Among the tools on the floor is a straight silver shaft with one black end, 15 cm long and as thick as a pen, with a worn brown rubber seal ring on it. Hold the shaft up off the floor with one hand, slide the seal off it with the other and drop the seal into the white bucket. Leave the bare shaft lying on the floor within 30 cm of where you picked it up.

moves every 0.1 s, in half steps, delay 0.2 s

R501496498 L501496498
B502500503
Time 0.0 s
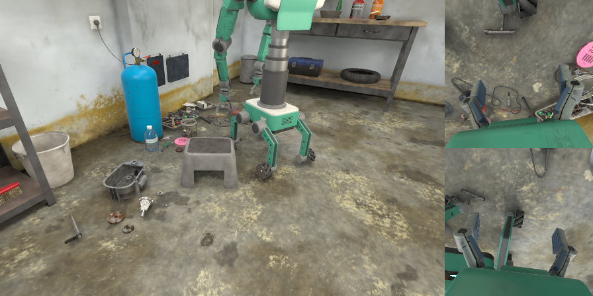C530 R573657748500600500586500551116e593521755 L506682711500600500414500449116e499553669

B506500511
B512501523
B518502535
B524503546
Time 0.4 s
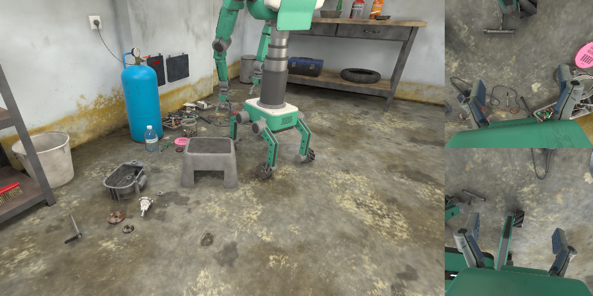C530 R570657749500600500585500553116e591521756 L504682710500600500415500447116e499553669

B529504555
B533505564
B536505571
B539505577
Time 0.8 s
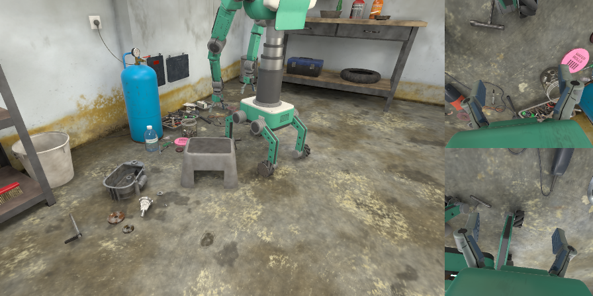C530 R550657754500600500577500564116e572521763 L489682707500600500423500436116e491553666

B541506580
B542507582
B542507582
B541506581
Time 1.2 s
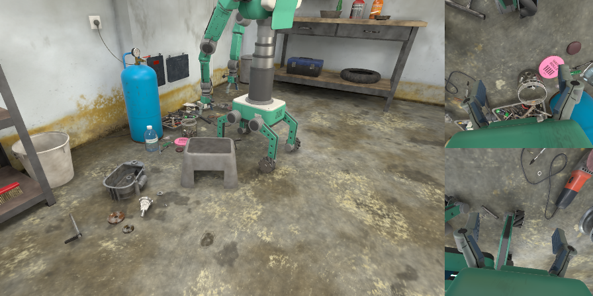C530 R517658757500600500561500579116e537521770 L468682697500600500439500421116e479553657

B540505578
B537505572
B533505565
B529504557
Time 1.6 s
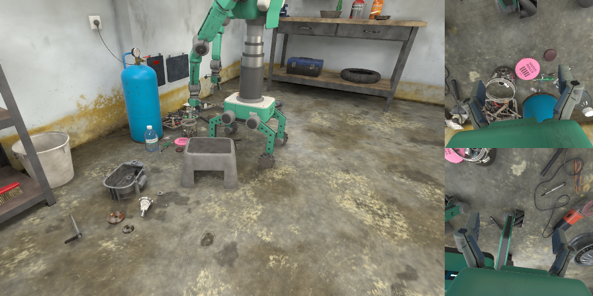C530 R483657751500600500541500591116e499521769 L449682682500600500459500409116e468553646

B524503547
B519502537
B513501525
B507500513
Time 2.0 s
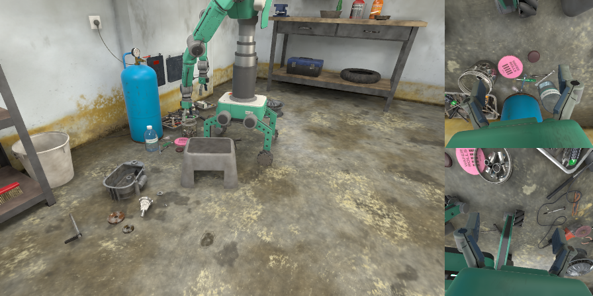C530 R460657743501600500526500596116e472521762 L438682669500600500474500404116e462553636

hold
hold
hold
hold
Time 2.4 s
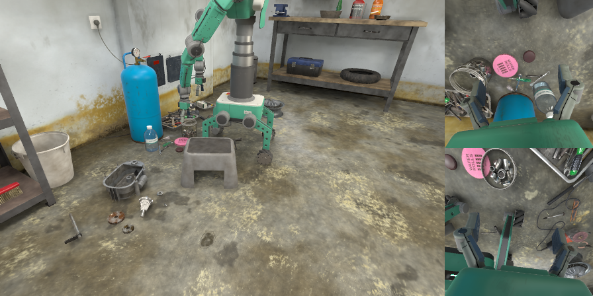C530 R456657741500600500523500597116e464521760 L436682666500600500477500403116e461553633

R503496503500502500460 L498494501501502502460
R508496518502510504460 L482484508508512508460
R511496539503520507460 L462474517515526513460
R517498569502528510500 L446460530521538519460
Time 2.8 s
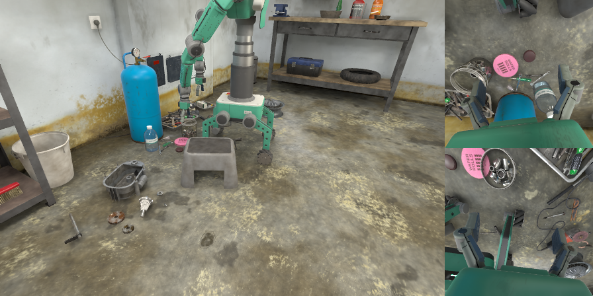C530 R456657741500600500524500597116e465521760 L435681667499600501476500403116e461553633

R523498592503532512460 L446448541527544521460
R529498605506534513462 L451432552531548521472
R531500604506536513500 L461424556535550520500
R536506602507538512500 L475412563539552518500
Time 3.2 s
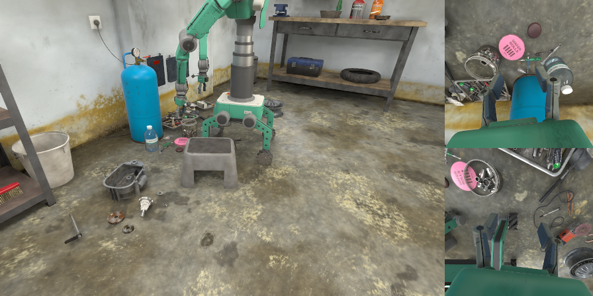C530 R460657756493600503543500590070e469522776 L424673674489598518450510414047e451546630

R542512600507538512500e568526586 L487398565541554519500
R553520595509540511500e574532574 L496378571545558522500
R563530593512542512500e579540559 L511358574549564522500
R575540581514544511500e579550540 L528346569551568521500
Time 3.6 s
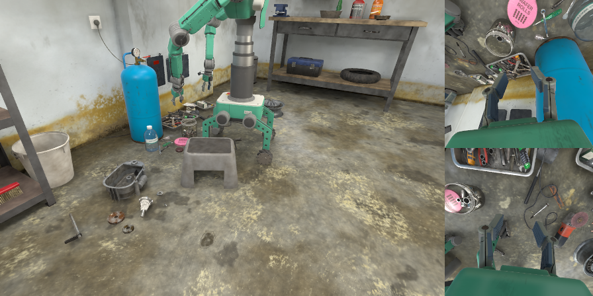C530 R467660778487599511566500575057e481525796 L419655687489587548420521444044e441537619

R586552567513542510500 L543338558550568519500
R592558549513540510500 L556340543547566518500
R590560530512538508500 L562350527543564518500
R580554517511534506500 L564364511536560517500e470426487
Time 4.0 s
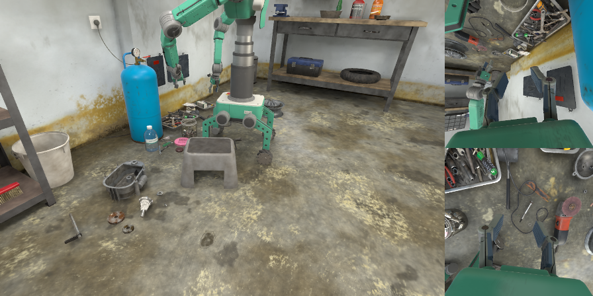C530 R483670794486596524586500552057e497535806 L425623701507565576402518494044e433526606

R558540507511528504500 L562382501531552515500e476432491
R536522502508520503500 L547414497525538511500e484450494
R516508497505510502500 L524458496513520505500
R504500498503504501500
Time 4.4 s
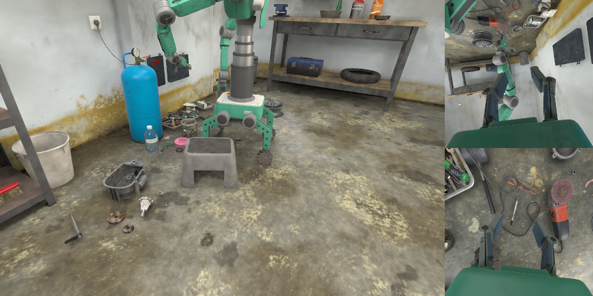C530 R497680797489593534595500531057e508547802 L438597703532548582406503535044e427510601

R499496498
hold
hold
L502496499
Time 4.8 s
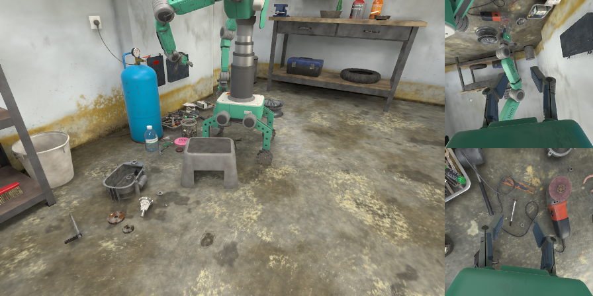C530 R499681797489593536596500528057e509549800 L440594703535546582408500540044e426507601

R499494498 L501494497
hold
hold
hold
R502498499 L502500499
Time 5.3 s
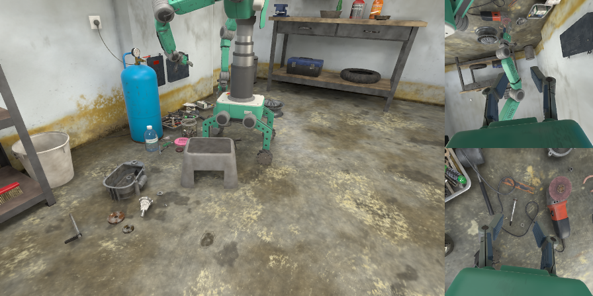C530 R498681797489593536596500528057e509549800 L440594703535546582408500540044e426507601

R502506499e502510499 L502508499e501512502
R500518500e503522501 L502518499e501524502
R500530500e501534502 L501532497e500536500
R500540500e499542498 L501540497e501544502
R502550499e500550491 L501550497e502552504
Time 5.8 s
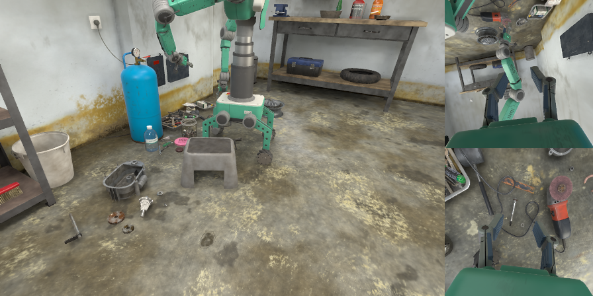C530 R499683797489593536596500528057e509551800 L440596703535546582408500540044e426509601

R501552497e501552488 L502552499e502554505
R499546498e499548494 L502546499e502550504
R499540498e498544501 L502540499e499544503
R501538502e499542503 L499540498e499544503
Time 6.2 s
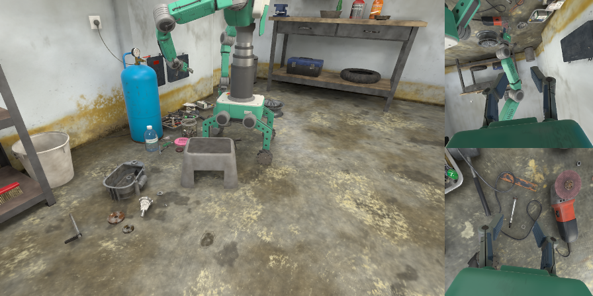C530 R499693797489593536596500528057e510561799 L440607703535546582408500540044e426520601

R500540500e500542500 L500542500e499544503
R500540500e499544498 L502542499e501546502
R501542497e499544498 L502542499e501546502
R500540500e500544500 L501540497e501544502
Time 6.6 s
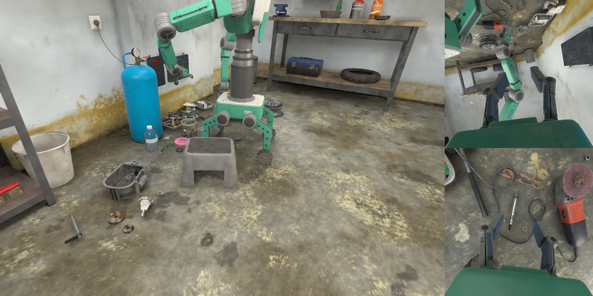C530 R498702797489593536596500528057e510570799 L440616703535546582408500540044e426529601

R500540500e500544500 L501540497e499544503
R500536500e499542503 L502538499e499542503
R502538499e498542501 L500538500e501544502
R500540500e499544498 L500540500e501544502
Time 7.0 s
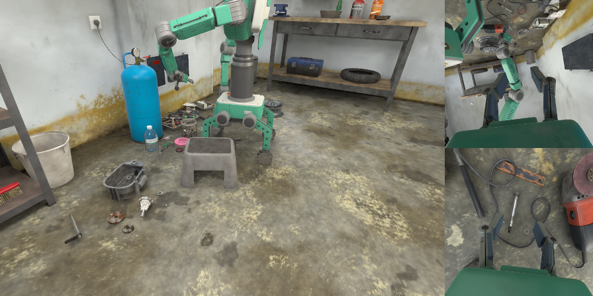C530 R498712797489593536596500528057e510580799 L440625703535545582408500540044e426538601

R500540500e499542498 L501540497e501544502
R499538498e498542501 L501540497e499542503
R500532500e497538508 L501534497e497538499
R500522500e497528512 L502522499e497530499
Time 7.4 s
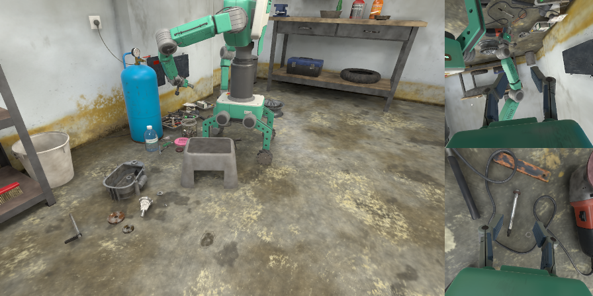C530 R499720797489593536596500528057e510588799 L440634703535546582408500540044e426547601

R500508500 L500508500
hold
R501498502 L499498498
hold
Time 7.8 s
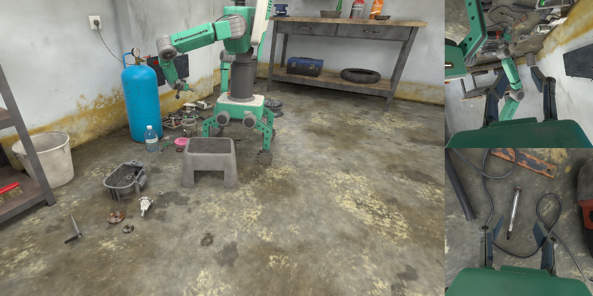C530 R498726797489593536596500528057e509594801 L440640703535546582408500540044e426553601

hold
E500465
hold
hold
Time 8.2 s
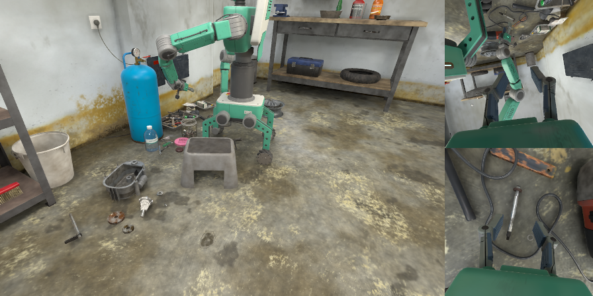C530 R499726797489593536596500528057e509594801 L440639703535546582408500540044e426553601

hold
hold
hold
R493516499500500500478
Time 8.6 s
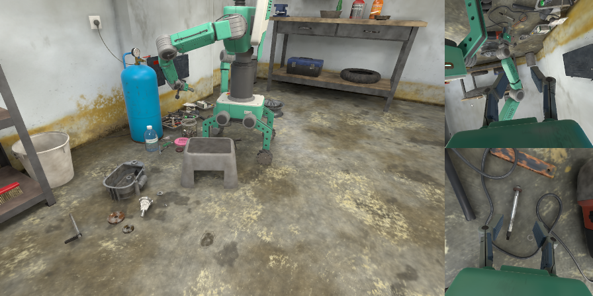C530 R499726797489593536596500528057e509594801 L440640703535546582408500540044e426553601

R484538498
R483554496500502500500
R488558499
R495548498
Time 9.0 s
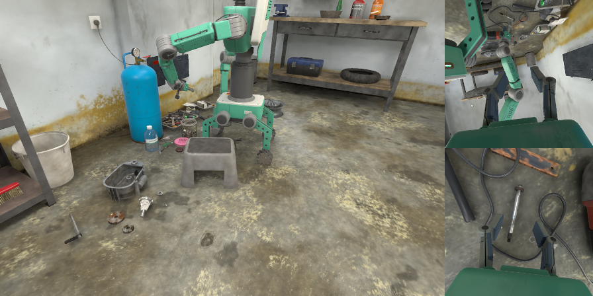C530 R497730797489593536596500528057e509597796 L440640703535546582408500540044e426553601

R497530499
R498510501500500500500
R500500500
hold
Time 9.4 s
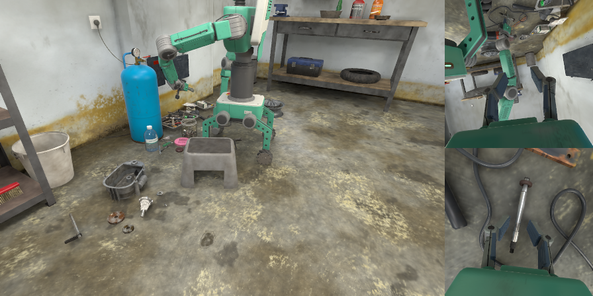C530 R495740797490593536596500527035e513606783 L440640703535546582408500540044e426553601

R500496500500500500466
hold
hold
hold
hold
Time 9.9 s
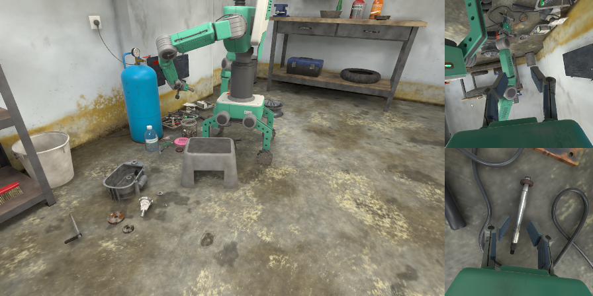C530 R495741797490593536596500527031e513607782 L440640703535546582408500540044e426553601

hold
hold
hold
R500480500
R500458500
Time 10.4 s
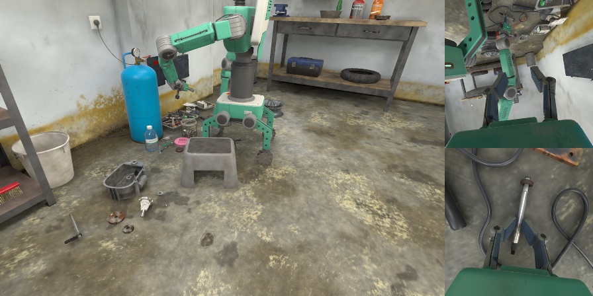C530 R495741797490593536596500527012e513607782 L440640703535546582408500540044e426553601

R495426502500498500500
R487400501500492500500
R473382503503478501500e464410597
R462378504503462501500e469408584
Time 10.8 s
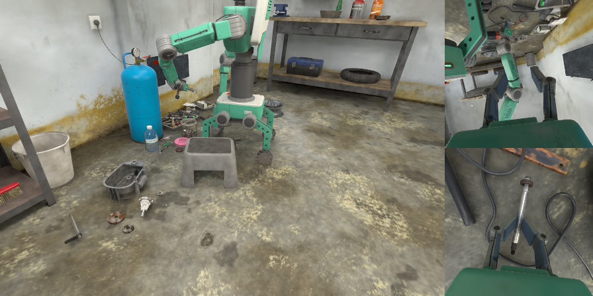C530 R495731797489593536596500528012e509600792 L440640703535545582408500540044e426553601

R447380504503448503500e466408567
R436384504505440502500e462406554
R430390496505434502500e464410542
R426392487505430502500
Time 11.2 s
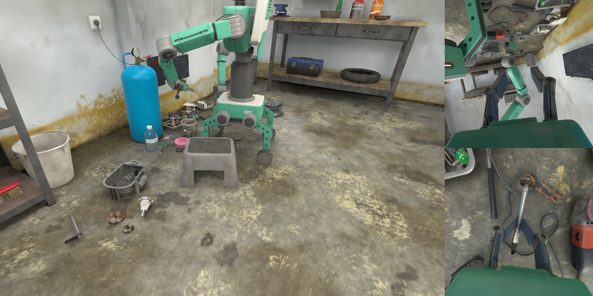C530 R486706797478592532584501554012e502581810 L440640703535545582408500540044e426553601

R430398465504424505500
R436404443504420505500
R445410424503418507500
R452416410502418505500e455434487
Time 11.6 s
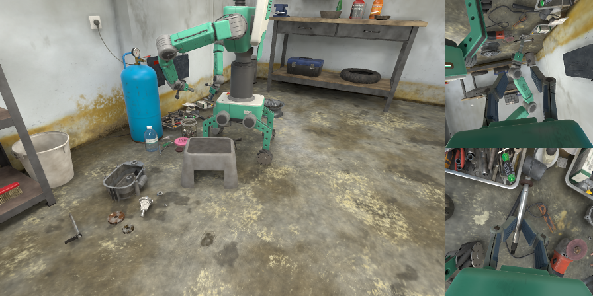C530 R471685792462591519546500589012e494561817 L440640703535545582408500540044e426553601

R460424400501416506500
R464430393501416506500
R469434389499418507500
R472436386498422505500
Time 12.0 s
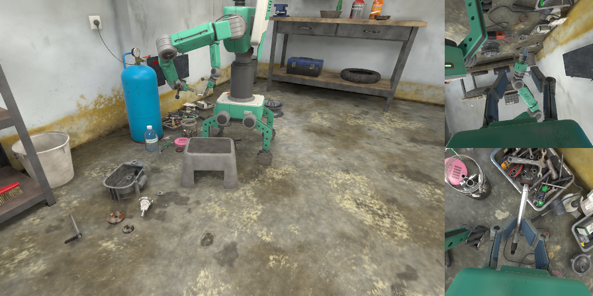C530 R462669773454588495488500599012e485547815 L440640703535545582408500540044e426553601

R476438386497426503500
R474440387497428503500
R476442390495434504500e461450447
R478446400495440502500e471456454
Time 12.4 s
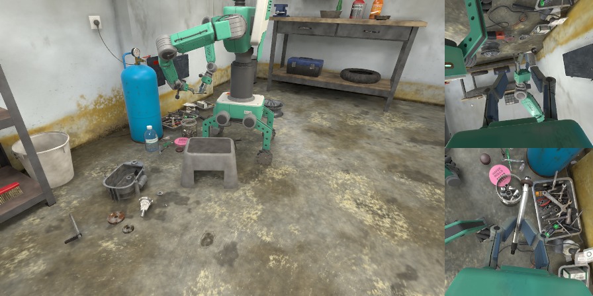C530 R456657750461587469438500578012e473535804 L440640703535545582408500540044e426553601

R485456421496448502500e481468467
R487468447497456503500
R495484474498474501500
R499492492
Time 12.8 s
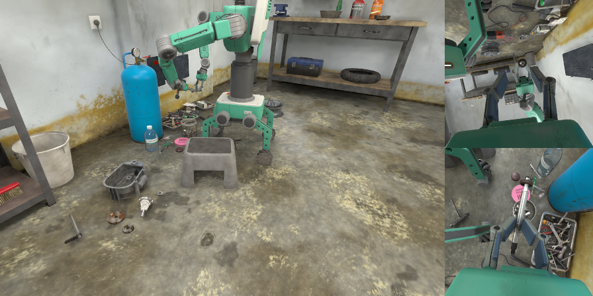C530 R452647731476585454411500546012e466525793 L439639702535545582408500540044e426552601

hold
hold
hold
L507502512498500501500
L514506527
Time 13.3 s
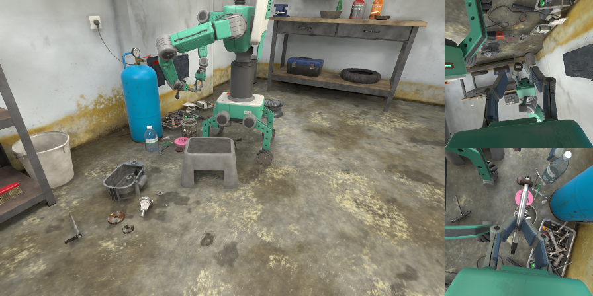C530 R452646729479585452408500539012e466524793 L440640702535545582408500540044e426553601

L520512541497502503500
L519516544
L517514538
L513512525
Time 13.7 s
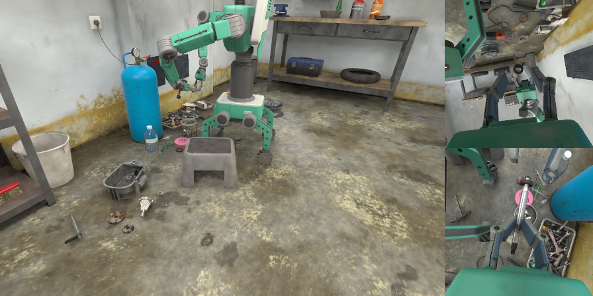C530 R452646730479585452408500539012e466524793 L442641707536547581408500540044e426554605

L507506512
L502500504498500501500
hold
L502496499500500500460
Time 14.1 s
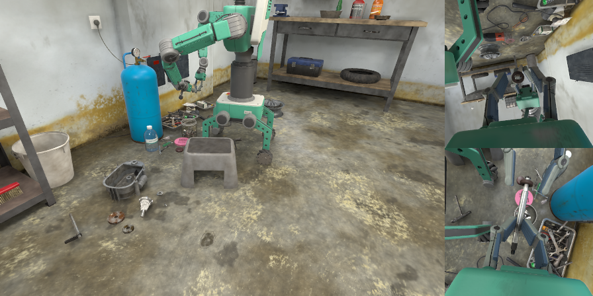C530 R452646730479585452408500539012e466524793 L444644713535547581409500540044e427558610

L502496499500500500460
L502496499500500500460
hold
L499498498500500500465
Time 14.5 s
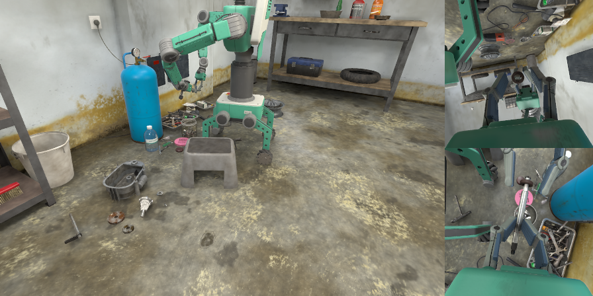C530 R452646730479585452408500540012e466524793 L444644713535548580409500541044e427557610

hold
hold
L499496498
L498496496
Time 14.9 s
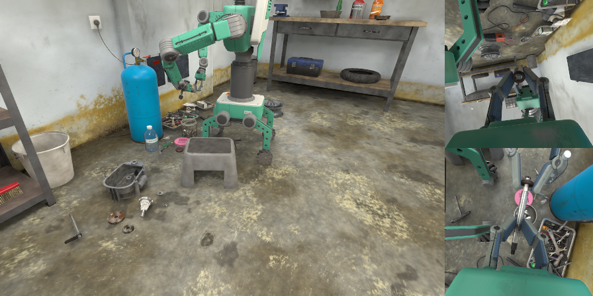C530 R451646729479585452408500540012e466524793 L444644713536548580409500541019e427557611

L497496493
L496496491
L496496491
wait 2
R494498507502484504500 L497496493499514498500
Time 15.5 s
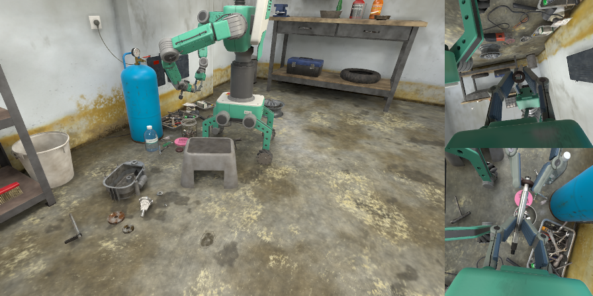C530 R451646729479585451408500540012e466524793 L444644712536548580409500541019e427557610

R487498510502474505500 L497496493498526496500
R497498508503492501500 L495496493499508498500
R515498500500520496500 L498496495500480504500
R526498495499536492500 L499496492503464507500
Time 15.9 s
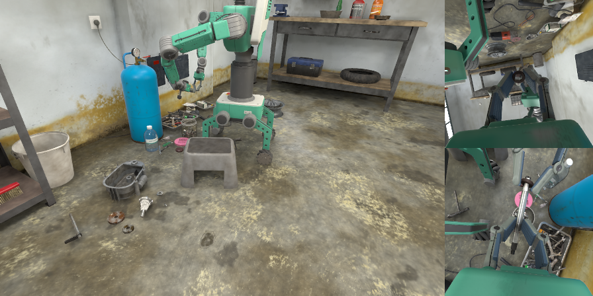C530 R449646730482584450405497530012e467525794 L444644712544547576413501550019e426555615

R524498494499534492500 L496496491503466507500
R509498500501508497500 L496496491501490502500
R492498508503480503500 L497496493498518496500
R480498515505464507500 L495496493498536495500
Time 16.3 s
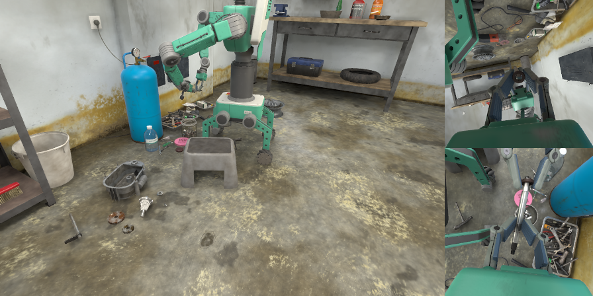C530 R453646728475584452413502549012e465524792 L444644712527548584405498531019e429561604

R482498514505466507500 L497496493496536495500e483450575
R499498507503490501500 L497494493497510499500e492478526
R515498500498520496500 L495496493500480504500
R526498495499536492500 L496496491503464507500
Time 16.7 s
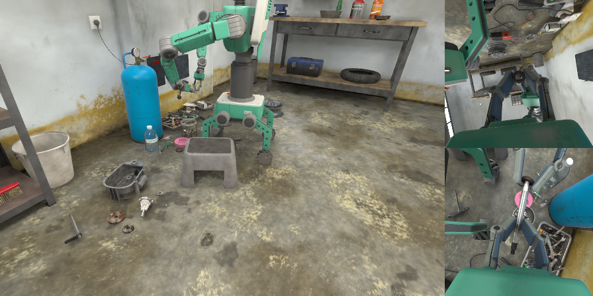C530 R449646730482585450405497530012e466524794 L444644711544548576413501550019e426554614

R524498494499534492500 L496496491503464507500
R507498501501508497500 L496496491501490502500
R491500508503480503500 L496496491498518496500
R480498515505464507500 L495496493497536493500
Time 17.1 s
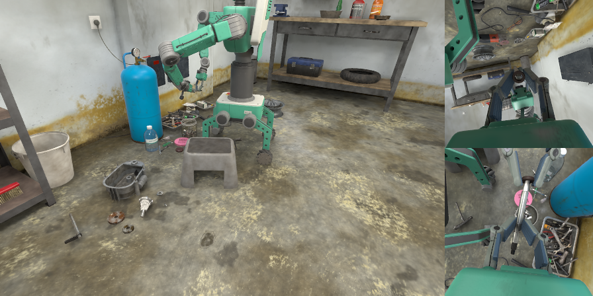C530 R453646728475584452413502549012e465524792 L444644711526548584405498531019e428560603

R484498514505466507500 L499496492495536493500
R499498507503492501500 L497494493497510499500
R515498500498520496500 L495496493501480506500
R526498495499536492500 L495496493503464507500
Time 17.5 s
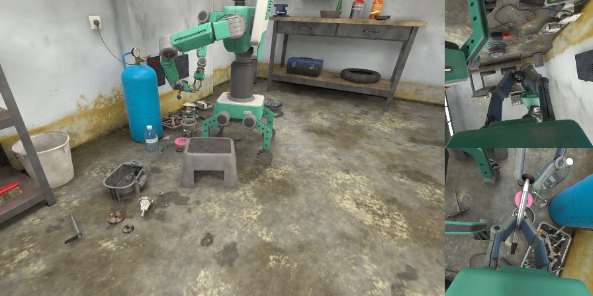C530 R449646729482585450405497530012e466524793 L444644710545548576413502550019e426553614

R524498494499534492500e493504484 L494496492503464507500
R509498500501508497500e499502498 L496496491501490502500e505512476
R493500510503480503500e506502513 L498496490498518496500e486464543
R479496512505464507500e511500519 L498492495498536495500e480438583
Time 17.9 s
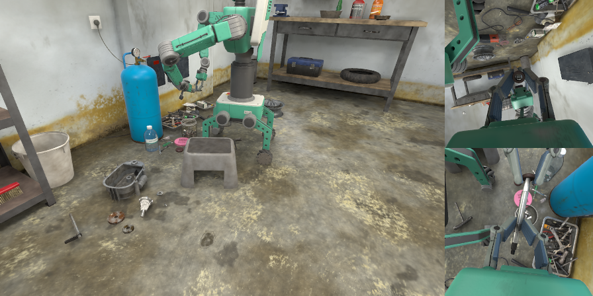C530 R453646728475584452413502549012e465524791 L443644710526548584405498531019e428560603

R480498509502466505500e512508521 L504500494498536495500e488458582
R495496502501492502500e502500504 L499494492499510498500
R512496497499518498500 L493492488502482504500
R516496493498520496500 L495496489502478504500
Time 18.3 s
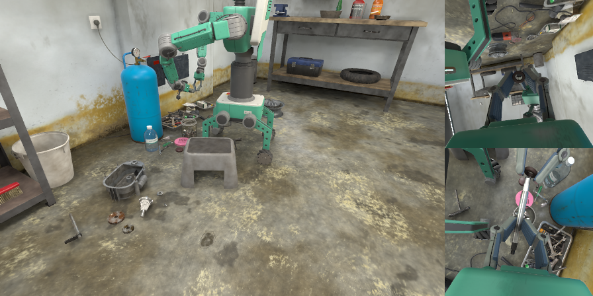C530 R449646730483585450404498529012e467524794 L443644709545547576414502550019e425552614

R507496497499510498500 L499498494
R500496500
hold
hold
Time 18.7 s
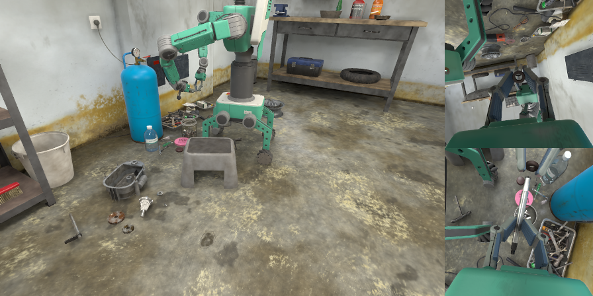C530 R452646729479585451408500540012e466524793 L442643707536548580409500540019e426554607

hold
hold
L503496501
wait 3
L491492480
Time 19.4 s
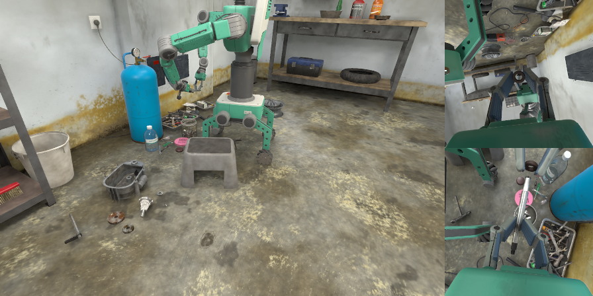C530 R451646730479585451408500540012e466524793 L442643707536548580409500541019e426553607

L481486458
L463478427496498502500
L450470406493496503500
L440464393487494506500
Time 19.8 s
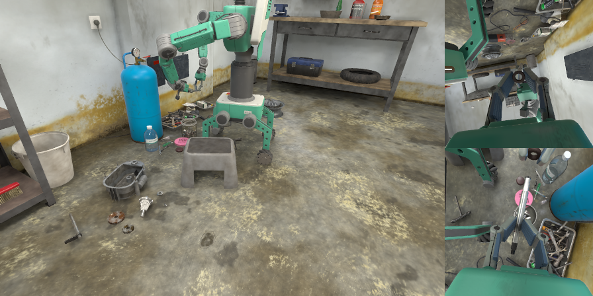C530 R451646730479585451408500540012e466524793 L439641702535548580409500540019e426552604

L437462388485494506500
L435460387482492508500
L434460385477490508500
L437458386475488507500e509400470
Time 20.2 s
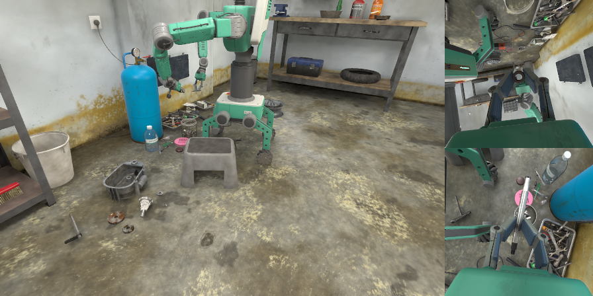C530 R451646729479585451408500540012e466524793 L427635680529556577407499536019e425538590

L439458382473488508500
L449458380471488508500
L455456378471486508500
L464458374468486507500
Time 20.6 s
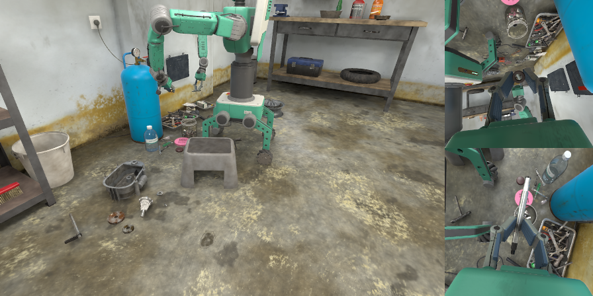C530 R451646729479585451408500540012e466524793 L414627656519570568404500528019e427519581

L471458371466486506500e526406504
L479458369466486506500e526408515
L486458369463484505500e528416518
L494458367462484504500e528422523
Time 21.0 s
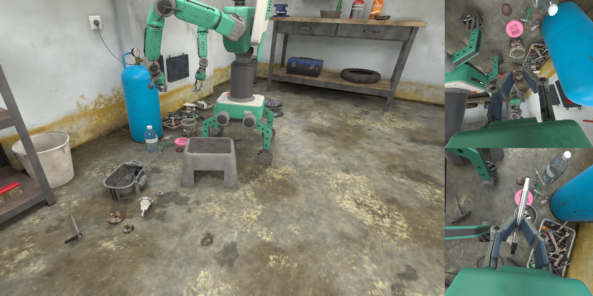C530 R451646729479585451408500540012e466524793 L407619630509584553402500518019e433500577

L503458368462484504500e526428530
L511460366462484504500e524436535
L520462367461484502500
L527462368462484499500
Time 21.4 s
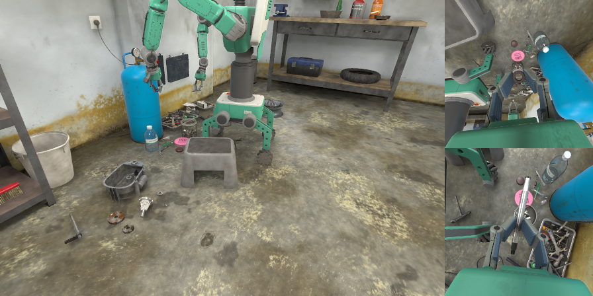C530 R451646729479585451408500540012e466524793 L407611602501595531400499506019e440483579

L536462368462484499500
L547466372462484499500
L554466374462484497500
L564470378463484496500
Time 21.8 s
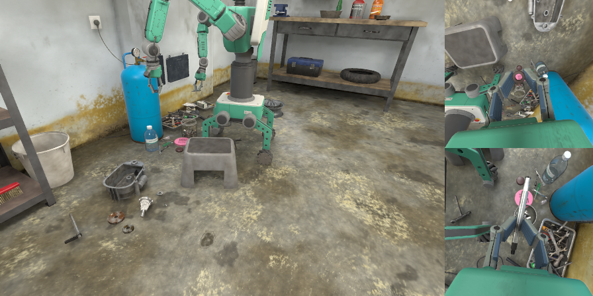C530 R451646729479585451408500540012e466524793 L413604575499600507400499495019e445473584

L573472383465484496500
L582476388467486495500
L586480392468486492500
L595484397471486493500
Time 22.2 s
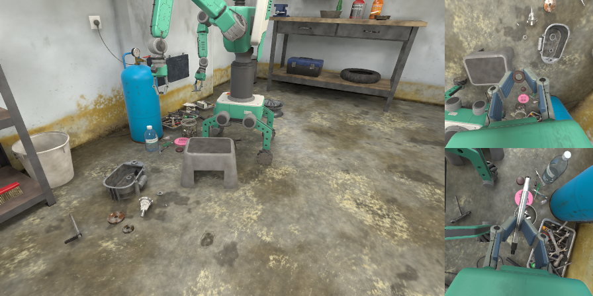C530 R451646729479585451408500540012e466524793 L426599551502599484401499483019e447469588

L599486402471488493500
L605488406473490494500
L607490411475490493500
L608494418477490493500
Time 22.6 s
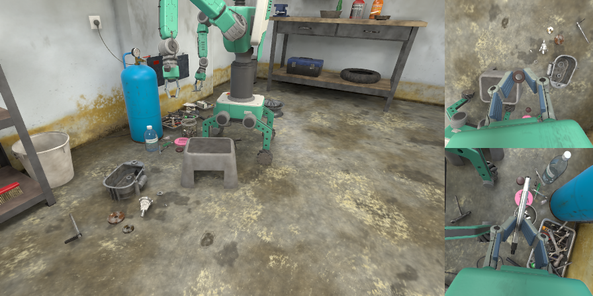C530 R451646729479585451408500540012e466524793 L446597530509593466403500475019e447470587

L600494425480492494500
L580494443488494497500e508516455
L555494461e517506460
L528496479497500499500e510504478
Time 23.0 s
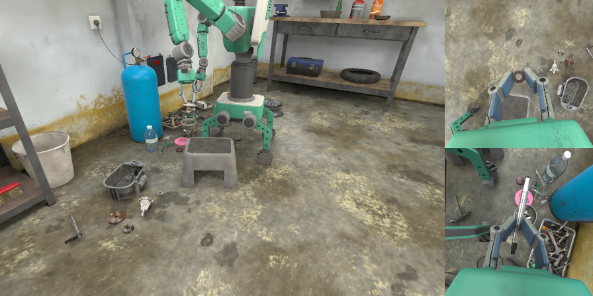C530 R451646729479585451408500540012e466524793 L466596514515587454405500469019e447474579

L510496493e500504496
Le495504502
hold
hold
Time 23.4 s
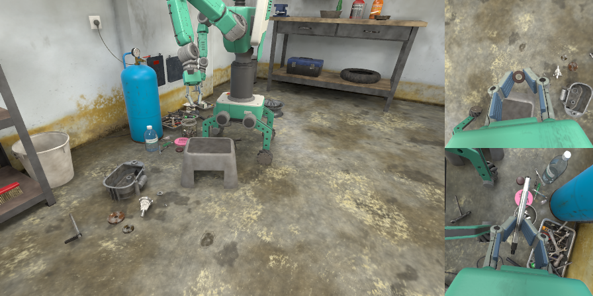C530 R451646729479585451408500540012e466524793 L472596510516587453405500468019e450474573

B499500500
B491497495
B477493487
B461488479
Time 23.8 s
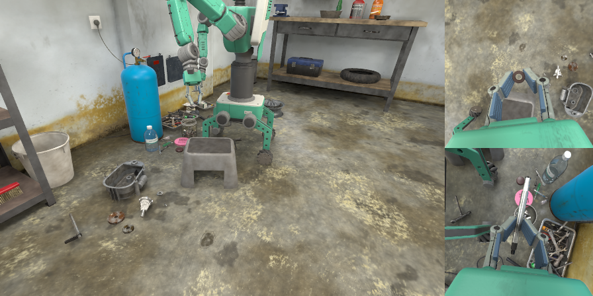C530 R452646729479585451408500540012e466524793 L472596510516587453405500468019e449474573

B451486474
B448485473
B454487476
B467490482
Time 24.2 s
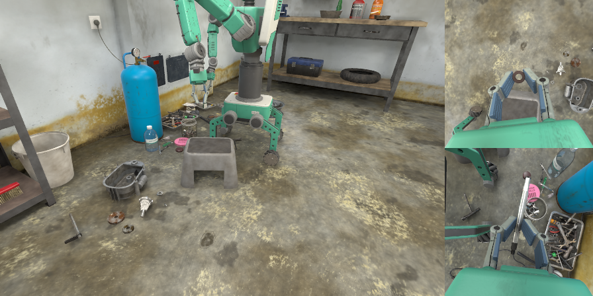C530 R472646735476585453411500545012e487524797 L478596515513587452403500474019e458474579

B483496490
B493500495
B493503494
B487505488
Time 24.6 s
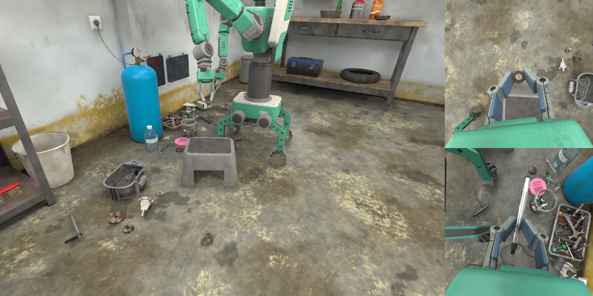C530 R487646739473585454413500549012e508524800 L484596519510587451402499479019e468474583

L503496498 B479506482
B471508476
B464510471
B459512465
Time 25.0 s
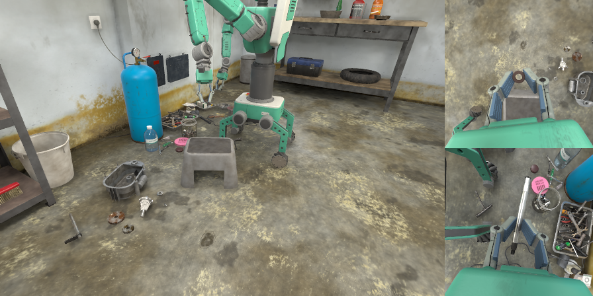C530 R494646737472585455415500552012e516524798 L482596518509587451402500482019e469474583

B454514461
B448516456
B443518452
B439519449
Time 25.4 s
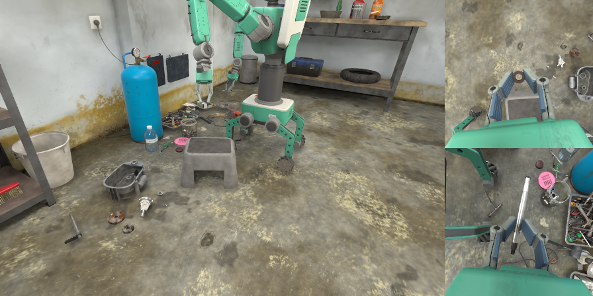C530 R515646733468585458421500561012e541524792 L481596516504587450400500492019e474474582

B436520446
B433522443
B431523441
B428524439
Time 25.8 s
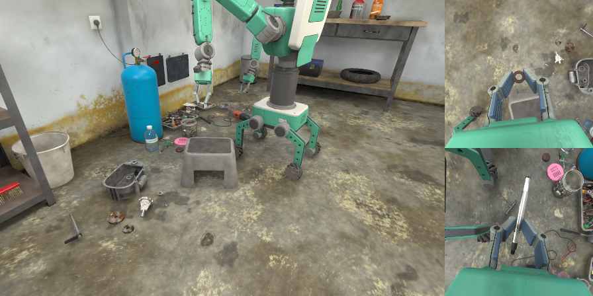C530 R545646723462585463431500572012e578524778 L478596514496587450400500507019e481474580

B427524438
B427524439
B428523439
B429523439
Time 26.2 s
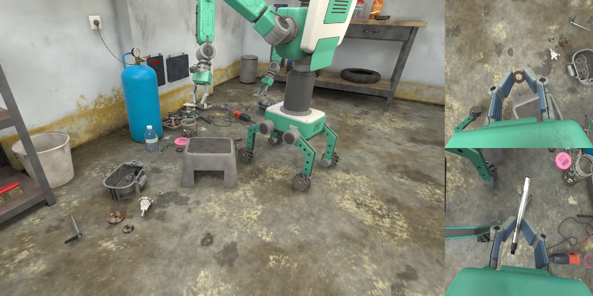C530 R577646706456585471445500583012e619524755 L475596511487587452403500525019e489474577

B430523440
B432522442
B435521445
B439520448
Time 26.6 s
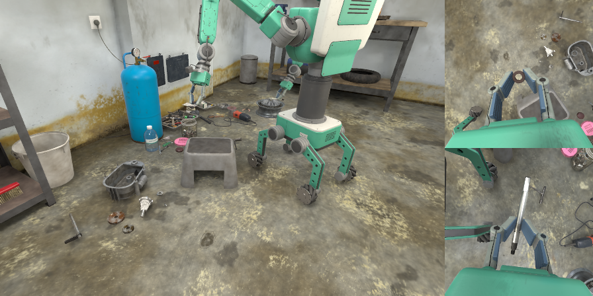C530 R605646684451585479460500592012e655524725 L471596510479587455409500541019e496474572

B442518451
B447517455
B452515459
B457513464
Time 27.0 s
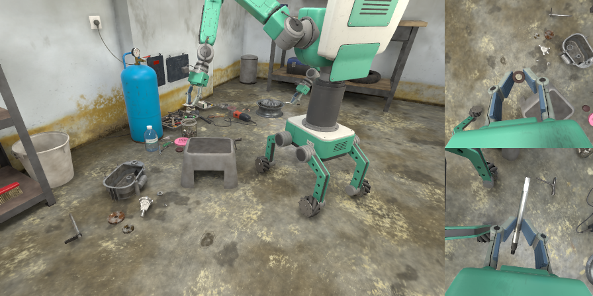C530 R626646661449585486474500597012e682524693 L467596509473587458416500554019e502474566

B463511469
B469509474
B476507480
B483505486
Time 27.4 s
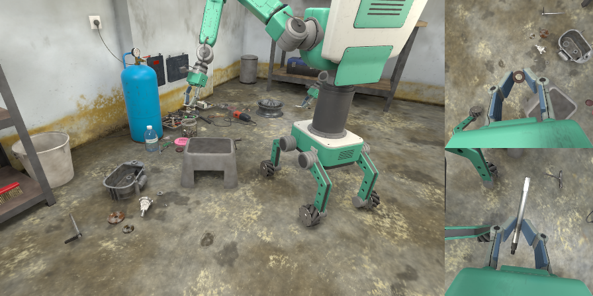C530 R638646644448585492484500599012e698524669 L465596509469587461422500562019e505474562

B490503491
B496501496
B495504496
B489510492
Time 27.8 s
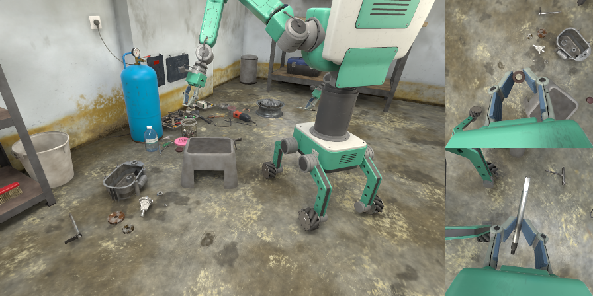C530 R642646638447585494487500599012e704524658 L463596509467587463424500565019e506474560

B480518486
B473525481
B466531476
B460536471
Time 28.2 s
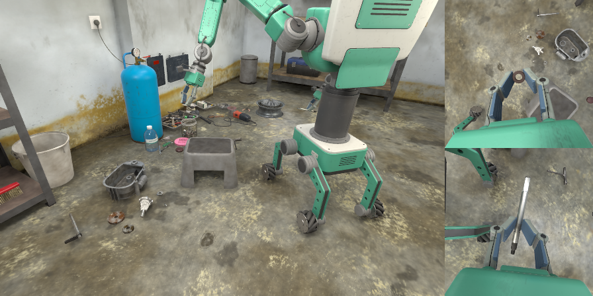C530 R642646631447585495490500600012e705524651 L460596507466586463426499568019e505474558

B455541468
B452544465
B450547463
B448548461
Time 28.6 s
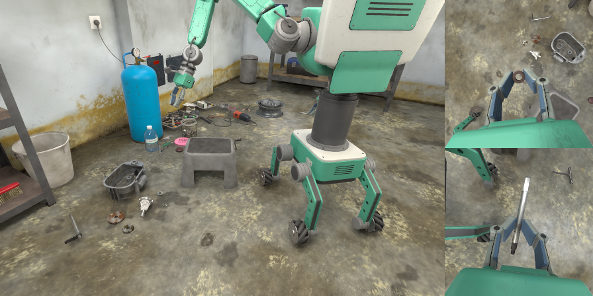C530 R639646610447585499499500600012e703524627 L448596502463587466432500573019e497474549

B447549461
B448548462
B449547463
B452544465
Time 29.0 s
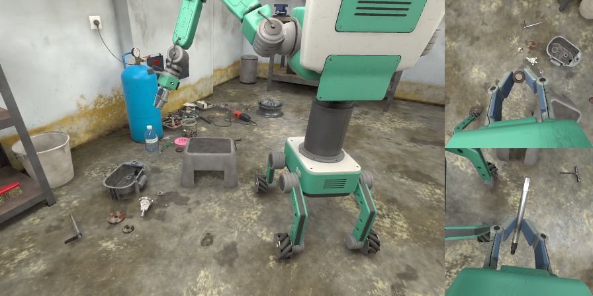C530 R634646584447585505510500600012e700524594 L431596497460587471441500581019e486474539

B456540468
B462535472
B468530476
B474524481
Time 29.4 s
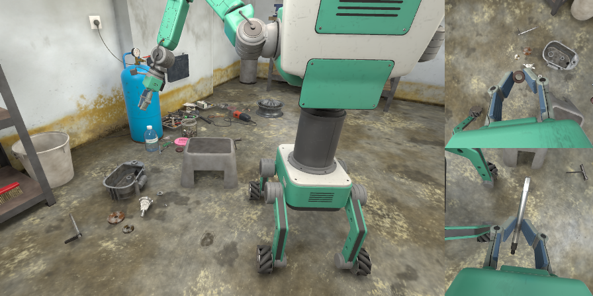C530 R626646561448585511519500598012e692524563 L416597495457587475449500586019e474474531

B480517486
B488510492
B495505496
B497506497
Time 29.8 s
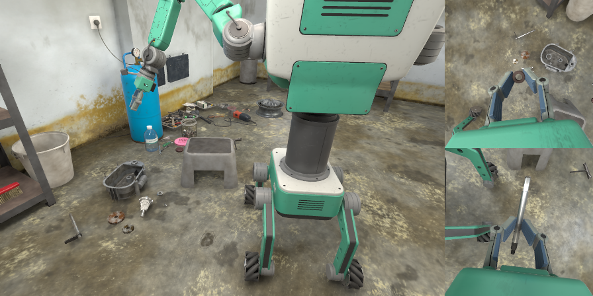C530 R622646549449585513524500597012e687524546 L408597494456587477453500588019e468474526

B494513494
B489523489
B484533484
B480541480
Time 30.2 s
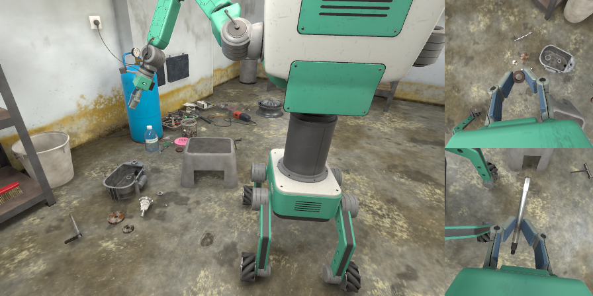C530 R620646547448584514526500597012e686524542 L406595495455586478455499589019e466474526

B477548477
B475553475
B472557472
B471560470
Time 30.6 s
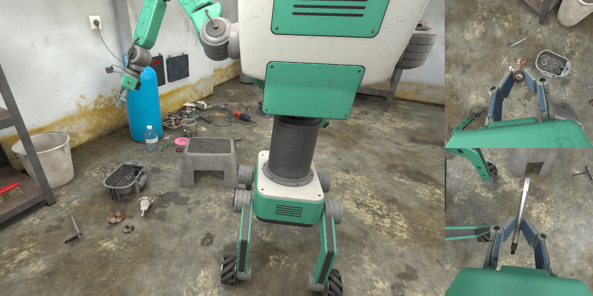C530 R606646538450585517531500595012e673524531 L390596498454587480460500592019e452475526

B470563469
B469565468
B469566468
B469564469
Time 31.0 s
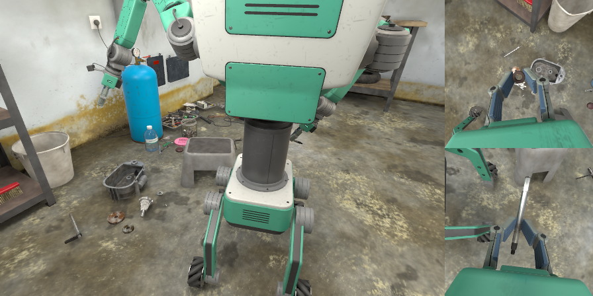C530 R587646526451585521539500592012e653524514 L368596505452587484468500595019e433474527

B471561470
B473557472
B475552475
B478546478
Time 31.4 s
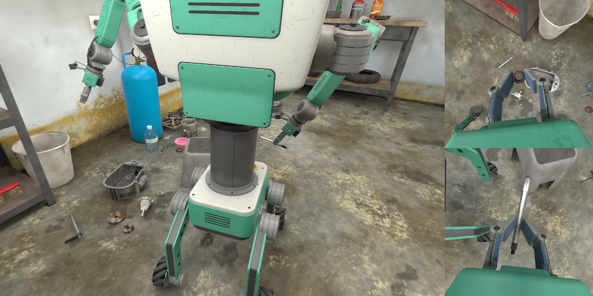C530 R565646515454585525548500588012e630524497 L345597514452587489477500597019e412474530

B481539481
B485531485
B489522489
B493513493
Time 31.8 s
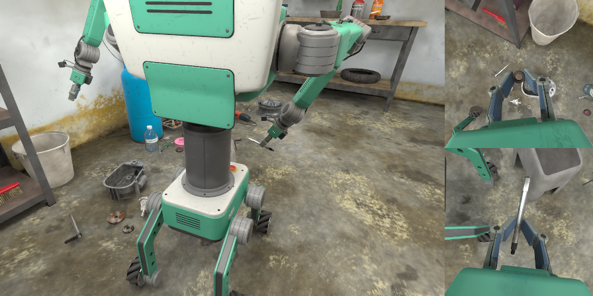C530 R550646509455585528553500585012e612524486 L330597522451587492483500598019e397474534

hold
hold
hold
hold
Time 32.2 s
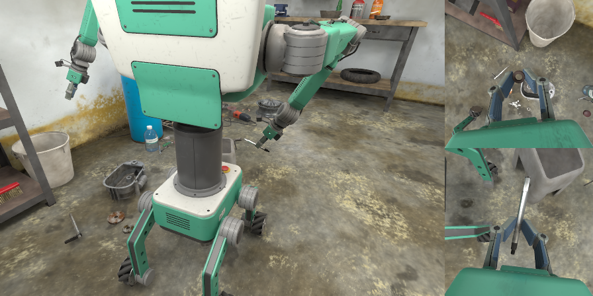C530 R546646508456585529554500584012e607525482 L326596524451587492484500599019e393474535

hold
hold
hold
hold
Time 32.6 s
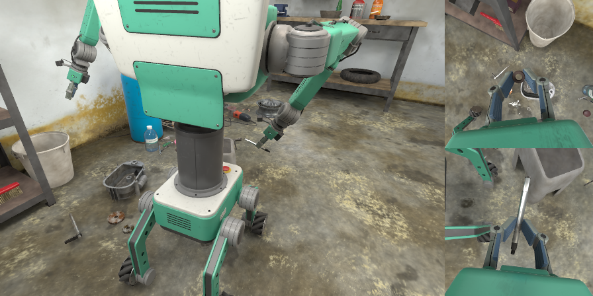C530 R546646508456585529554500584012e607524482 L327596524451587493484500599019e393474535

hold
L489512502499506503500
L477532508501512504500
L458560516500518507500
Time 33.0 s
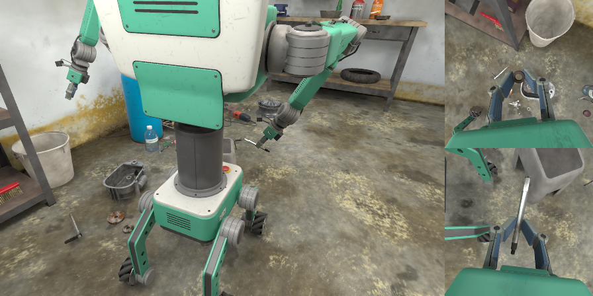C530 R546646508456585529554500584012e606524483 L326596524451587493485500599019e392474535

L442580521500520507500
L433594525501522509500
L429598527502526511500e436614518
L428598528502528511500e440616511
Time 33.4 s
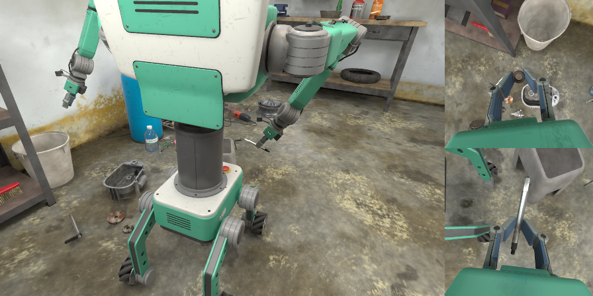C530 R546646508456585529554500584012e606524483 L317611528446584498497500600019e384487541

L424596531502528511500e440616499
L419590534503528512500e438612486
L414584540503528512500
L409574543504528509500
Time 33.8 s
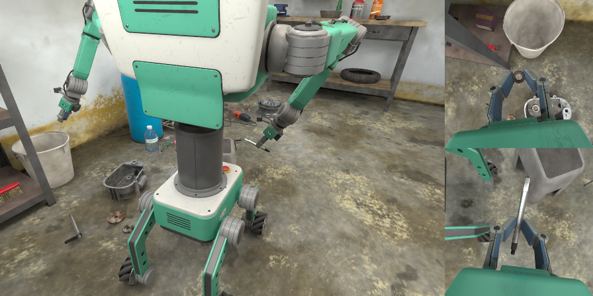C530 R546646508456585529554500584012e606524483 L301632534441580510516500599019e372510543

L405564548504528509500
L406550547504524509500
L412538548504522507500
L421524544504518507500
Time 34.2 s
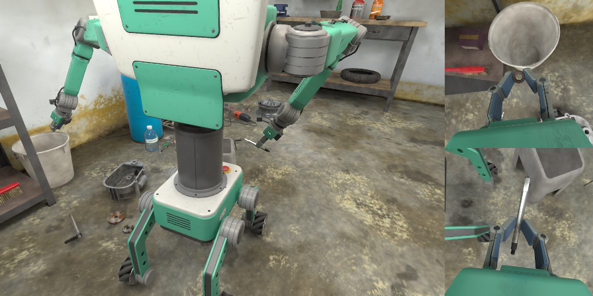C530 R546646508456585529554500584012e606524483 L282648544438575523535500594019e360531536

L432512538503514505500
L444506535502512503500
L449502531502510503500
L459502525504508502500
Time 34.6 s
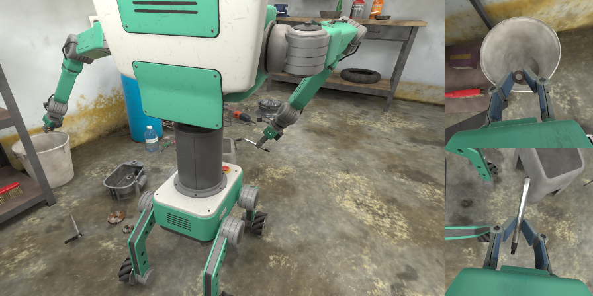C530 R546646508456585529554500584012e607524483 L266654552438572531545500589019e351545526

L472502519
L477500515
L482494509501502502500
L488490500
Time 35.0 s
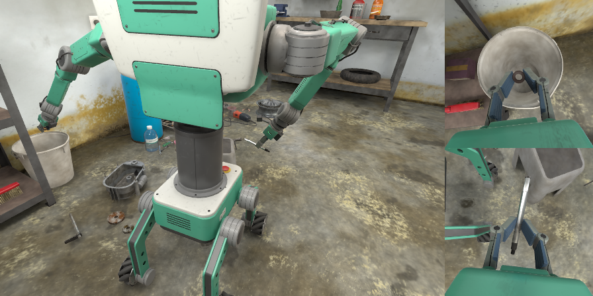C530 R546646508456585529554500584012e607524482 L258655557439571535549499587019e347555516

L502492499500500500500
hold
hold
hold
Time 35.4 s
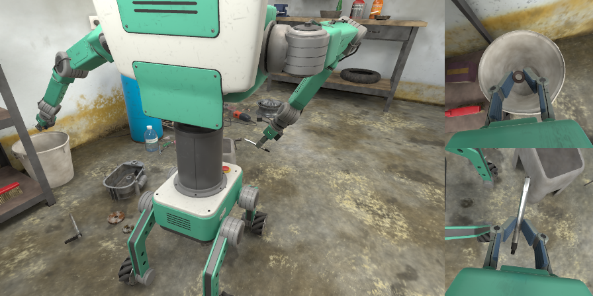C530 R546646508456585529554500584012e607524482 L255655558438571535549500587019e346559512

hold
L505494497500500500540
L505494497500500500540
L503494498500500500540
L503494498500500500540
L503494498500500500538
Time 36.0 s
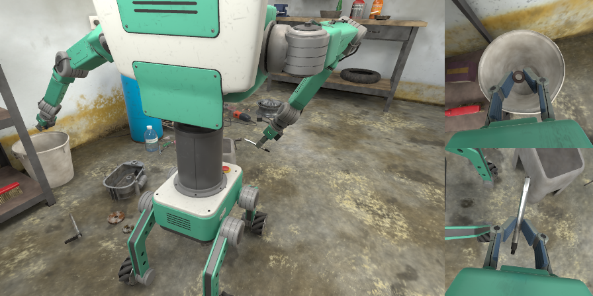C530 R546646508456585529554500584012e607524482 L255655558439571535549500587019e346559512

hold
hold
hold
hold
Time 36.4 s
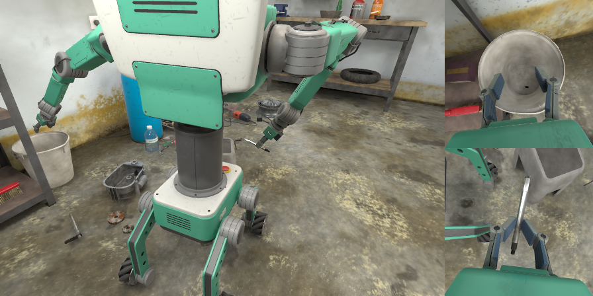C530 R546646508456585529554500584012e607524482 L255655558439571535549500587059e346559512

hold
hold
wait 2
R503498498500502500500 L505494497
R521498491500514500500 L514494496
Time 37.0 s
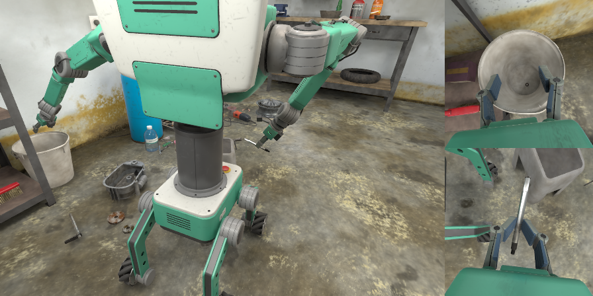C530 R546646508456585529554500584012e607524482 L255655558439571535549500587070e346559512

R544500483499526498500 L521490491
R576504474499536498500 L526484485501500497500
R601508465499542498500 L532480476
R614508459499546498500 L542478473499500498500
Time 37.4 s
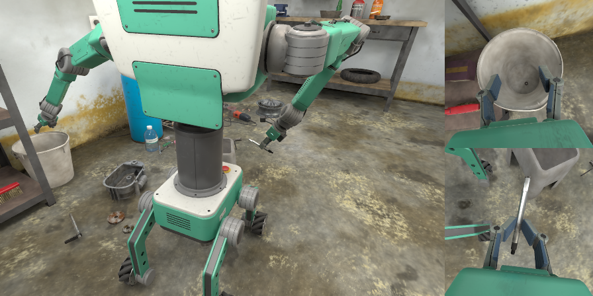C530 R552647506460585533564500577012e609524481 L258654558439571535549500587070e347557515

R616508458497546499500 L551478471499500498500
R620508457497550499500 L554476469498500497500
R623508455496556498500 L559474466
R625510454496560498500 L562474467498500497500
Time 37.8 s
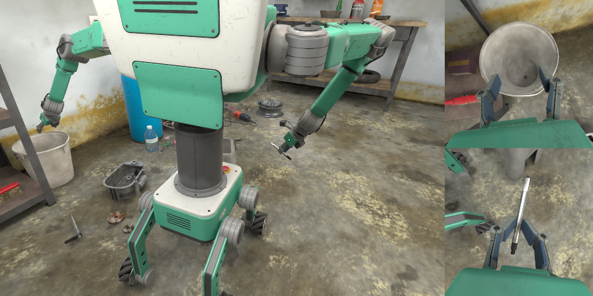C530 R575649498473586543585500552012e622525468 L266651552440573534549499587070e348545522

R628510454496562498500 L561474465498500497500
R628510452496564498500 L561474465498500497500
R627508450496566498500e534502420 L561474465498500497500
R621510440497568499500 L561476465498500497500
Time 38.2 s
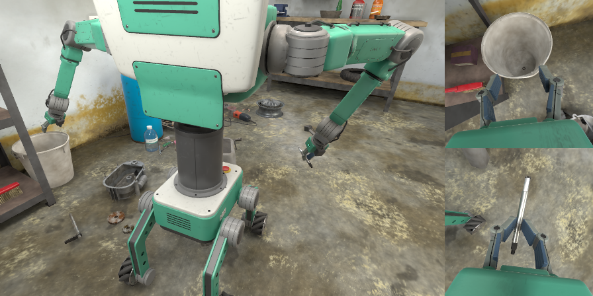C530 R601651488494588548599501511012e632525452 L279646545442574533549500587070e351533528

R613510428496570501500 L560476463498500497500
R597512410496570501500 L560476463498500497500e521468517
R581510397496568501500 L561476465497500495500
R558512381497568502500 L562476464
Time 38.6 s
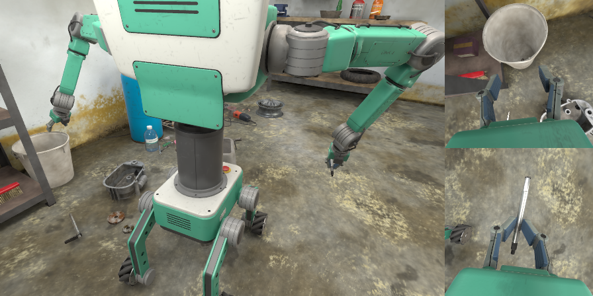C530 R626654475516589542593500463012e639526435 L291642537444576532549500587070e357526534

R536510373497568502500 L561476465498500497500
R513510367497566502500e506520410 L562478467498500497500e525478517
R494508367497564502500e501522403 L561476465498500497500e519474511
R480510365498562504500 L562476464499500496500e519476511
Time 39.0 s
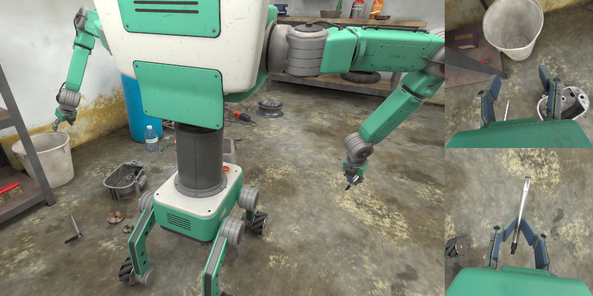C530 R636657450532590528565500424012e642528419 L304637530446578531549500587070e363520538

R474508366499560503500 L561476465499500496500
R473508367499556503500 L557480467498500497500
R471508368499554503500 L553480468498500497500
R473508372499550503500e476510408 L546482472e513488506
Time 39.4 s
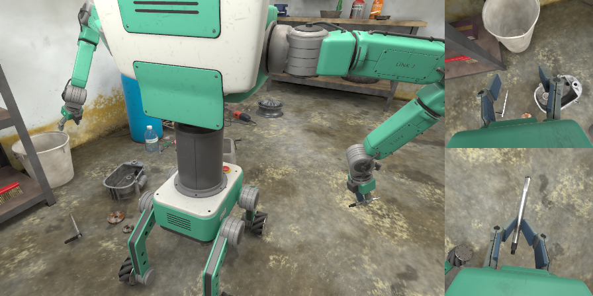C530 R633659422539592511526500403012e641532397 L317633523448580530549499587070e367516541

R473506379499546503500 L540484476499500498500e509488503
R476504406499540503500 L530488483498500497500
R484502432499534503500 L521492489
R491500461498524501500 L510496493
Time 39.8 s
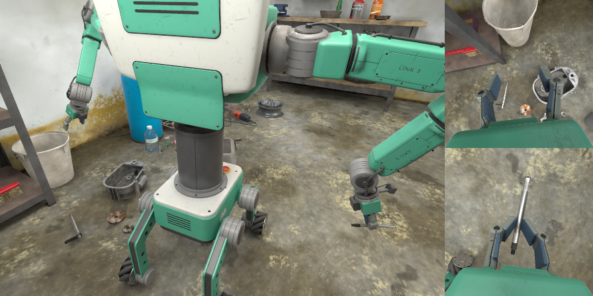C530 R627661397538592497491500400012e637534381 L326629518449581529549500587070e370514542

R497498485500510500500 L502498496
hold
hold
hold
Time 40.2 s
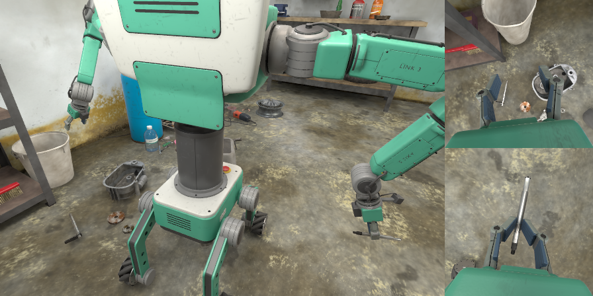C530 R625662390536593492477500403012e637534380 L328629517450581529549500587070e371513543

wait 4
B500499501
B502496506
L500498500 B505491514
B508485523
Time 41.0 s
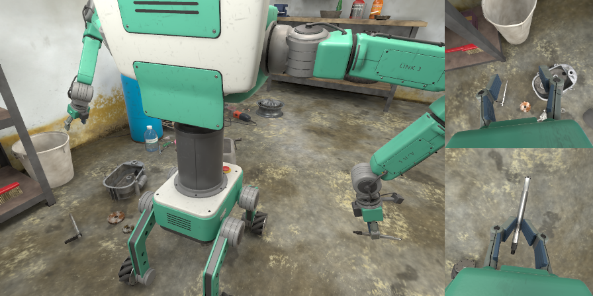C530 R626661390537593492478500402012e637534381 L328629516450582529549500587070e371513543

B511480531
B514475539
B517470547
B519465555
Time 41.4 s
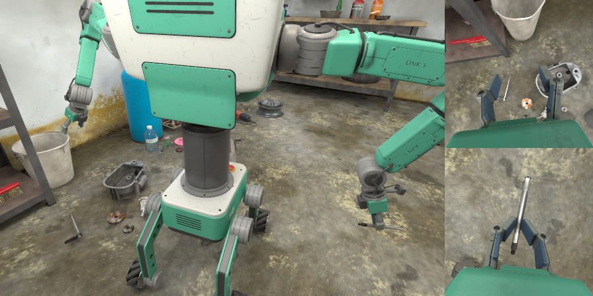C530 R636661401537593495485500401012e646534391 L330629506448582525543500590070e371513537

B522462561
B524458568
B527455573
B528452577
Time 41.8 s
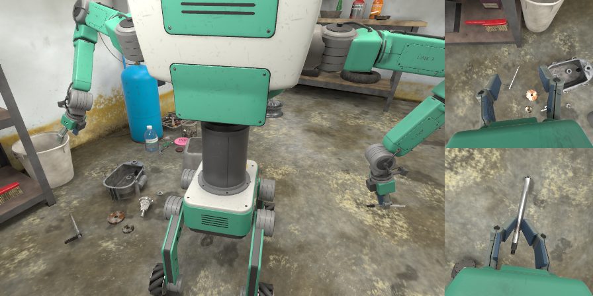C530 R656661429537593501501500400012e667534418 L337629483444582516528500596070e372513521

B530450581
B531449584
B532448586
B533447587
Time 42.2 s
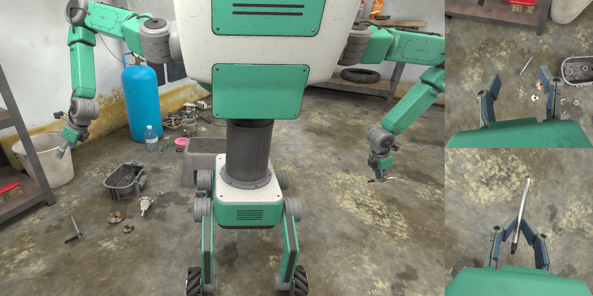C530 R675661472536593509524500403012e688534463 L353629453442582503505500600070e378513498

B533446587
B532446587
B531447585
B531449583
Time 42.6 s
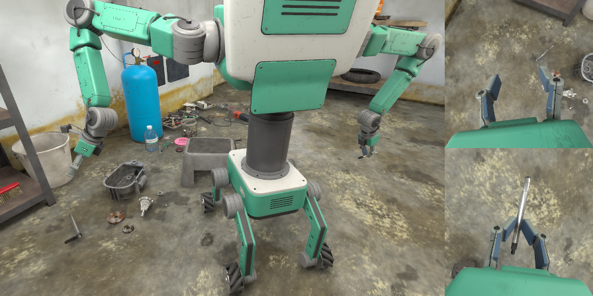C530 R685661524533593518547500412012e699534518 L377629425443582489481500598070e390513475

B530451579
B528454575
B525457570
B523460565
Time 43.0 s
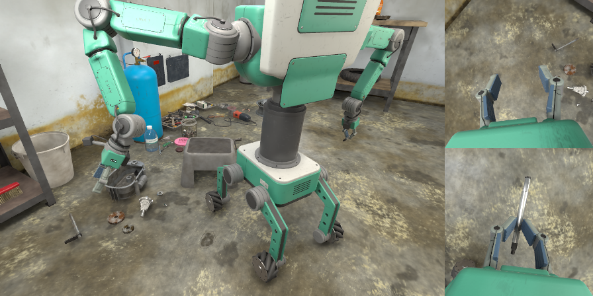C530 R682662573528593525566500425012e698534571 L406629405447581476458500591070e407513457

B521464558
B518467552
B515472544
B512477536
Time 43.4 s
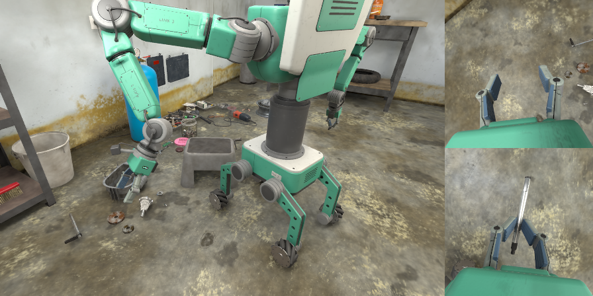C530 R672662610523593529579500438012e687534613 L431629395452581467442500582070e424513445

B510483528
B507488519
B503494510
B500497505
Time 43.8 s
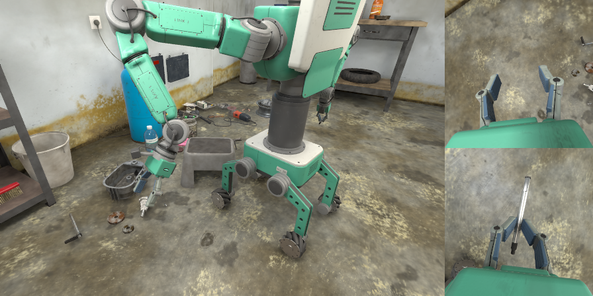C530 R664662628520593531584500446012e677534635 L445629391456581462435500576070e434513440

L500500497 B499495507
B498489515
B496482524
B495475532
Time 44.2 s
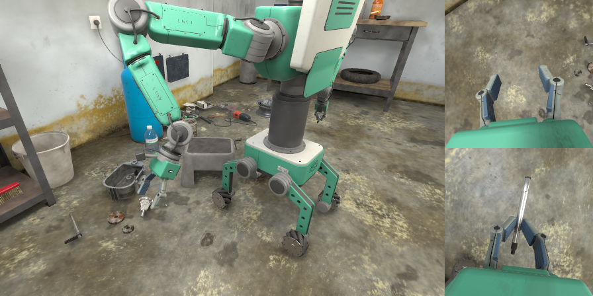C530 R662661632519593532586500448012e675534640 L449629389457582461433500574070e437513438

B494469539
B493464547
B493460555
B492456561
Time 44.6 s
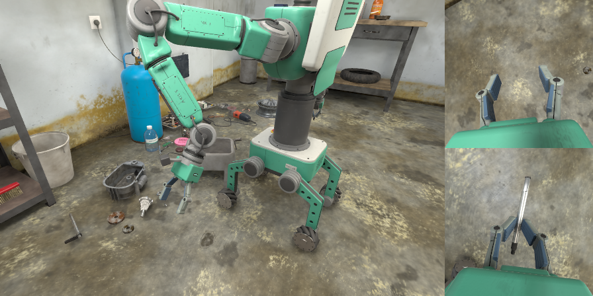C530 R659661647516593534590500457012e671534654 L470629384461582457426500567070e451513433

B492451567
B491447572
B491443577
B491440581
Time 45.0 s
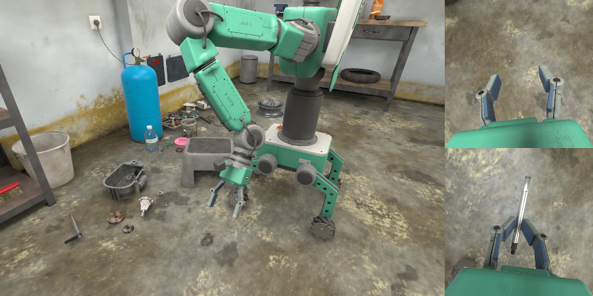C530 R647661672510593536597500474012e659534680 L509629380469582451415500553070e480513425

B491438584
B490437586
B490436587
B490435588
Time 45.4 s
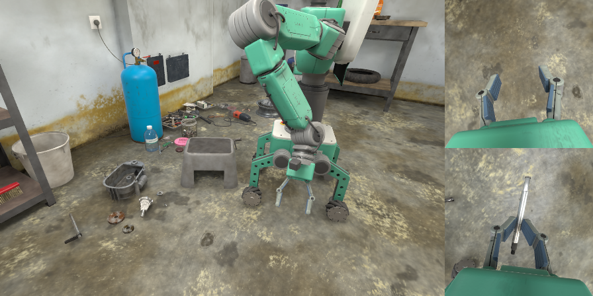C530 R626661701501593537600500497012e636534711 L560629385481582445405500532070e520513421

B491435587
B491436586
B491438584
B491440582
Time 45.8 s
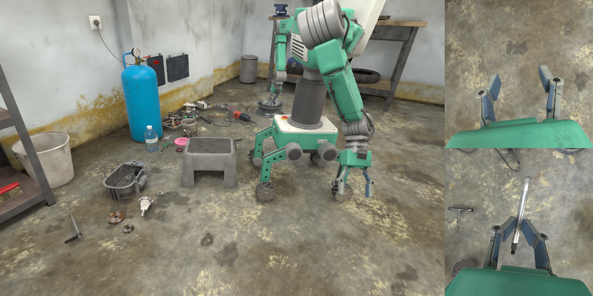C530 R597661726492593536598500522012e604534738 L612629403496582442400500507070e564513428

B491443578
B491446573
B492450568
B492454563
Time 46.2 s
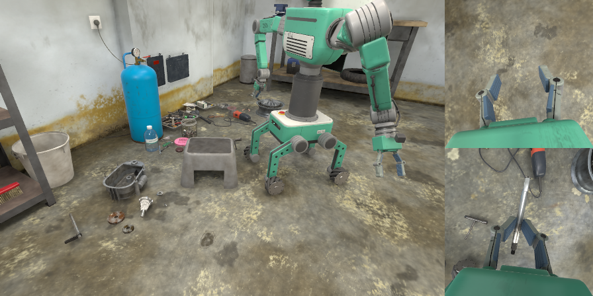C530 R565662741484593533590500544012e568534755 L654629431509582443401500484070e602513445

B493459556
B493464549
B494469542
B495475535
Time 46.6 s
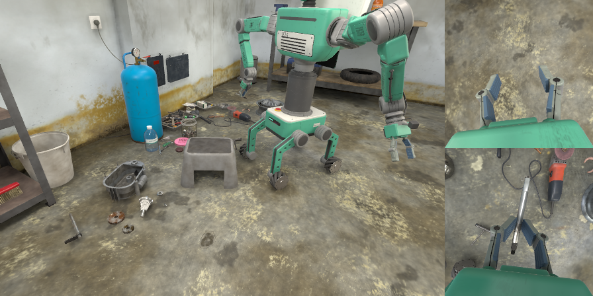C530 R539662748478593530581500559012e539534762 L680629458519581445406500467070e629513464

B496481527
B497487518
B499493509
hold
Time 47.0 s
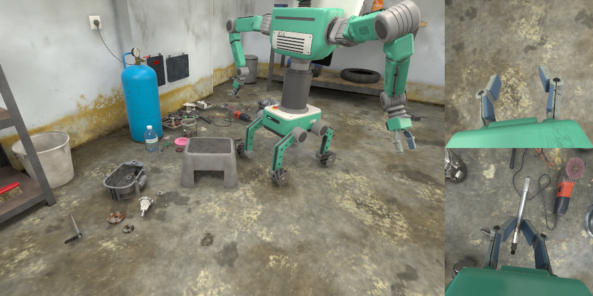C530 R525662750475593528575500566012e521534764 L693629474524581447409500458070e642513476

hold
hold
hold
hold
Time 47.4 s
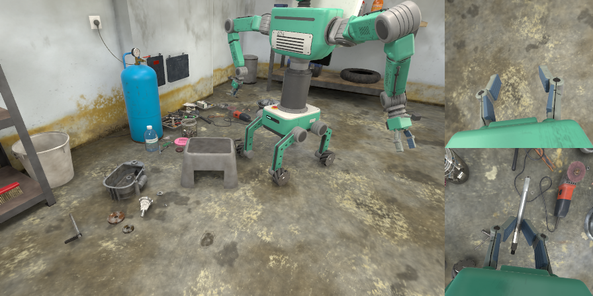C530 R523661750475593528574500567012e518534764 L694629475525582448410500457070e644513478

hold
Re488498491
Re474500479
Re465498473
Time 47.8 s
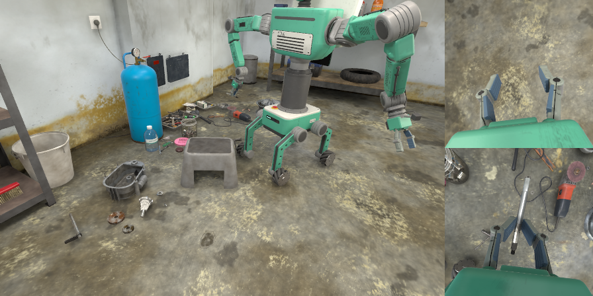C530 R523662750475593528574500567012e519534764 L694629475525581448410500457070e644513478

Re461500467
Re457502461
R500510500e475514475
R499528502e491532486
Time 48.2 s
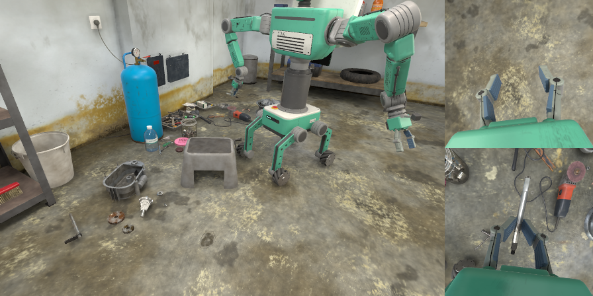C530 R523661750475593528574500567012e513534759 L694629475525582448410500457070e644513479

R500552504e474554464
R499572502e448576425
R500588500e451594412
R502604501
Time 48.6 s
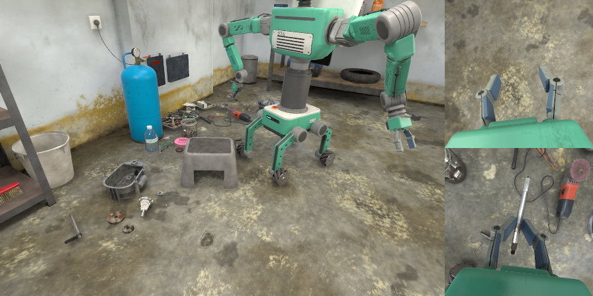C530 R523670750474593528574500567012e507540753 L694629475525582448410500457070e644513478

R501618503
R501626503
R502624501
R502624501
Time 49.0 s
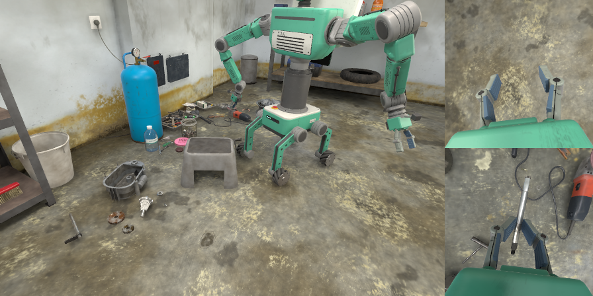C530 R522693750475593528574500567012e501562736 L694629475525582448410500457070e644513478

R499624502500498500500
R499620502
R497612501
R497590501
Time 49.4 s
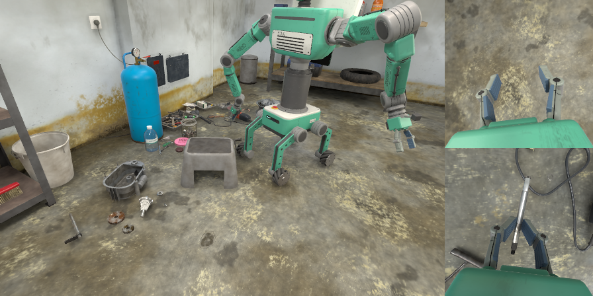C530 R523720751475593527574500567012e511586724 L694629475525582448410500457070e644513478

R497566501
R495542502
R496528500
R497512501
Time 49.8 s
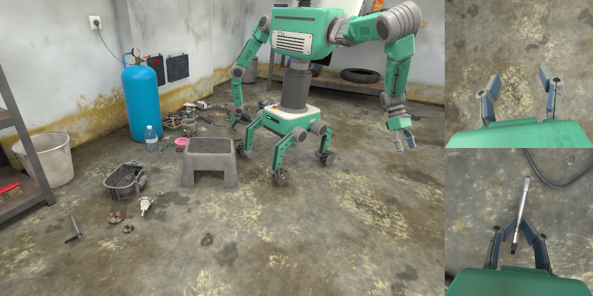C530 R523738751475593527574500568012e530604717 L694629475525582448410500457070e644513478

R500504500500500500524
hold
hold
hold
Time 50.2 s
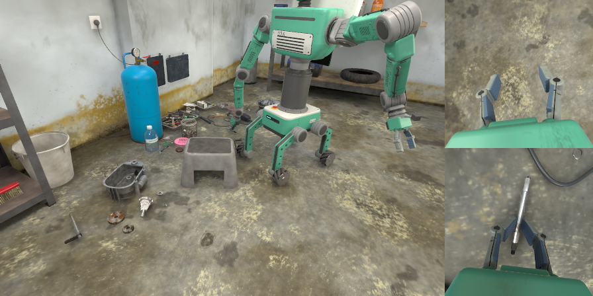C530 R523741751475593527574500567012e538608715 L694629475525582448410500457070e644513478

R497498501
hold
R499496502
R500478500
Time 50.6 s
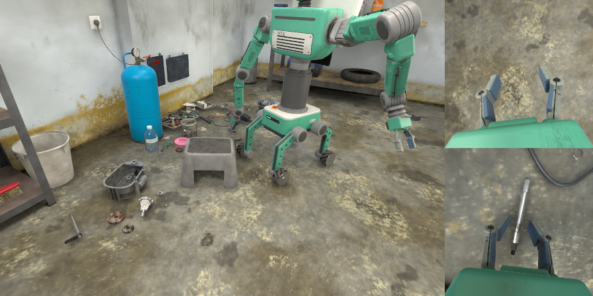C530 R522741751475593527574500567036e538608715 L694629475525582448410500457070e644513478

R500456500
R498428499
R500408500500500500500
R499390502
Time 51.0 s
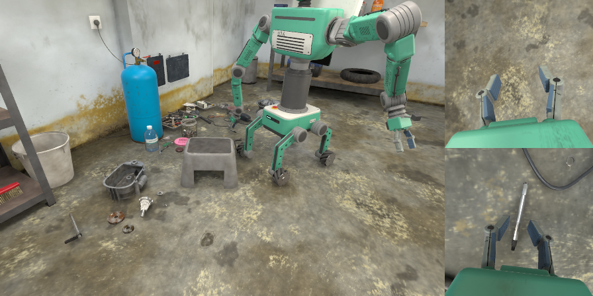C530 R522735751475593528574500568036e530604717 L694629475525582448410500457070e644513478

R502380501e417396551
R502390501
R500416500
R500450500
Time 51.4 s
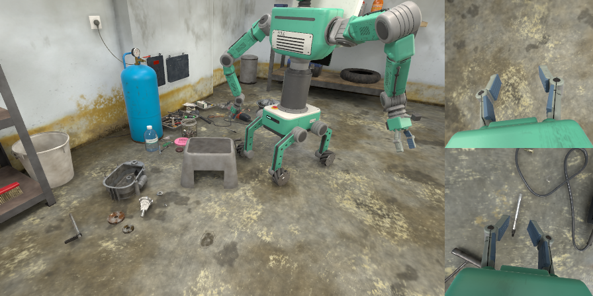C530 R523712751475593528574500567036e510585724 L694629475525582448410500457070e644513478

R499478502
hold
hold
R500498500
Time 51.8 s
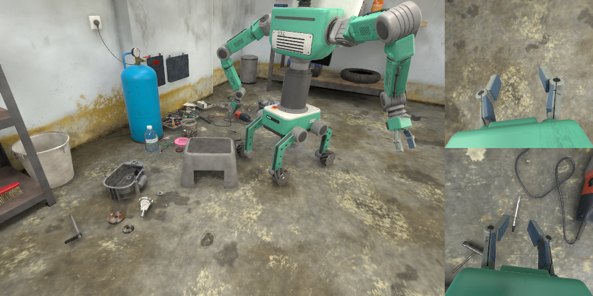C530 R523703751475593528574500567036e504575730 L694629475525582448410500457070e644513478

hold
hold
hold
hold
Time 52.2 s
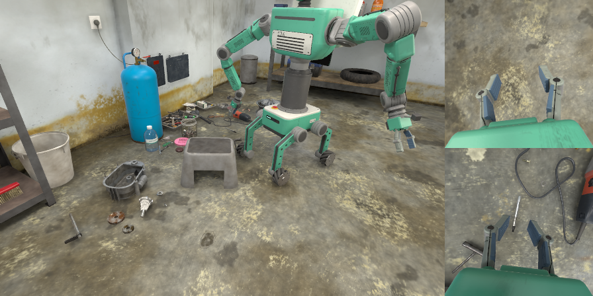C530 R523703751475593528574500568036e504575730 L694629475525582448410500457070e644513478

hold
hold
hold
hold
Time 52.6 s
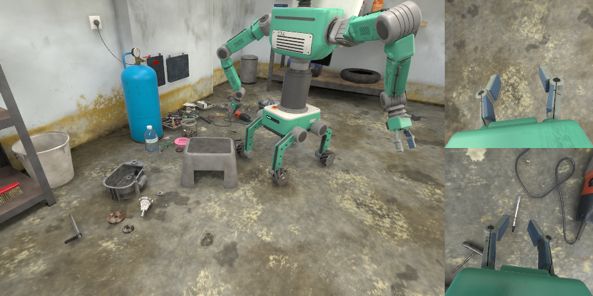C530 R522703751475593528574500568036e504575730 L694629475525582448410500457070e644513478

done
